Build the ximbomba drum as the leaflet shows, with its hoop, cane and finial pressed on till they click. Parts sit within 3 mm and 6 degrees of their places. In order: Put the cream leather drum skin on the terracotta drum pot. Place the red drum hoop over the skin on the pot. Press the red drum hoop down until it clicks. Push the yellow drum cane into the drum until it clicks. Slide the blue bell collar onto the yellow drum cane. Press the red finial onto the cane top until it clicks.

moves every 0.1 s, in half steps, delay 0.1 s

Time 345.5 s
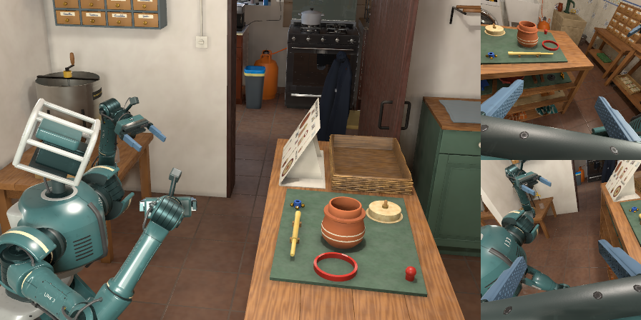C523 R458660568489534593599501511110e421699494 L430665679574542448444498418110e374713728

hold
R500492500
R500478500
R500464500
R500452500
R500452500
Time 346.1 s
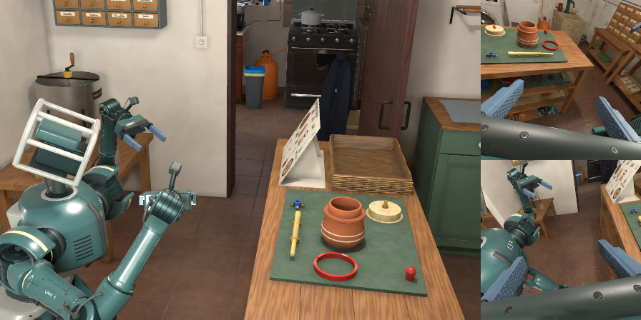C523 R457655568489534593599501511110e422696495 L430665679574542448444498418110e374713728

R500462500
R500478500
R500492500
R500498500
hold
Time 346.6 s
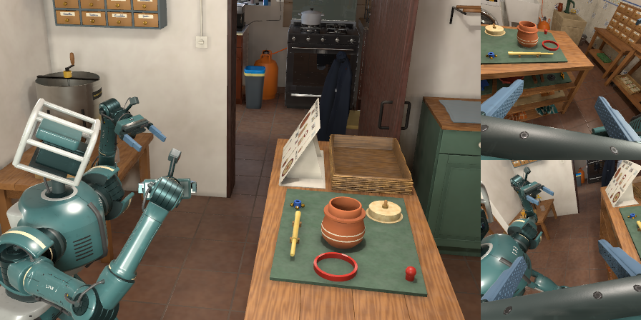C523 R457648568489534593599501511110e424690497 L430665679574542448444498418110e374713728

hold
B501501501
B503504502
B506508504
B509511507
B513515510
B515519512
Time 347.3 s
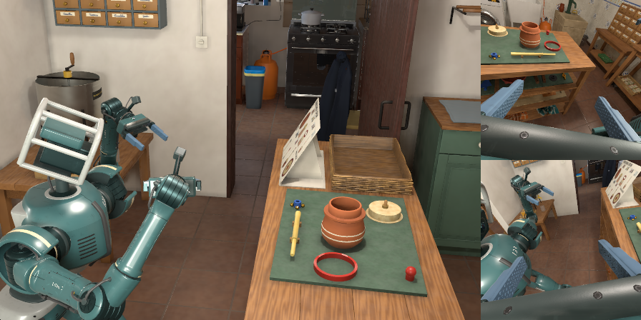C523 R461647572488534593599501513110e428690500 L432665682575542449445498417110e376713731

B518523514
B520525516
B523528517
B525531519
B526533520
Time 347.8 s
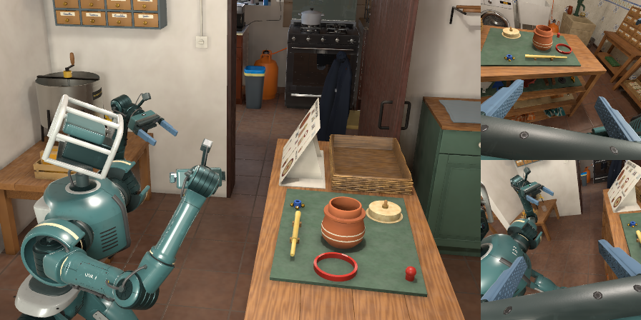C523 R475648586483534592598501518110e447690513 L441665695578542453449498414110e382713741

B527535522
B529536522
B530538523
B531539524
B531539524
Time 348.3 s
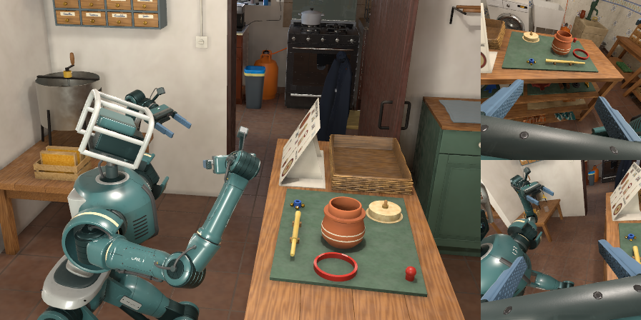C523 R496648610475534591597501526110e473690535 L453665715581542460456498410110e390713756

B531539524
B531540525
B530539524
B530538523
B529536522
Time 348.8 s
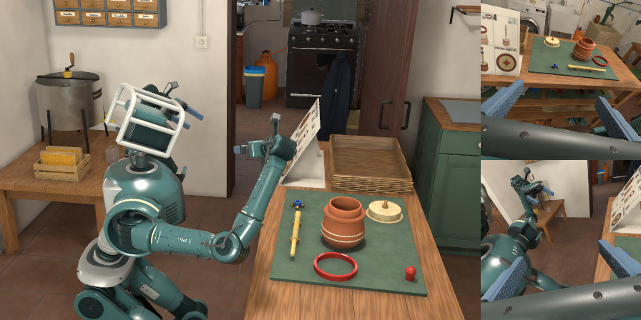C523 R516648638467534588594501535110e501690561 L464665740585542467465498406110e397713774

B527534521
B525532520
B523530518
R500500500 B522527517
B519524515
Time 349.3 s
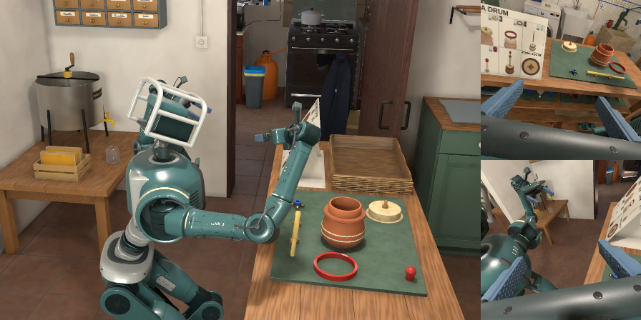C523 R532648664460534585591501542110e522690586 L471665761587542474472498404110e402713790

B516520513
B514517511
B512514508
B508510506
B505506504
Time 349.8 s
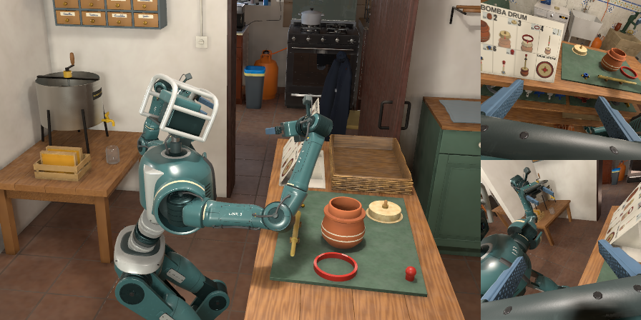C523 R540648680456534583589501546110e534690601 L475665774588542478477498403110e405713800

hold
hold
hold
hold
hold
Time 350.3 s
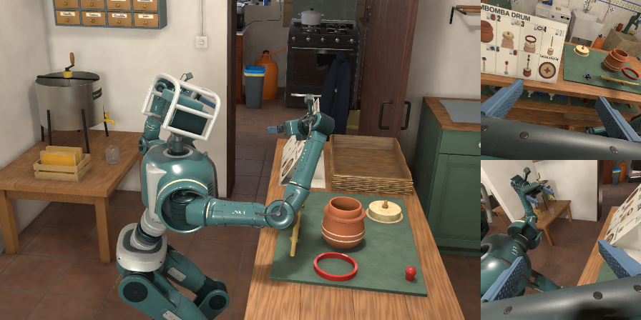C523 R541648682456534583588501547110e535690604 L475665775588542478477498403110e405713801

R513508502498506501460
R528516505498514501460
R545524509496524501460
R556530510494530502460
R564536510493534504460
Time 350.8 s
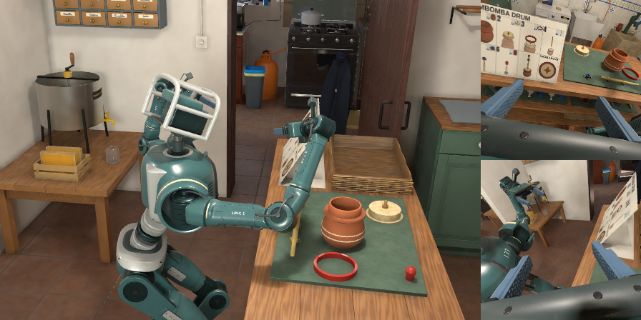C523 R545650683461535585591502540092e535691602 L475665775588542478477498403110e405713801

R570538511493536504460
R570540511491538502466
R570540511491538502500
R569538509494538502500
R570538508494538502500
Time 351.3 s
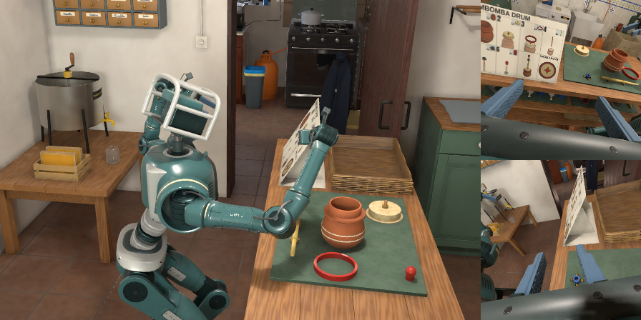C523 R563660686489541591599507508047e534693598 L475665775588542478477498403110e405713801

R570540508493538504500
R569538509493536504500
R567538508491536502500
R568540505493538501500
R566540506494538502500
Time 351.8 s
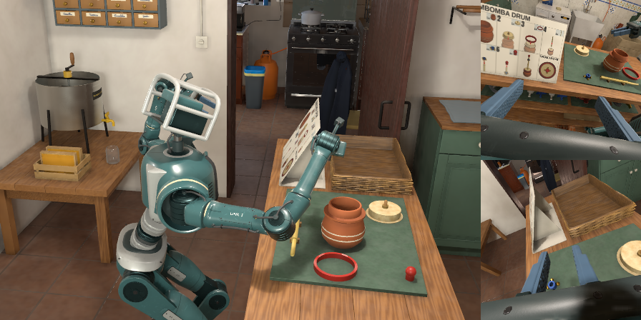C523 R582670688519547586596510474035e533693597 L475665775588542478477498403110e405713801

R565542505493536504500
R565542505491536502500
R564542503493538501500
R564542503494538502500
R562544502493538504500
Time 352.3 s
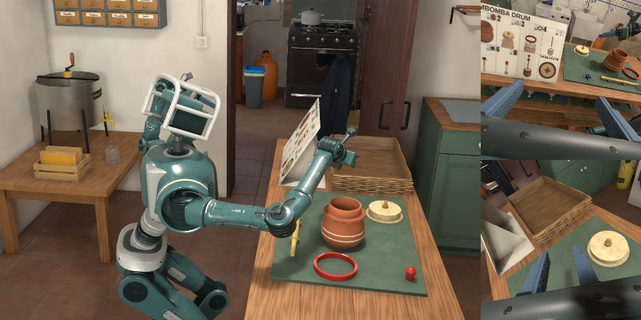C523 R602683689548554570579509439035e535692601 L475665775588542478477498403110e405713801

R559546502493538504500
R559548502491538502500
R558550500491536502500
R555550500491536502500
R552552500494538502500
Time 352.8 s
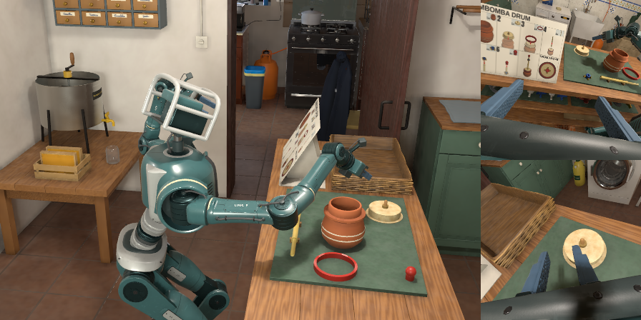C523 R618695690566560546553506416035e537690610 L475665775588542478477498403110e405713801

R551552501494538502500
R548550501493536504500
R544544499491532502500
R534534500494524502500
R524526500496518501500
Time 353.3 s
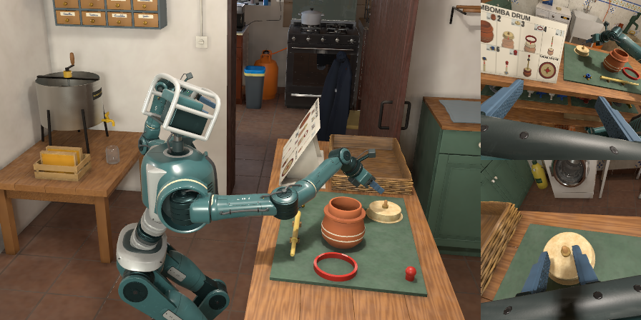C523 R632709690575564518523501403035e539691627 L475665775588542479477498403110e405713801

hold
R503504500
hold
hold
R507512505
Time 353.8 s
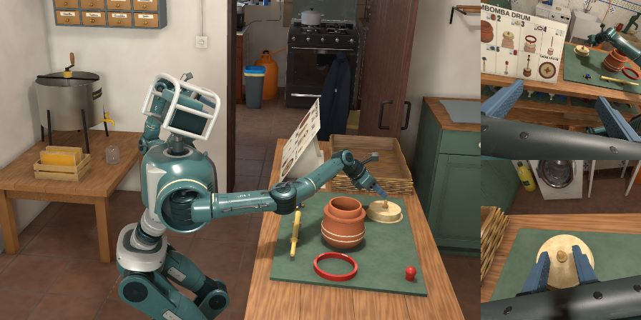C523 R635712689576564511515500401035e538691634 L475665775588542478477498403110e405713801

R513524510
R518534511
R519538510
R518534506
R511526504
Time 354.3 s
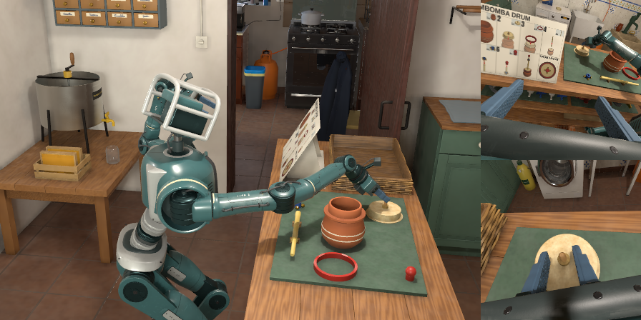C523 R638718691576564511515500401035e538693640 L475665775588542478477498403110e405713801

R504512502
R503506500
hold
R500500500500500500465
hold
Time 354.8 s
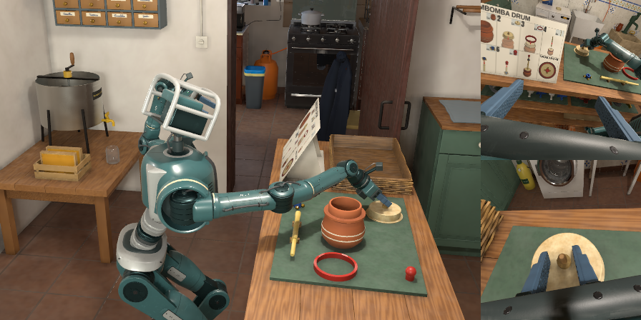C523 R640722692576564511515499401035e537695643 L475665775588542478477498403110e405713801

hold
hold
hold
hold
R500498500
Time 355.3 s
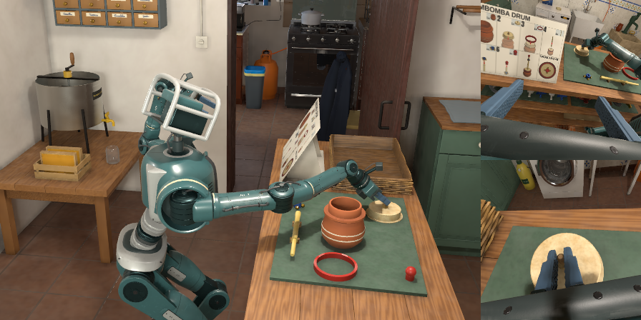C523 R640722692576564511515499401011e537695643 L475665775588542478477498403110e405713801

R500484500
R500466500
R500450500
R501440502
R500448500
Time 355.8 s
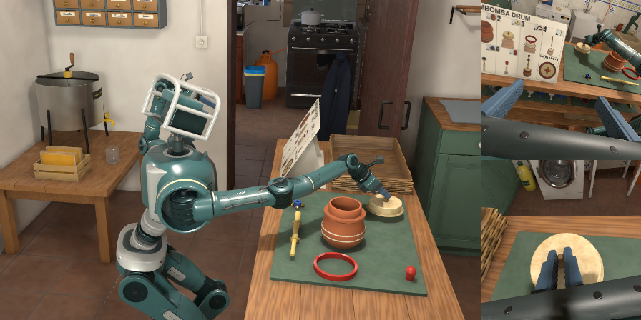C523 R640716692576564511515500401011e537691644 L475665775588542478477498403110e405713801

R498460501
R500478500
hold
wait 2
R500498500 L500498500
R500490500e500490500 L500490500e500490500
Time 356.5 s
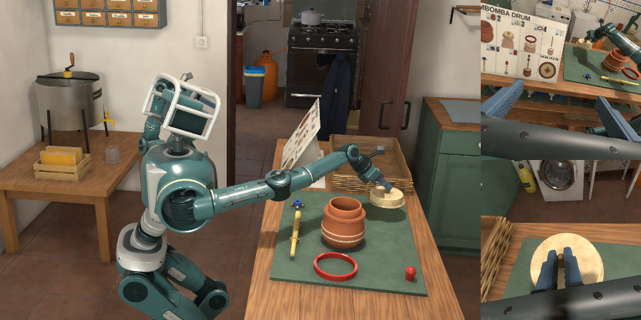C523 R640707692576564511515499401011e535686648 L475665775588542478477498403110e405713801

R500478500e500478500 L500478500e500478500
R500468500e500468500 L500468500e499468498
R500460500e498460501 L500460500e500460500
R500450500e497454505 L500450500e504450505
R500450500e497454505 L500450500e504452505
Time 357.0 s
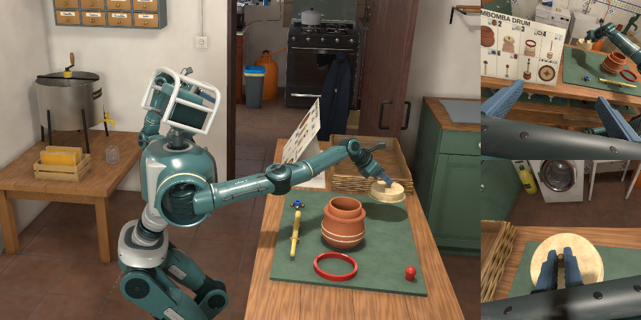C523 R640700692576564511515499401011e535680648 L476658775588542478477498403110e405706801

R500456500e500456503 L500454500e501456502
R500456500e498456501 L500456500e500456500
R500460500e500458500 L500460500e500460500
R500460500e500460500 L500460500e500460500
R502462499e502462499 L500462500e499462498
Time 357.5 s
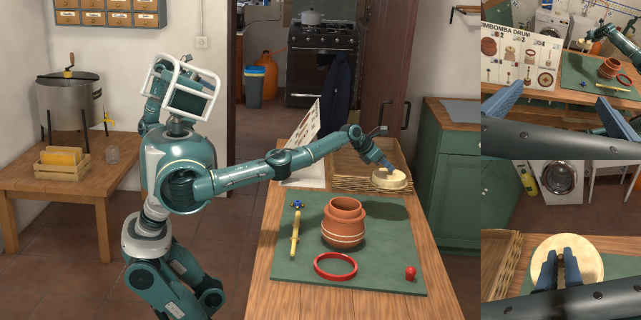C523 R640689692576564511515499401011e535667649 L476646775588542478477498403110e406693802

R502460499e502460499 L499460498e499460498
R500454500e500454500 L500456500e500456500
R500452500e500452500 L500454500e500454500
R500454500e500456500 L500454500e500454500
R500458500e502458499 L500456500e499456498
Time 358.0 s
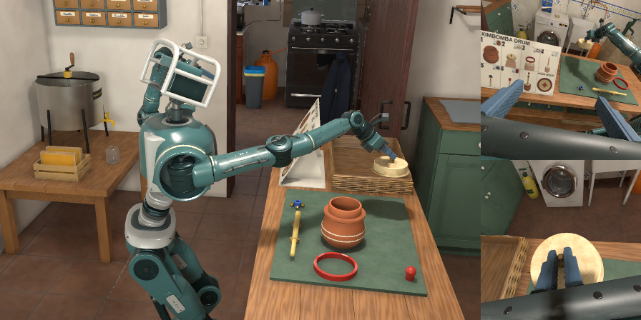C523 R640676692576564511515499401011e535655649 L476634775588542478477498403110e406682802

R500456500e500454500 L500456500e500456500
R500454500e500454500 L500454500e500456500
R500452500e500454500 L500454500e500454500
R500458500e500456497 L500456500e499456498
R500462500e503458495 L500462500e496462495
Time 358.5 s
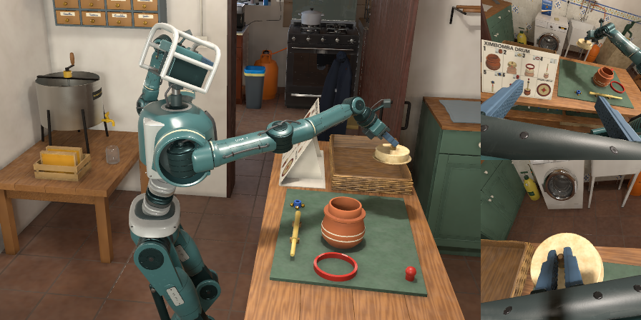C523 R640664692576564511515499401011e535643649 L476621775588542478477498403110e406669802

R500472500e503466492 L500472500e495472494
R500484500e502480496 L500484500e497484497
hold
hold
L500498500
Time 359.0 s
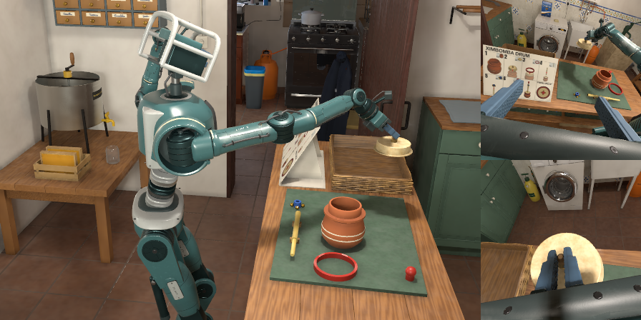C523 R640658692576564511515499401011e535636648 L476615775588542478477498403110e405663801

hold
hold
R485504492
R469510482
R454520468
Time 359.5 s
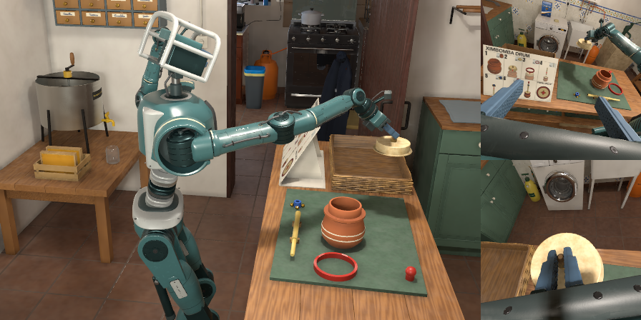C523 R639657692576564511515499401011e536637644 L475615776588542478477497403110e405663801

R442526463501500502500
R431530457
R421534452
R415536447501502502500
R412536447
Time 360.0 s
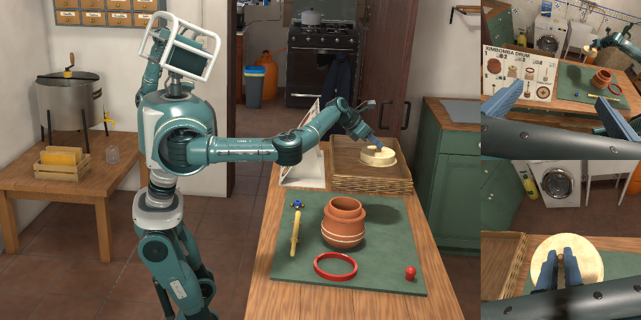C523 R623664682576564512515500401011e538643615 L476615775588542478477498403110e405663801

R412536447
R412536447
R413536445
R412536447
R416534448
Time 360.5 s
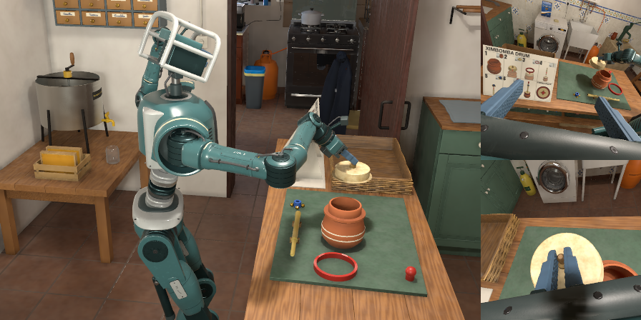C523 R599673668576564511514500401011e531649592 L476615775588542478477498403110e405663801

R421534452
R431530457
R446522468
R466514479
hold
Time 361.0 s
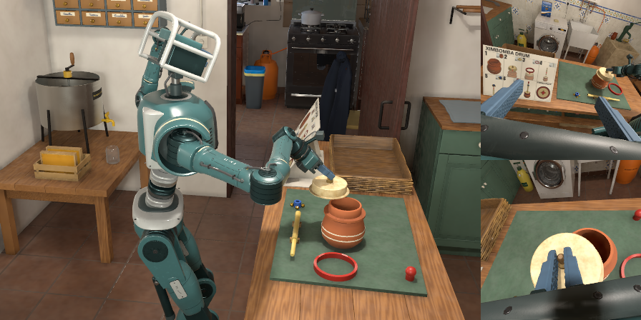C523 R580681656576564511514500401011e521653577 L475615775588542478477498403110e405663801

R497502497
hold
hold
R516502488
R534506478
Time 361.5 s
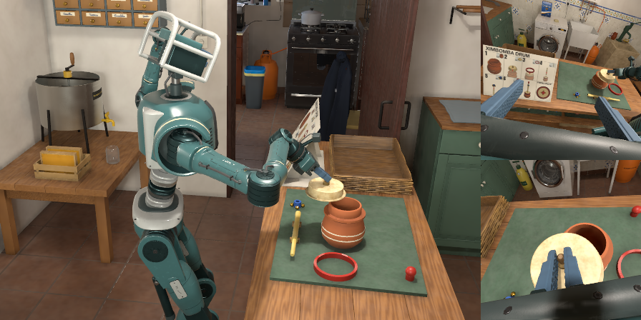C523 R578682655576564511514500401011e520654576 L475615775588542478477498403110e405663801

R551508467e487494485
R558510460
R554508464
R539506474
R519512486
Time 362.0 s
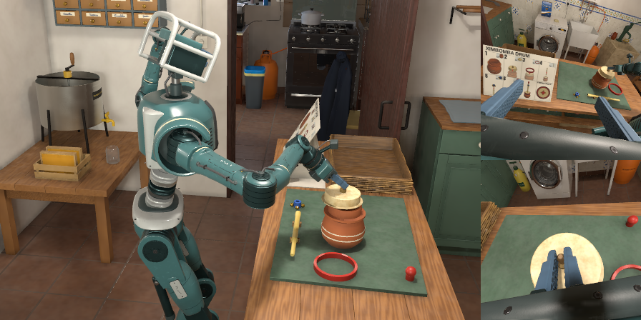C523 R592684646576564511514500401011e517653572 L476615775588542478477498403110e405663801

R505520496
R500526500
R500530500
R500534500
R500530500
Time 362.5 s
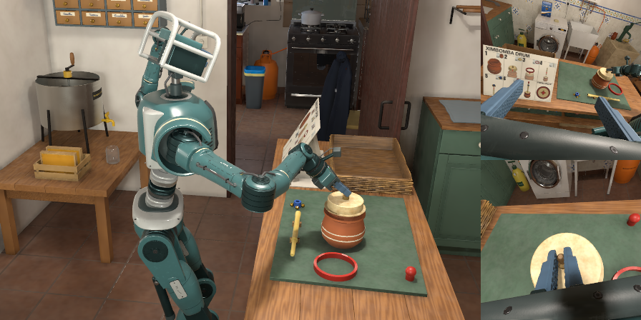C523 R593691645576564511514500401011e516656572 L476615775588542478477498403110e405663801

R500518500
hold
hold
R500502500501500502524
hold
hold
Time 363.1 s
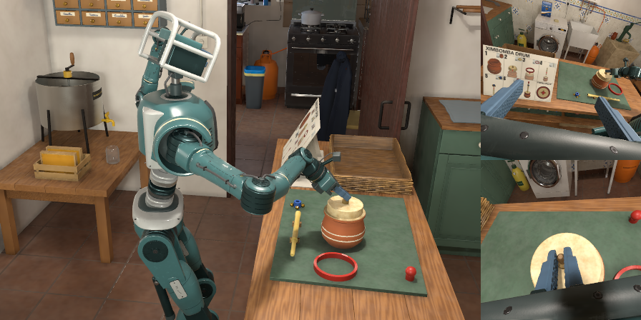C523 R593694645576564511514500401011e516658572 L475615775588542478477498403110e405663801

hold
hold
hold
R494490500
R483476499
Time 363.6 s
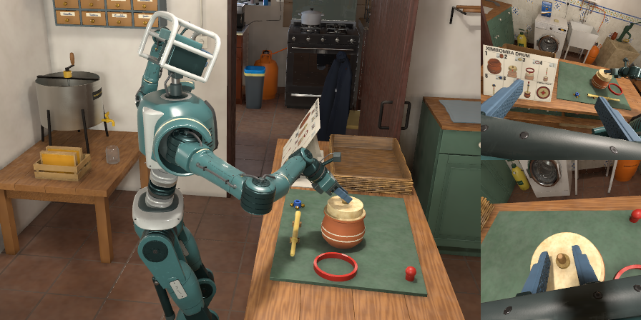C523 R593694645576565511514501401035e516658572 L475615775588542478477498403110e405663801

R468464485
R455460463498498501500
R448472439500496506500
R449492423499494508500e420470437
R454518419498494510500
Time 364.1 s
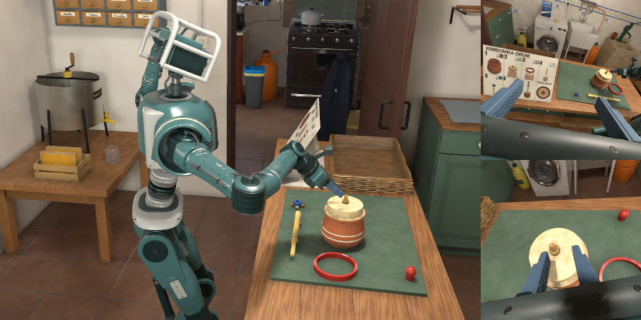C523 R584686637574566512516501401035e508654564 L476615775588542478477498403110e405663801

R457550429496494511500
R467576447498494513500
R478594466499494511500
R489600481498494510500
R491596489497494508500
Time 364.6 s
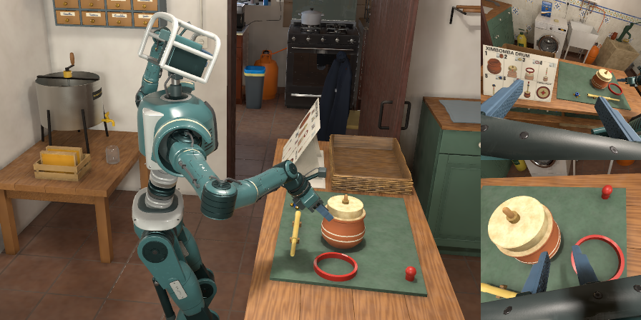C523 R574698621568572515521501402035e490652554 L475615775588542478477498403110e405663801

R493580492498496507500
R495562494
R497536497500498503500
R497516500
hold
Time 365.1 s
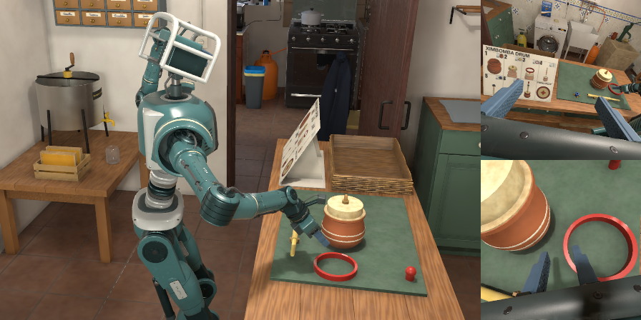C523 R573720618562576516525500403035e491657555 L476615775588542478477498403110e405663801

hold
hold
R508512501
R516526500
R520538499
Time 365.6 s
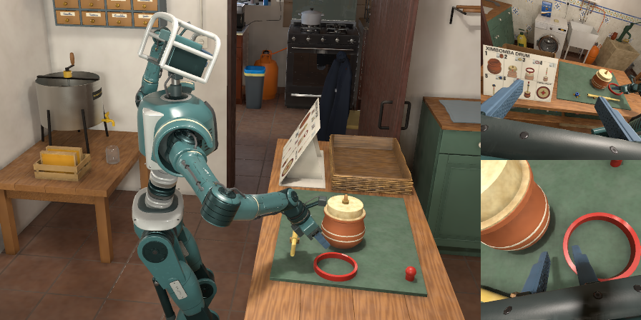C523 R574722619562577516525500403035e492657555 L475615775588542478477498403110e405663801

R521540500e522510513
R517536501
R511526504
R504516502
R502504499
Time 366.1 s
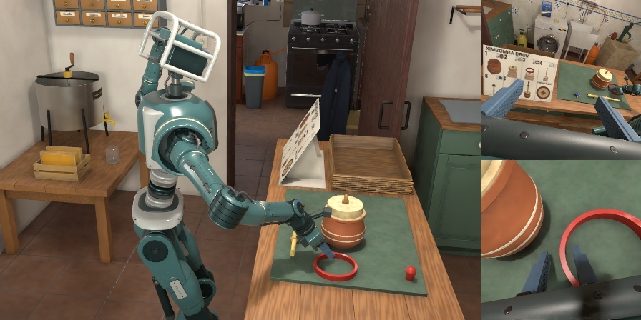C523 R578732619562577516525500403035e497661558 L476615775588542478477498403110e405663801

hold
R500500500500500500465
hold
hold
hold
hold
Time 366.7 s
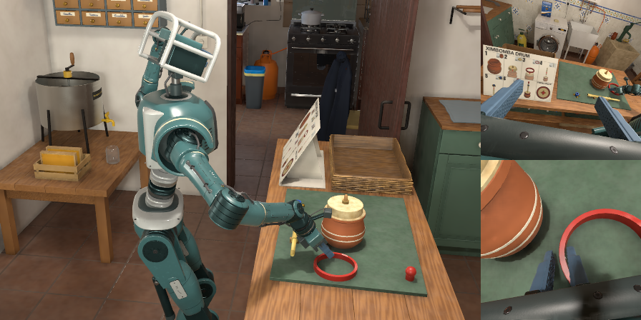C523 R578732619562577516525500403016e497661558 L476615775588542478477498403110e405663801

hold
R500498500
R500486500
R500470500
R500458500
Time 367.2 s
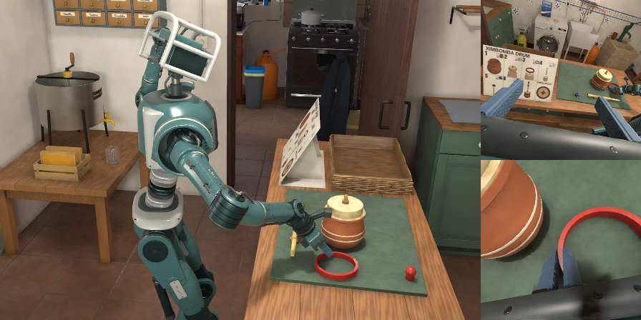C523 R578731619562577516525501403008e497660558 L476615775588542478477498403110e405663801

R500452500
R500456500
R500468500
R500484500
hold
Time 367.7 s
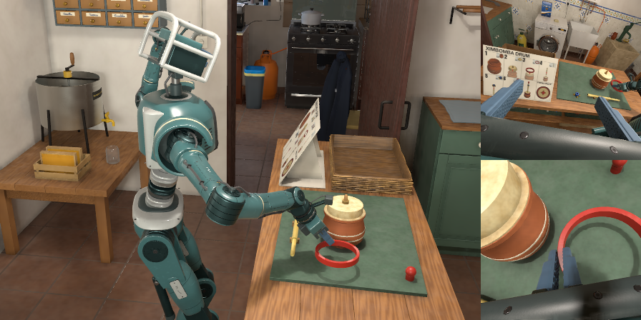C523 R578720619562577516525501403008e495657556 L476615775588542478477498403110e405663801

hold
R501480502500502500500
R501456504
R502432509500504500500
R504416510
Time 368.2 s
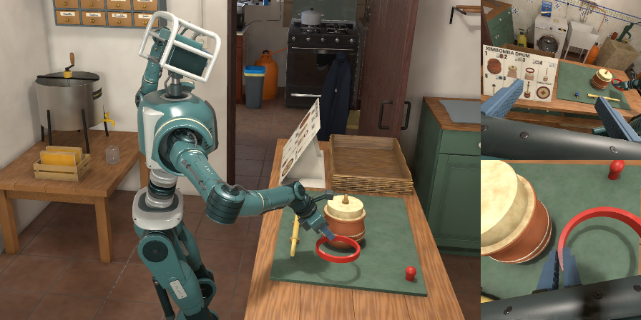C523 R578715619562577516524501403008e494656556 L476615775588542478477498403110e405663801

R506404513500504500500
R508402522500504500500e519474507
R514408541500506503500e544474520
R520422557500506503500
R525444578500506500500
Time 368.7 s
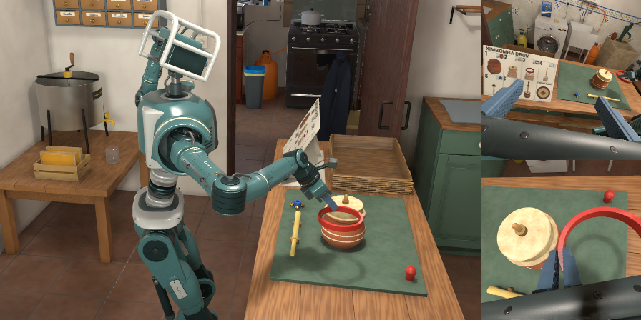C523 R580690625562577514520501402008e499650558 L475615775588542478477498403110e405663801

R529468591500506500500
R531492597500504500500
R531504597502504499500e574500576
R526524588500504500500e562506576
R523536573500504500500e546514563
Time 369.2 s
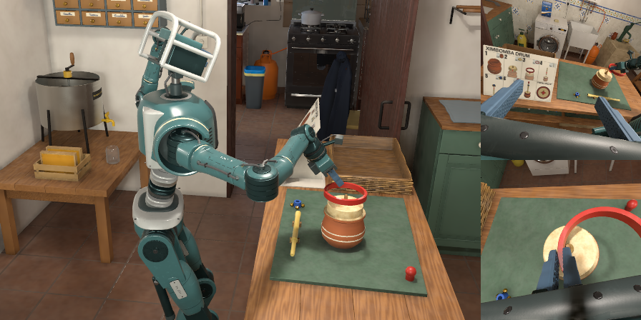C523 R587683649562578511515502401008e520649576 L476615775588542479477498403110e405663801

R515542548e527516540
R507538526502502499500e513516521
R502522509e504510507
Re501506504
hold
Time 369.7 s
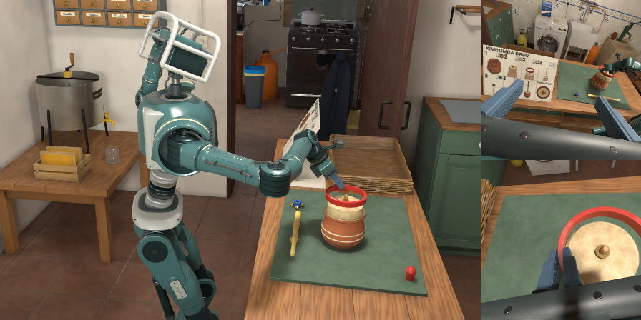C523 R591692661562578510512502401008e528652586 L476615775588542478477498403110e405663801

R500500500
R500500500
R502508499
R500516497
R500518497
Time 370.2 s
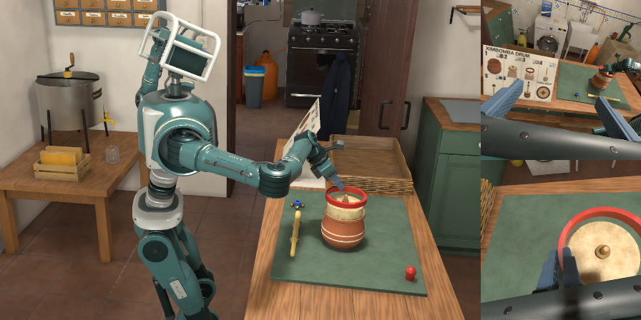C523 R591693660562578510512502401008e528652586 L475615775588542478477498403110e405663801

R500516500
R500514500
R500512500
R500508500
hold
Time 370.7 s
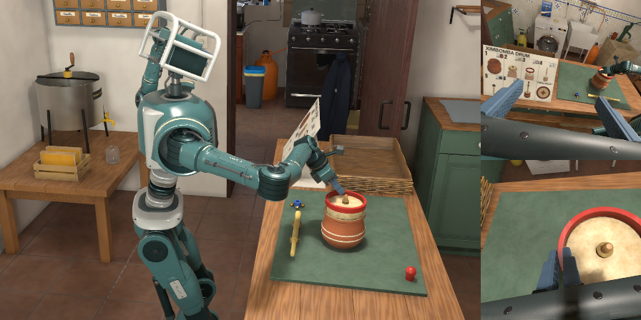C523 R591697660562577510513502401008e527655586 L476615775588542478477498403110e405663801

hold
hold
R500500500500500500516
hold
hold
hold
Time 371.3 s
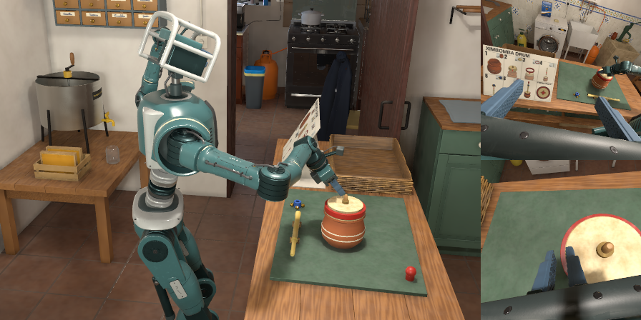C523 R591697660562577510512502401017e527655586 L476615775588542478477498403110e405663801

R493494498498500501540
R480484496498500501540
R471478491502500499540
R468478485502500496540
R475482477499500493540
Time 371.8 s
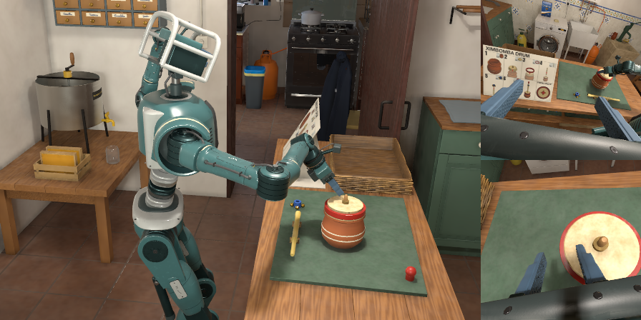C523 R588694659562578510513502401051e526654584 L476615775588542478477498403110e405663801

R484490469499500490540
R491498462501498489540
R497502460500498487532
R500502460500498487500
R500504463501498486500
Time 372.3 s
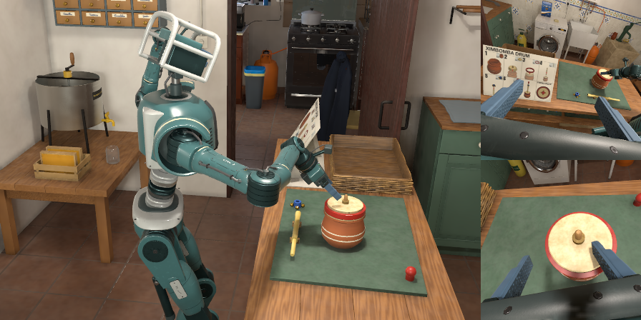C523 R584692651570571510513501401096e519654574 L475615775588542478477498403110e405663801

R504510468501498489500
R510516481501500492500
R511522491
R506524498
R502522499e500502500
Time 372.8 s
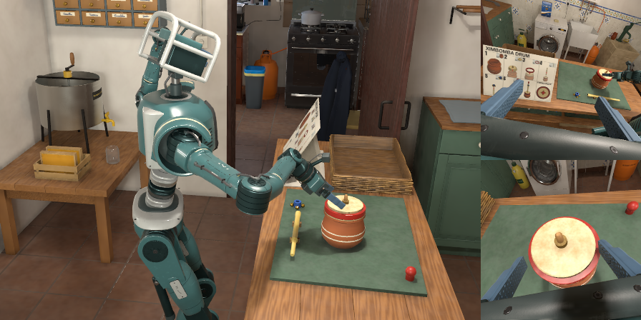C523 R585695644576565511514500401110e513656569 L476615775588542478477498403110e405663801

R500520500
R500518500
R500520500
R500518500
hold
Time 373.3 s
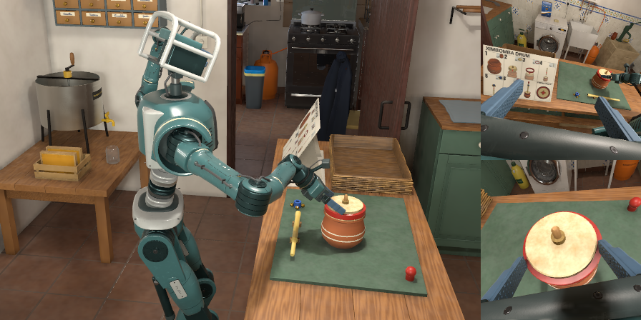C523 R585699644576564511514500401110e513658569 L475615775588542478477498403110e405663801

hold
hold
R492498497 L519496489500502500460
R483478496 L540490476501502502460
R466452495 L564484461503504503460
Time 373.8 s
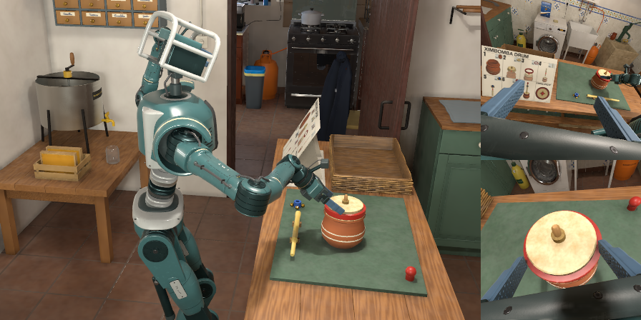C523 R585699644576564511514500401110e513658569 L476615775588541478477497403107e406662801

R448436495498496501460 L576480453501504502460
R457428511498486501460 L585480445501506502460e576430548
R478428530498476501460 L586478444503506503500
R496442535498474501460e506468500 L576482453503506503500
R506458532498476501460 L559488465
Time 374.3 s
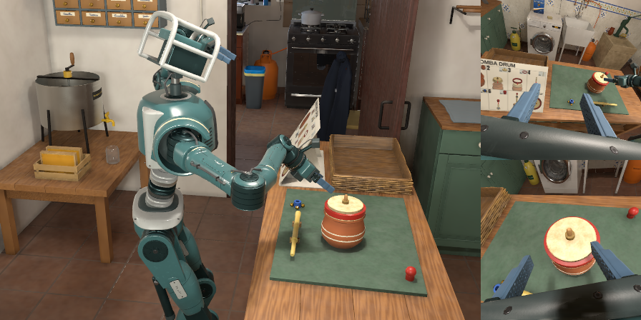C523 R575683646574565518524499403089e510651565 L497610762586545475473499404062e423645813

R509466526498480501460 L549488471497504500500e663486518
R509470526501478502465 L557486464498504501500e663480499
R504484529500470503500 L576482453501504502500
R495500528500466503500 L586478444504504502500
R488514523498464501500 L591478440503506503500
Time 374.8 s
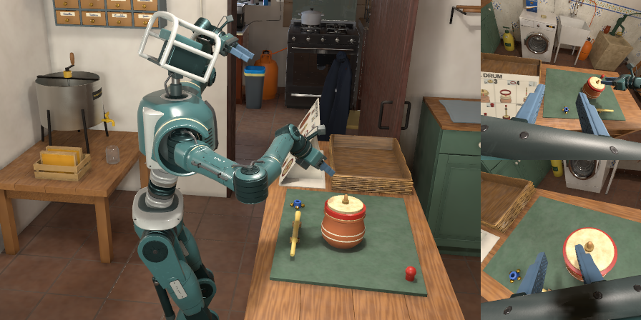C523 R577675654567567533545499411044e511647566 L514606751584546472469499405049e465638815

R480532517498462501500 L591478440503506503500
R475546511500464503500 L591478443501506502500
R472556508500464503500 L591480443501508502500
R470566505500464503500 L591484443501508502500
R466574503498462501500e481514487 L592492442501506502500
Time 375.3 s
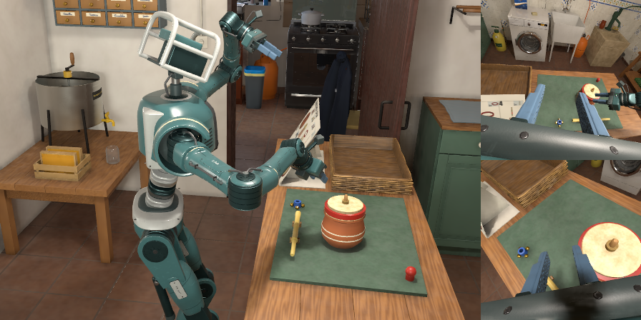C523 R572684658551568553572499431036e507650563 L538600735581550468463500407049e492629803

R462578501498462501500 L590508439501508504500
R460580500500464503500 L584530441501510504500
R462580499500464503500 L572554449503508503500
R463578497498464501500 L556578457503508503500
R463574497498466501500 L535596467503510503500
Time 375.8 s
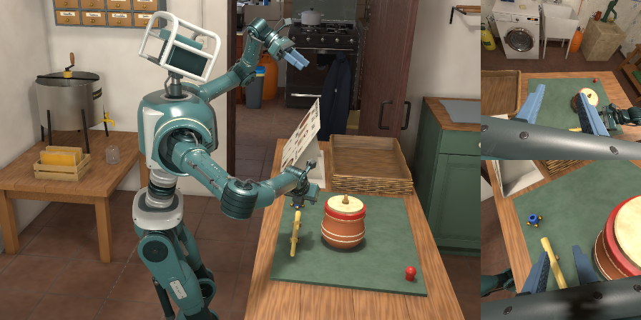C523 R561707658527570567593500462036e504655561 L562608718576554464456501410049e507629790

R467564499498470501500 L516604478501508502500
R476548500498476501500 L501608486500506503500e496576514
R483530499498484501500e504508505 L495610488501506504500e489574518
R492514499 L493610492503506503500
L491610492503506503500
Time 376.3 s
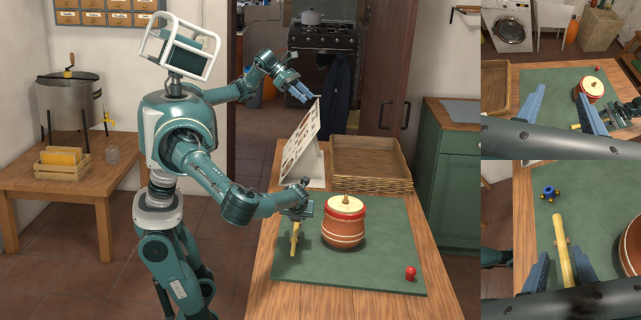C523 R555721658511571570599501483036e504661562 L564637712571557459450500413049e507647793

R500500500 L491612492503506503500
L492612491503506503500
L492610491503506503500
L491610492501506504500
L491610492501506504500
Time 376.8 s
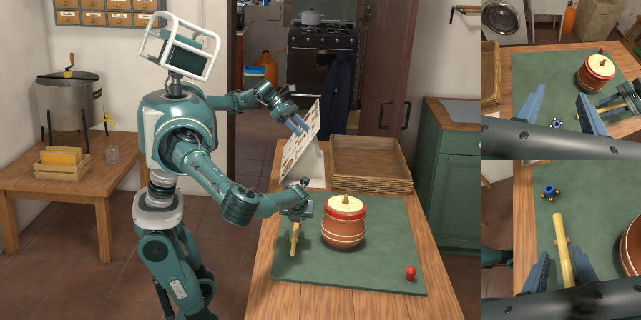C523 R555721658511571570599501483036e504661563 L562664710568559457446501416049e499663797

L491612492503506503500
L491610492503506503500e470540505
L491610492503506503500
L492610494503506503500
L492610494503506503500
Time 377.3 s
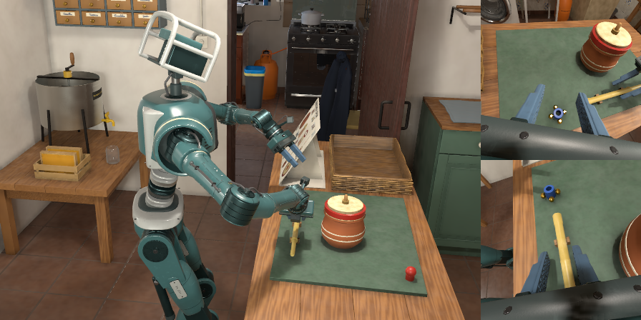C523 R555721658511571570599501483036e504661563 L559697708563562453440500420049e491676799

L492604494503506503500
L492592494503506503500
L493568495e488520495
L496546495500502503500
L499520498
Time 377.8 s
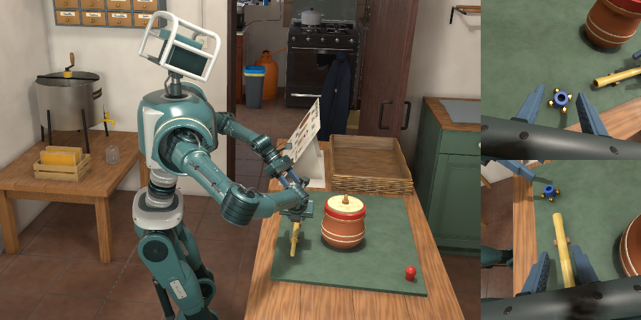C523 R555721658511571570599501483036e504661563 L557720706560564452437500423049e485685797

L499506498500500500500
hold
hold
R501514507
R502528511
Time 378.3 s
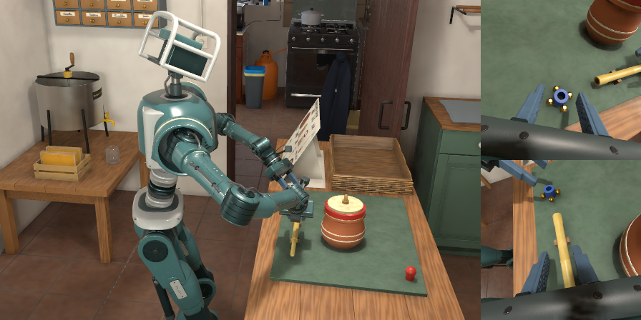C523 R555721658512571570599501483036e504661563 L557722706559564451437500423049e485686797

R503540516
R504544517
R500540516
R501528510
R500514506
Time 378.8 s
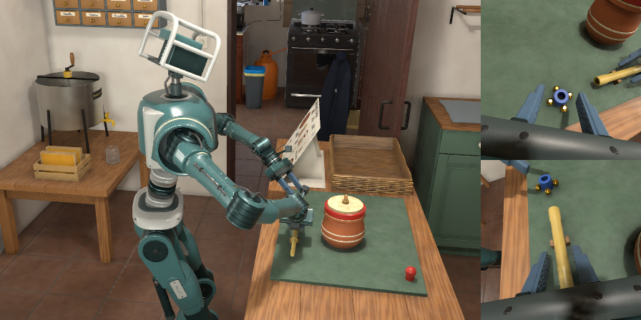C523 R555731662511571570599501483036e507666566 L557722706559564452437500423049e485686797

R501504502
hold
R500500500500500500464
hold
hold
hold
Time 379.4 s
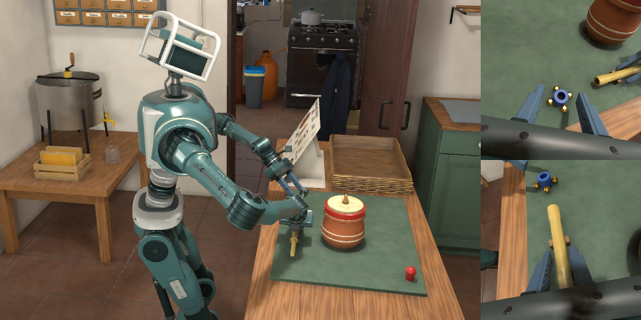C523 R555732663511571570599501483023e508667567 L557722706559564451437500423049e485686797

hold
hold
R500498500
R500484500
R502466499
R502450499
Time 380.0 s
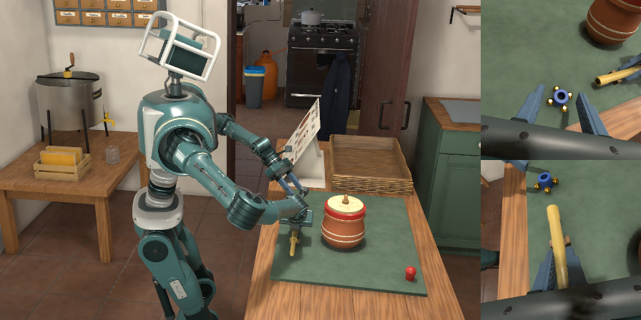C523 R555731663511571570599501483017e508666567 L557722706559564451437500423049e485686797

R500444500
R500450500
R500462500
R501478502
hold
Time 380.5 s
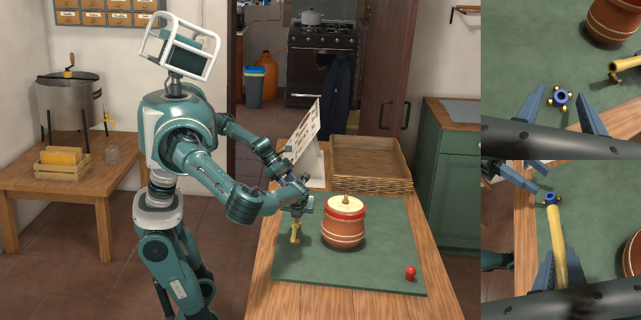C523 R555719663512571570599501483017e507661565 L557722706559564451437500423049e485686797

hold
hold
R499496496496496495500
R498490491492492491500
R498482486488486486500
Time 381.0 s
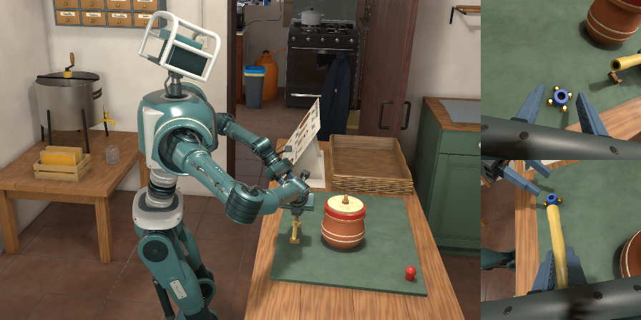C523 R555717663511571569599500484017e507660565 L557722706559564452437500423049e485686797

R497478481484480485500
R499476480482478482500
R497474479480478480500
R497472479480476480500
R499472477479476481500e503476500
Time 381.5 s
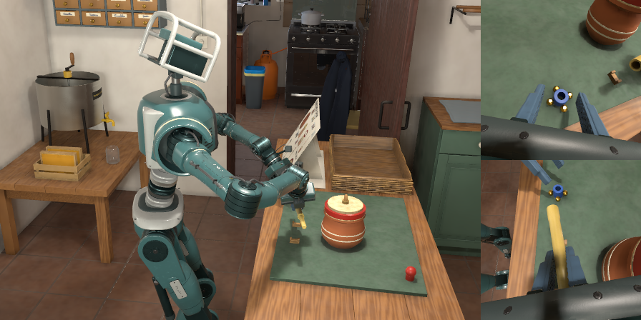C523 R555710657512580559598481505017e506656563 L557722706559564451437500423049e485686797

R501474480479478481500e504472499
R504474480480478480500e503480500
R506474482480476480500e500484497
R507472481480476480500
R510474484480478480500
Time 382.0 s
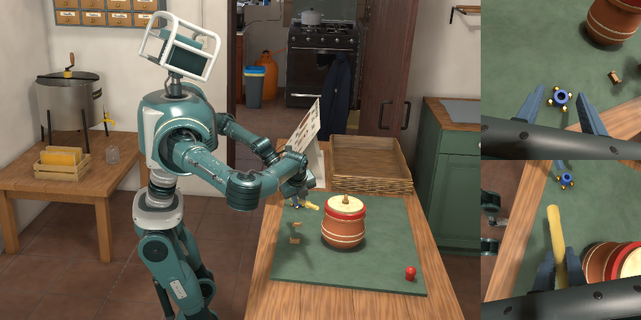C523 R555703652517588545589467531017e506650563 L557722706559564452437500423049e485686797

R514474485480478480500
R514474485480476480500
R515472487480476480500
R516472488479478481500
R519474489479478481500
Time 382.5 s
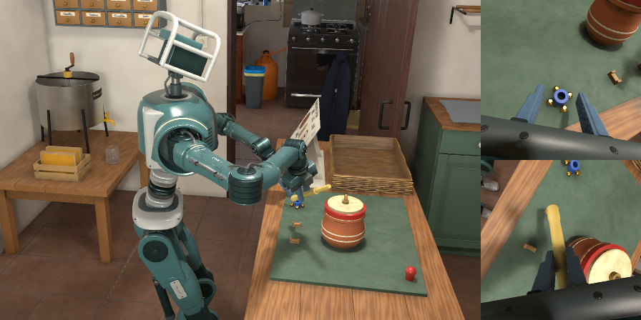C523 R559695648525591533573460555017e508646564 L557722706559564452437500423049e485686797

R521474487480476480500
R522474489480476480500
R522472489480478480500
R523472490480478480500
R525472492480478480500
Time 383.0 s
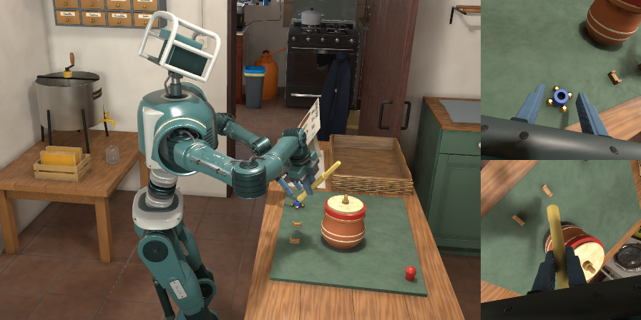C523 R564688645536591522552461576017e510643566 L557722706559564451437500423049e485686797

R526472491479478479500
R525474492480476480500
R525472492480476480500
R526472493480478480500
R526472493480478480500
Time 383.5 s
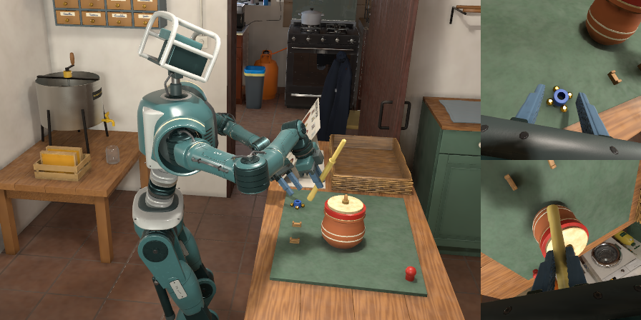C523 R570681643547587514529469591017e512640567 L557722706559564451437500423049e485686797

R526472493480476480500
R526472493480476480500
R526472493480476480500
R526472493482478479500
R526472493483480480500
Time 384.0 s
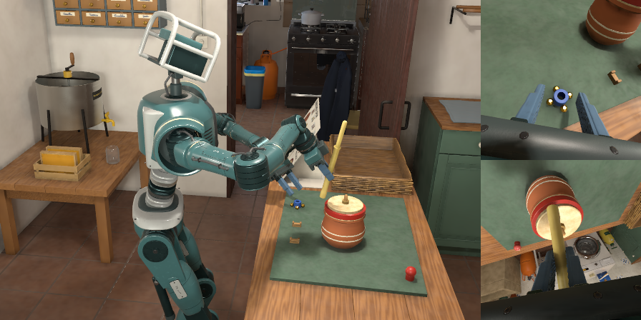C523 R578673641562578510501486599017e512638567 L557722706559564451437500423049e485686797

R522474495483480483500e495488497
R517480496485484486500
R511486498491490489500
R506494498 L500500500
R502498499499498498500
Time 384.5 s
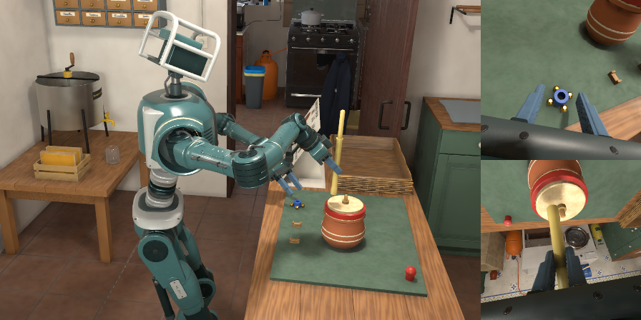C523 R583667639570571510486500599017e511636567 L557722706559564452437500423049e485686797

hold
hold
R512500508 L502512496500504500500
R526502515 L505524490500508500500
R538504520 L510536487500508500500
R542504522500500497500 L511538485500506500500
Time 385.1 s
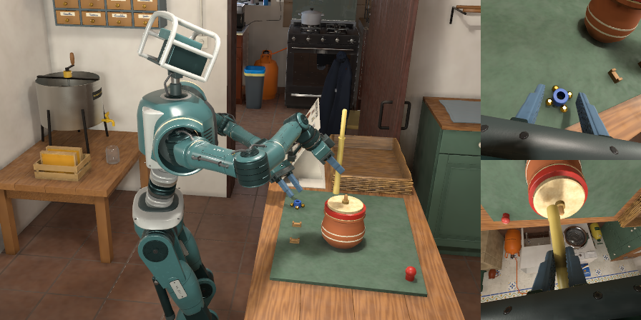C523 R585667641570571510486500599017e513636569 L557724705558564450434500425049e485687796

R535504520 L508534488
R526504515 L506526492500500500460
R515508508 L503514497500500500460
R505514503 L500504500500500500460
R500518500 L500500500500500500461
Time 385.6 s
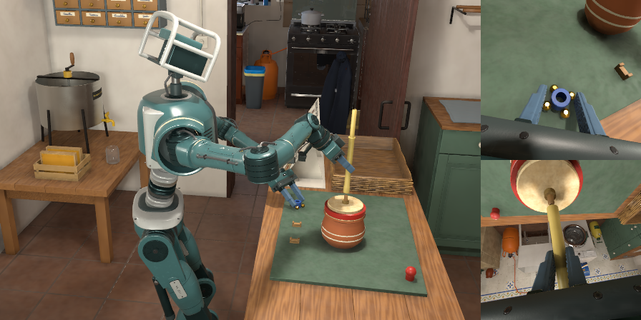C523 R594669645571570510486500599017e518636574 L559732702556564448432500426039e486690793

R499520498
R499522498 L500500500
R500524500
R500526500
R500524500 L500498500
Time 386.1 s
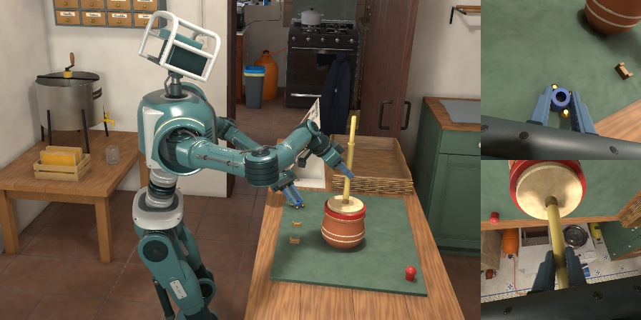C523 R594675645571570510486500599017e518638574 L559732702556564448432500426026e486690793

R500516500 L500486500
L503472500
L503460500
L502452499e513478510
L500456500
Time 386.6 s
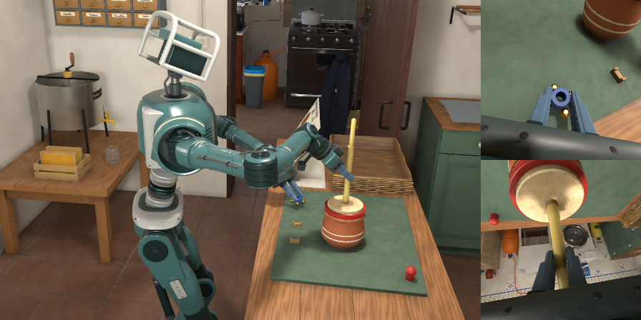C523 R594676645572569510486500599017e518639573 L559726702556564448432500426026e487688794

L500468500
L503484500
hold
hold
hold
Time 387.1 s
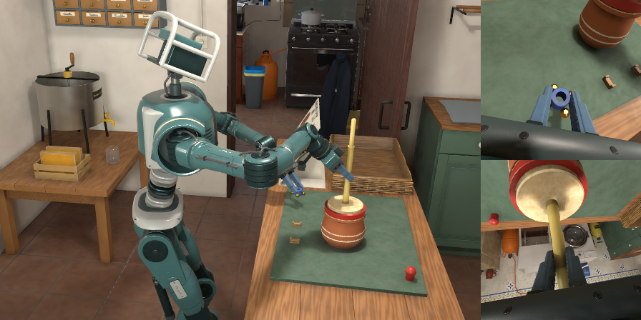C523 R594676645572569510486500599017e518640573 L559719702556564448432500426026e489685795

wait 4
R500506503
R500496503
hold
R498494501 L500500500
hold
hold
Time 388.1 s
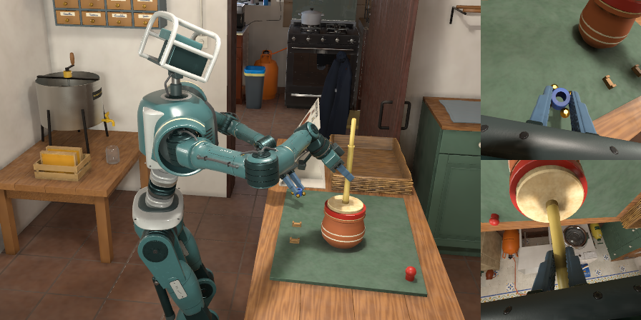C523 R594676645571570510486500599017e518639574 L559720702556564448432500426026e489685795

R500498500
R500500500500500500522
hold
hold
R500504500
R497502500
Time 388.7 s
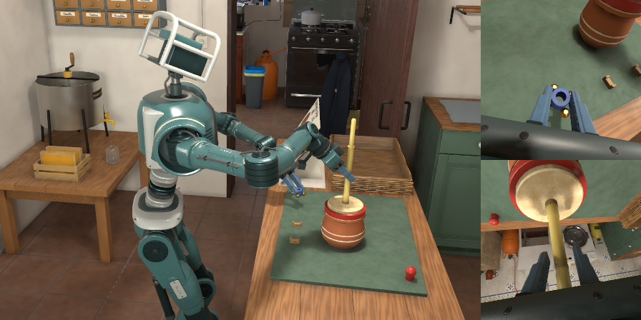C523 R594676645571570510486500599039e518639574 L559720702556564448432500426026e489685795

R482500497
R462498493e483492483
R442496492
R433494489
R440496491
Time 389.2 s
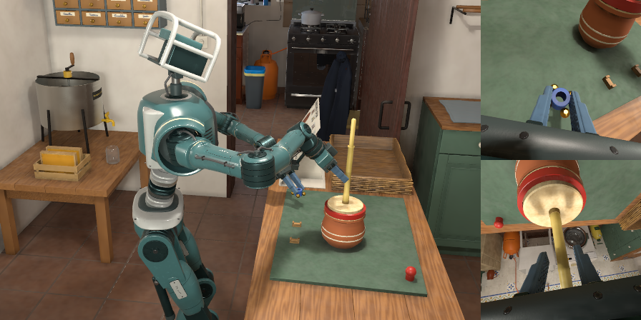C523 R586676644571570510486500599039e515638570 L559720702556564448432500426026e489685795

R455496494503504500500 L502498499
R476498497521522503500 L503484492
R493500498543542507500 L507464483500498500500
R502502499560560512500 L512442471
R502502499570570511500 L516426463500496500500
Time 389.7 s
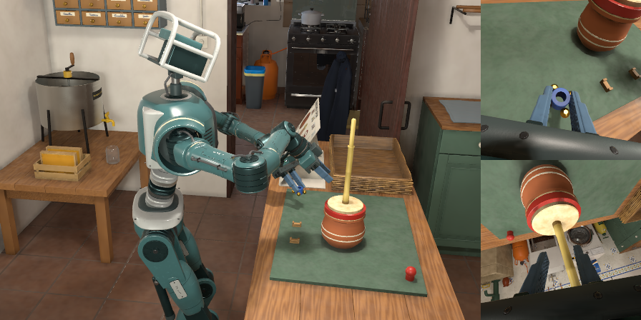C523 R576675643571570510502483599039e511640566 L560716700557564449433500426026e491685794

R501500502574574510500 L517416459500496500500
R500500500576576511500e501512502 L517410456500496500500e560470462
R500500500576576511500 L517408456500496500500e561462458
R500500500576576511500 L519406455499496498500e559460455
R498500501576576511500 L519408455499496498500
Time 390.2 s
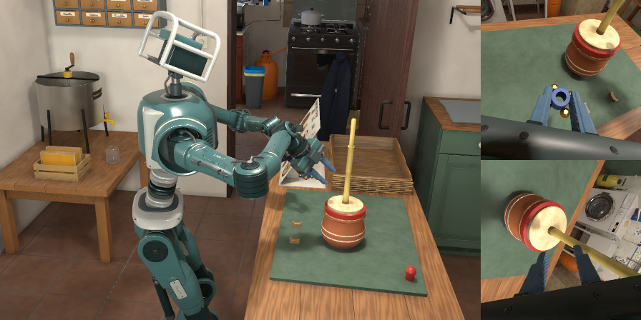C523 R577675642571570510559433545039e511644567 L564694689558565451435500424026e506678784

R500500500574574510500 L517410456500496500500
R500500500572570510500 L517408456
R500502497563562509514 L517408456500496500500
R504508483541542504500 L517408456
R508516467521524500500 L517408456500496500500
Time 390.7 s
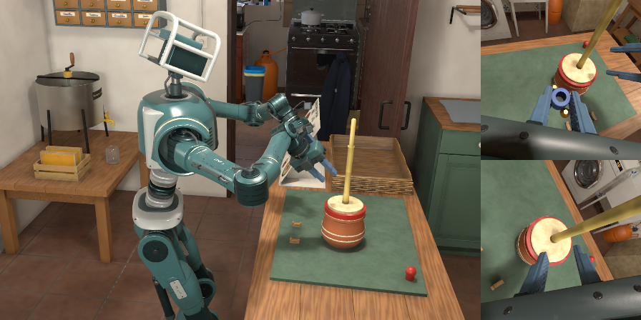C523 R576675642571570511566440455042e512649567 L569669677560564453438500421026e519665769

R512528447514520498500 L517410456499496498500
R516536433517522498500 L517408456499496498500
R525542428520526499500 L517410456500496500500
R535544430520528499500 L517410456500496500500
R546548437521528497500e480504489 L519412455499496498500
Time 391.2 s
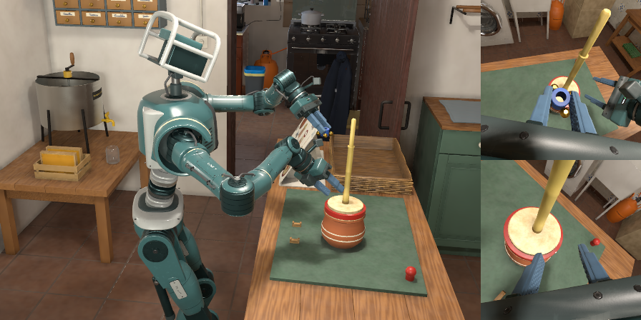C523 R581683628573568507552451430053e501653560 L574644665562565455441500419026e527648753

R555548442521528497500e492508497 L520412453499496498500
R562546446521528497500 L519418452
R564548452521528497500 L518430453499496498500
R569550454521530497500 L517454459
R571548457521528497500 L515476466
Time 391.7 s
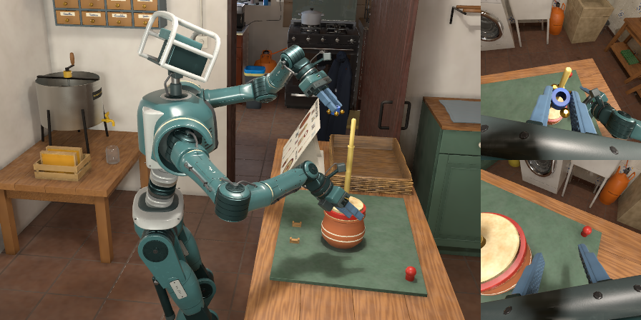C523 R596696612576565501530466411053e500656559 L580622653563564457444500417026e526629735

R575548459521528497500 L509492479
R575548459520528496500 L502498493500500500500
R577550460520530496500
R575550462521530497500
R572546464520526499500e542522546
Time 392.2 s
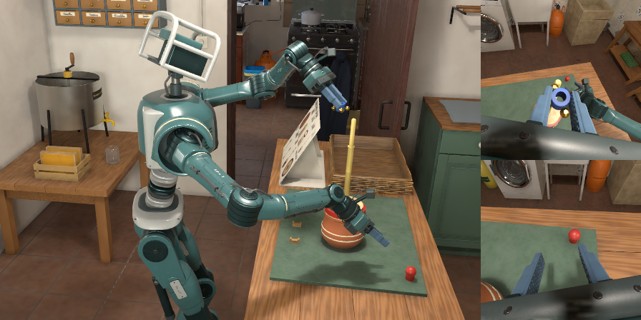C523 R616709600577564493504485401053e509664567 L582619648564564458445500417026e524626729

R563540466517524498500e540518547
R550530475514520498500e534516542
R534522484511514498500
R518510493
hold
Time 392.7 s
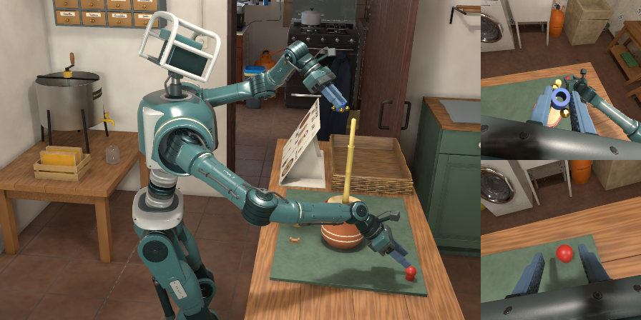C523 R631719592575564488484500401053e518669578 L582619648564564458445500417026e524626729

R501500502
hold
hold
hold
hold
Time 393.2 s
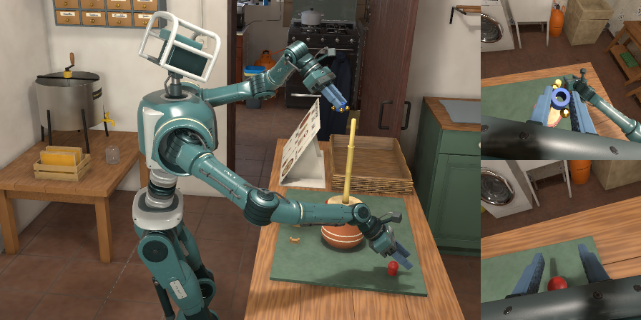C523 R632720591576564488483501401053e519669579 L582619648564564458445500417026e524626729

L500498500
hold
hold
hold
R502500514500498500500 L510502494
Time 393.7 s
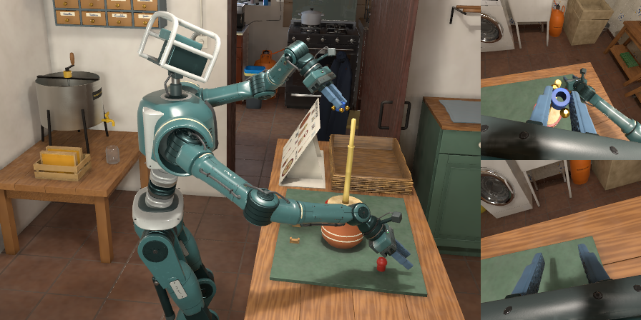C523 R632720591576564488483501401053e519669579 L582619648564564458445500417026e524626729

R502500530500494500500 L524504488
R504500544500490500500 L532508483
R503500550500488500500 L538508480
R502500548500490500500 L534506481
R502500536500492500500 L525506486
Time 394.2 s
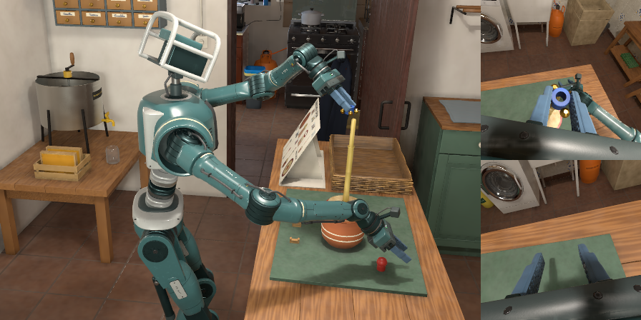C523 R632720600576564493490501401053e520670581 L588620644564565458445500417026e523625724

R502500517 L513512494
L504520499
R500500500 L501524502
L500528500
L500542500
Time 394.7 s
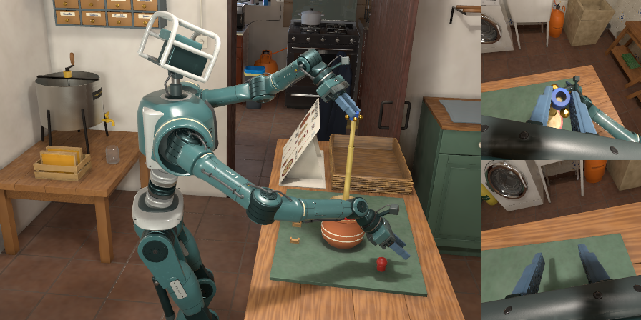C523 R633720605576564495493501400053e521670582 L592625643564564458445500417026e523626722

L501558502
L501568502
L500568500
L502560499
L500546500
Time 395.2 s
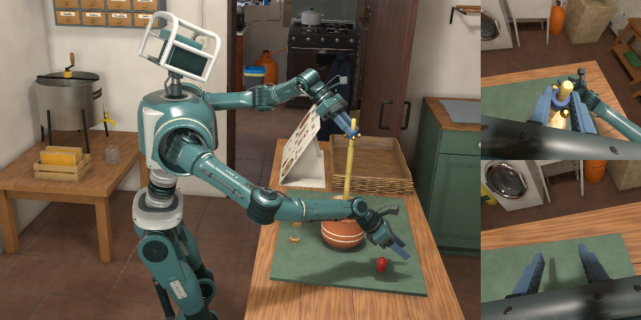C523 R633720605576564495493501400053e521670582 L592641643564564457445500417026e526637727

L500526500
L500508500
hold
hold
L500500500500500500522
hold
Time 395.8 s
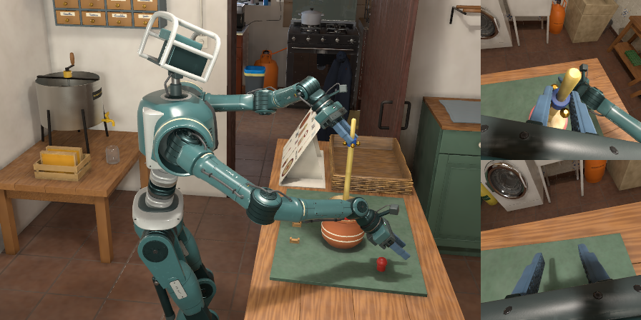C523 R633720604576564495493501400053e521670582 L592646643564564457444500417026e527640728

hold
hold
hold
hold
R489500499 L494498505
R469500501501500504500 L481494514
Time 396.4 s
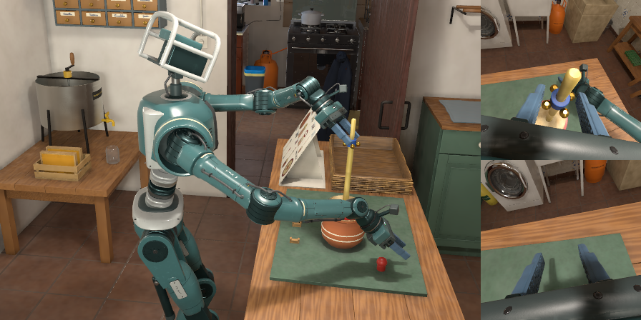C523 R633720604576564495493501400053e521670582 L592646643564564457444500417048e527640728

R446498499501500507500 L464490526
R429496498501500510500 L450486537e506510540
R428498499501500510500 L449484552
R441500498499500508500 L458488568
R462502499500500506500 L470494584
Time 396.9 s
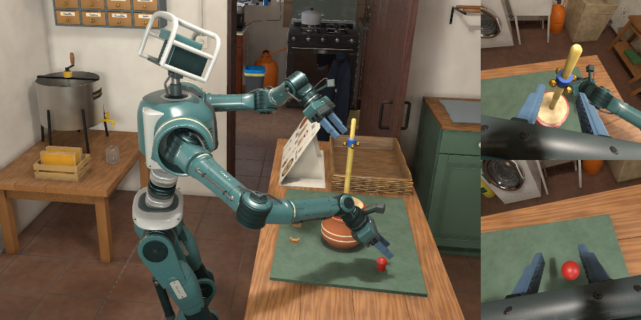C523 R620719604573568495493501400053e513669572 L583643649564564457444500417048e528643738

R484502500 L482498592
L491500590
L493500580
R500500500 L494502566
L495500549
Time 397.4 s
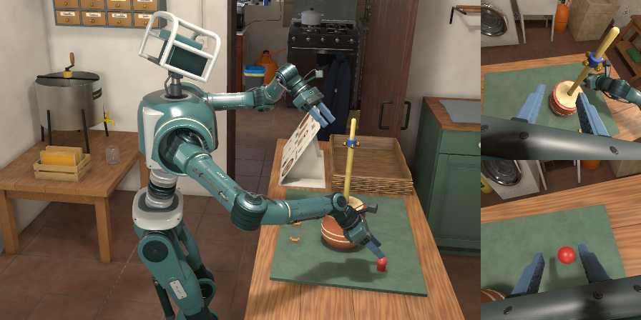C523 R613719604571571495493501400053e510668569 L577642674564564457445500417048e525647759

L496500530
hold
L500500503
hold
hold
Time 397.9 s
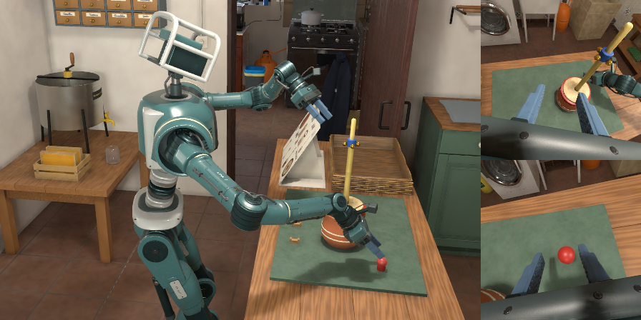C523 R613719604571571496493501400053e510668569 L576642681564564457444500417048e524648765

R504512499
R509528495
R513540494e508508512
R515540495
R513534497
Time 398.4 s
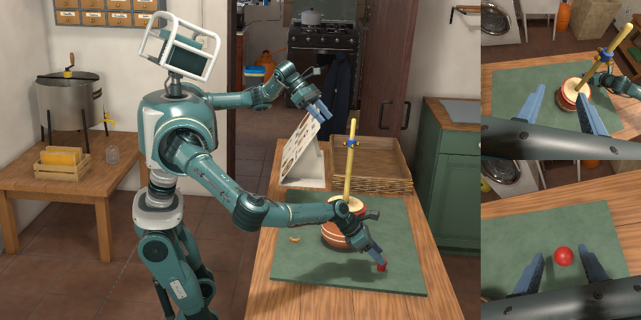C523 R616726603571571496493501400053e511670571 L576642681564564457444500417048e524648765

R509528498
R504516499
hold
R500500500
R500500500500500500460
R500500500500500500460
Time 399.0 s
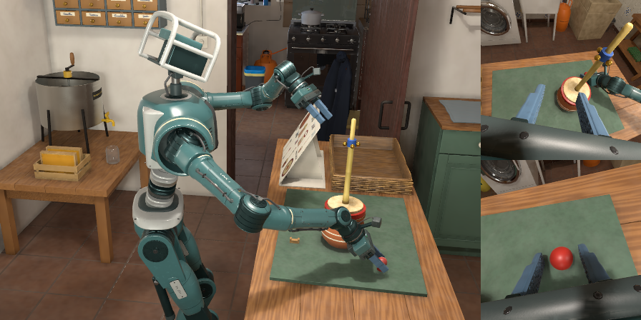C523 R617730603571571496493501400053e513672574 L576642681564564457444500417048e524648765

R500500500500500500460
R500500500500500500460
R500500500500500500467
hold
R500496500
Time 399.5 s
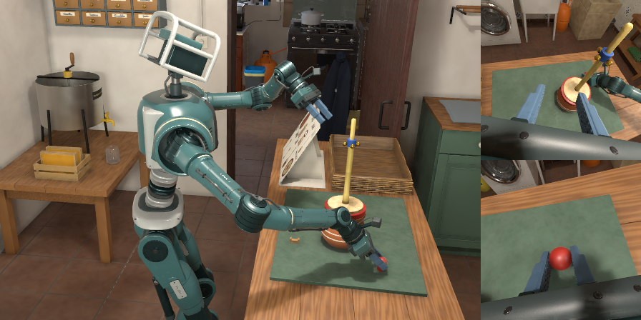C523 R617731603571571495493500400030e513672574 L576642681564564457444500417048e524648765

R500486500
R500472500
R500458500
R500452500
R501456502
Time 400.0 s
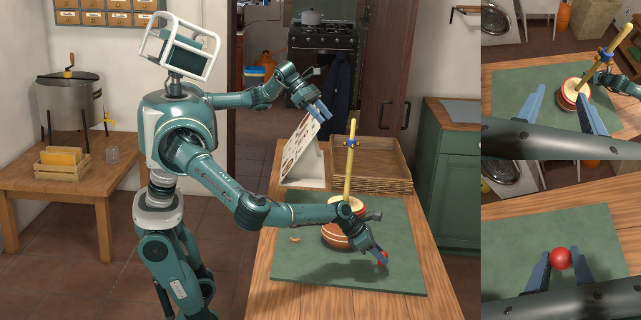C523 R617724603571570496493501400030e512670572 L576642681564564457444500417048e524648765

R502468499
R502482499
hold
hold
R491484505500498500500
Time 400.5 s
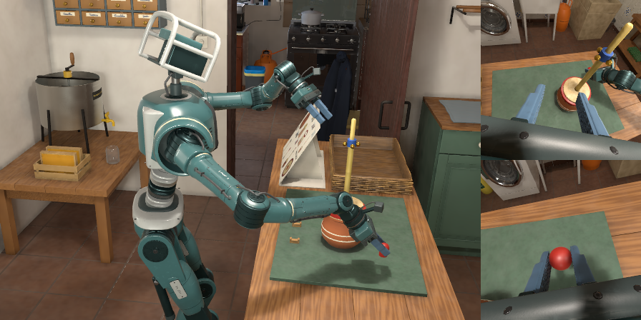C523 R617718603571571496493501400030e512667571 L576642681564564457444500417048e524648765

R482464510
R471442515500496500500
R464428520 L500500500
R460416521500496500500e481464474
R457412524500494500500e483462477
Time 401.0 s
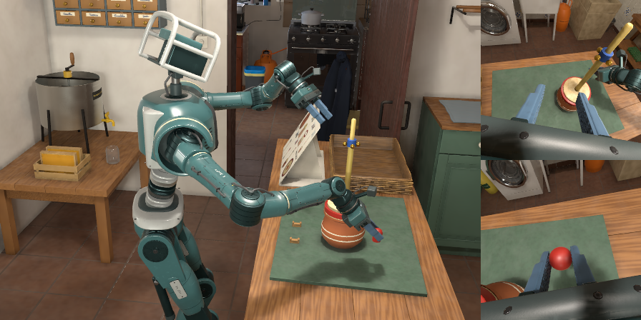C523 R610704607571570497496501400030e509663567 L576642681564564457444500417048e524648765

R454410524501494502500e483466480
R457410524500494503500e487470485
R457410524498494501500e490472488
R457410524500496500500e492472491
R456410522500496500500
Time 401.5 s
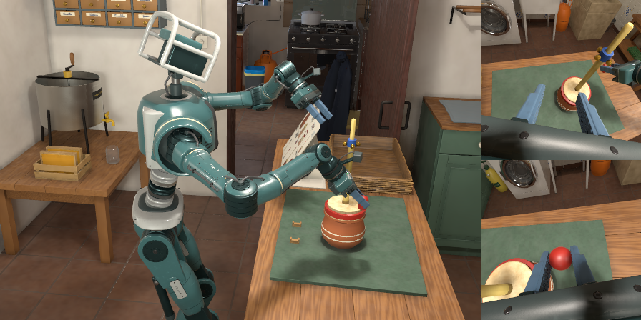C523 R598680613571570501501500400030e505654562 L576642681564564457444500417048e524648765

R457410524501494502500
R458410525501494502500
R460410527498494501500
R462410530
R465408533500496500500
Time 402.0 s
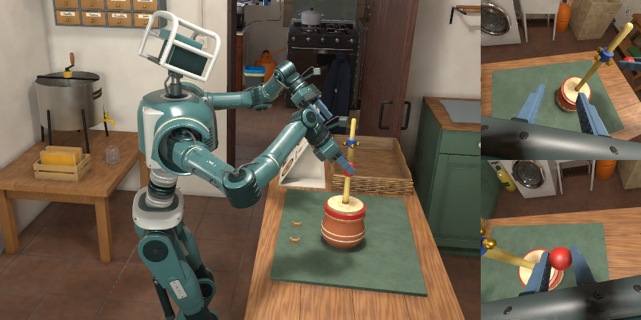C523 R587655620571571504506500400030e505647562 L576642681564564457444500417048e524648765

R470408536500494500500e527462522
R476410539500494500500e530454529
R486412549500494500500
R496418556 L500500500
R507426560500496500500
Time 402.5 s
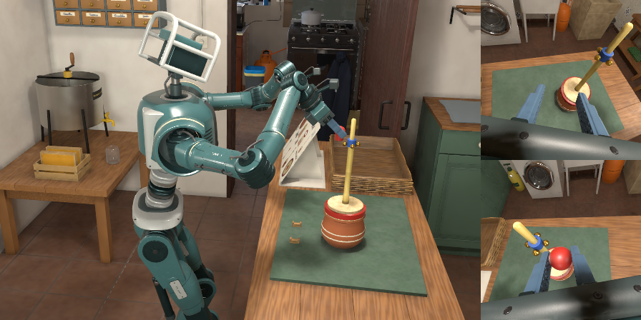C523 R580631631570571508511500401030e514637569 L576642681564564457444500417048e524648765

R513436558500496500500
R514452546502496499500
R510466533
R506482516
hold
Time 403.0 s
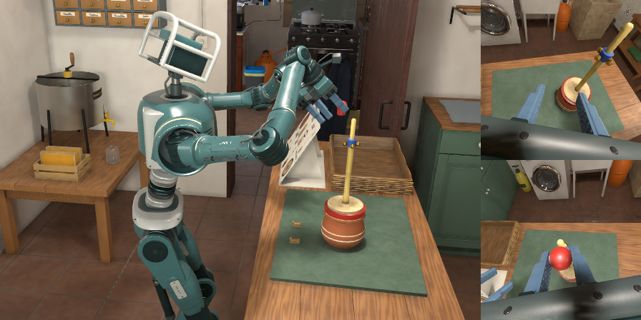C523 R583617644570571510514501401030e523627583 L576642681564564457445500417048e524648765

hold
hold
hold
R521504503497498500500
R542508506
R549512508
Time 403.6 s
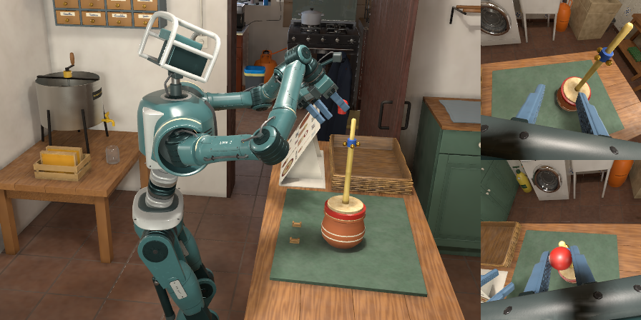C523 R584617644570571510514500401030e524626584 L576642681564564457444500417048e524648765

R542512506499502498500
R524516503
R507518502
R500522500
R499526498
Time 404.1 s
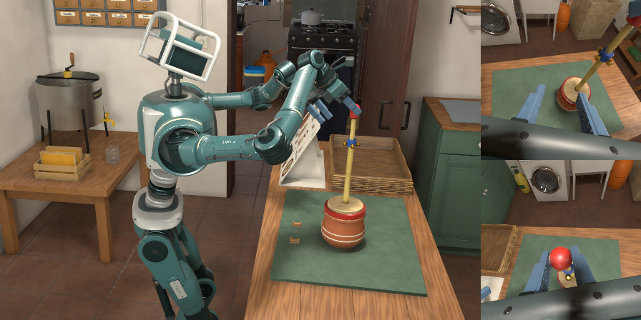C523 R593621645570570509514499401030e526628587 L576642681564564457444500417048e524648765

R500528500
R500528500
R500518500
hold
R501512502498498504500
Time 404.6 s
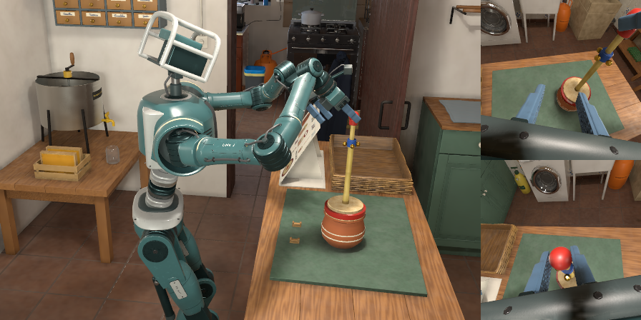C523 R593626645571569509514499401030e525631585 L576642681564564457444500417048e524648765

hold
hold
R500504500
R500498500
hold
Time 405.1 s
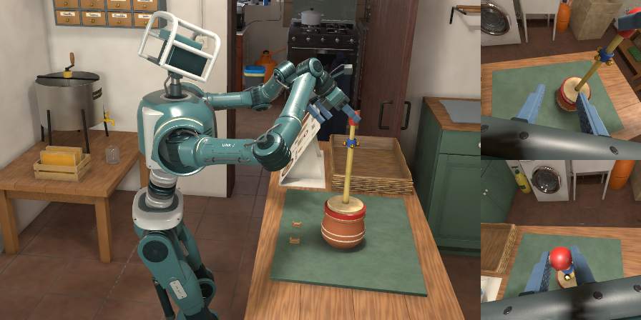C523 R593626645571570510514499401030e525631585 L576642681564564457444500417048e524648765

R500496500
hold
hold
R500498500
R500500500499500498526
hold
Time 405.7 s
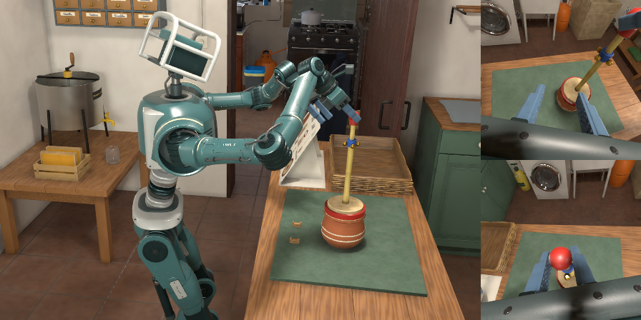C523 R593626645570571510515499401030e526631585 L576642681564564457444500417048e524648765

hold
hold
hold
hold
R497498500
R487484498
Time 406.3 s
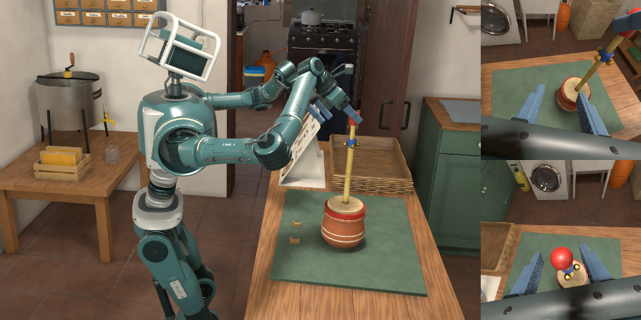C523 R593626645570571509515499401056e526631585 L576642681564564457444500417048e524648765

R475468495
R459454486
R444448472
R439462447
R440482425
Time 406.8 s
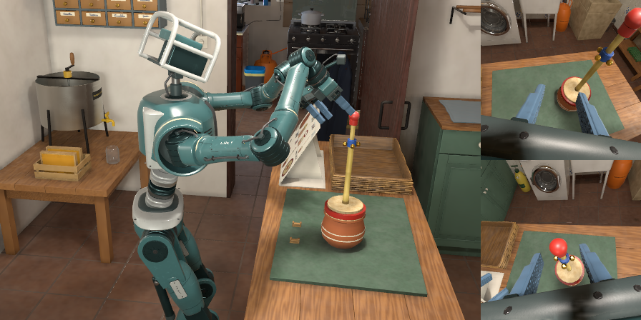C523 R584617642570571509515499401056e523627583 L576642681564564457444500417048e524648765

R443496412
R444500414
R447500417
R450500424
R462502440
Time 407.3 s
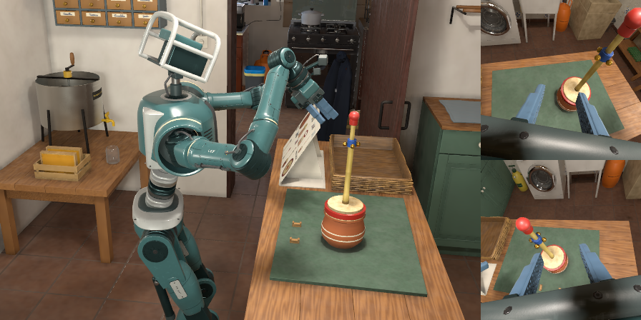C523 R569615620571570510515499401056e509631567 L576642681564564457444500417048e524648765

R475502458
R487500479
hold
hold
hold
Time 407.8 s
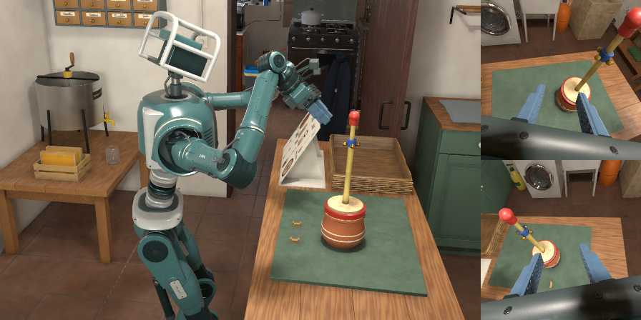C523 R562615610570570510515499401056e501633561 L576642681564564457444500417048e524648765

hold
hold
hold
hold
hold
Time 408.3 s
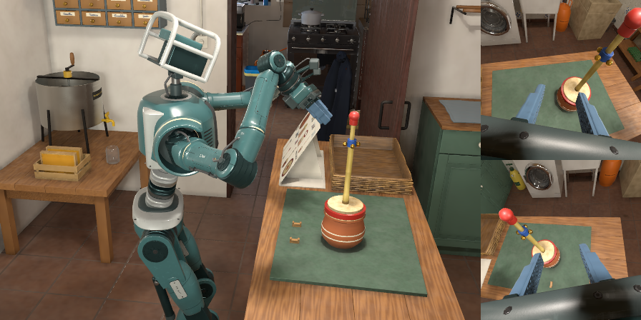C523 R562615610570571509515499401056e502633561 L576642681564564457444500417048e524648765

hold
hold
hold
hold
hold
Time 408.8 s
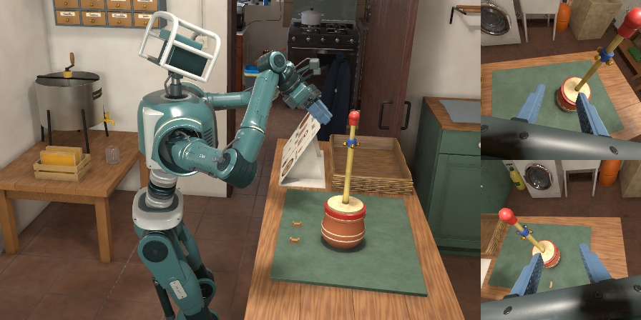C523 R562615610570571509515499401056e502633561 L576642681564564457444500417048e524648765

done
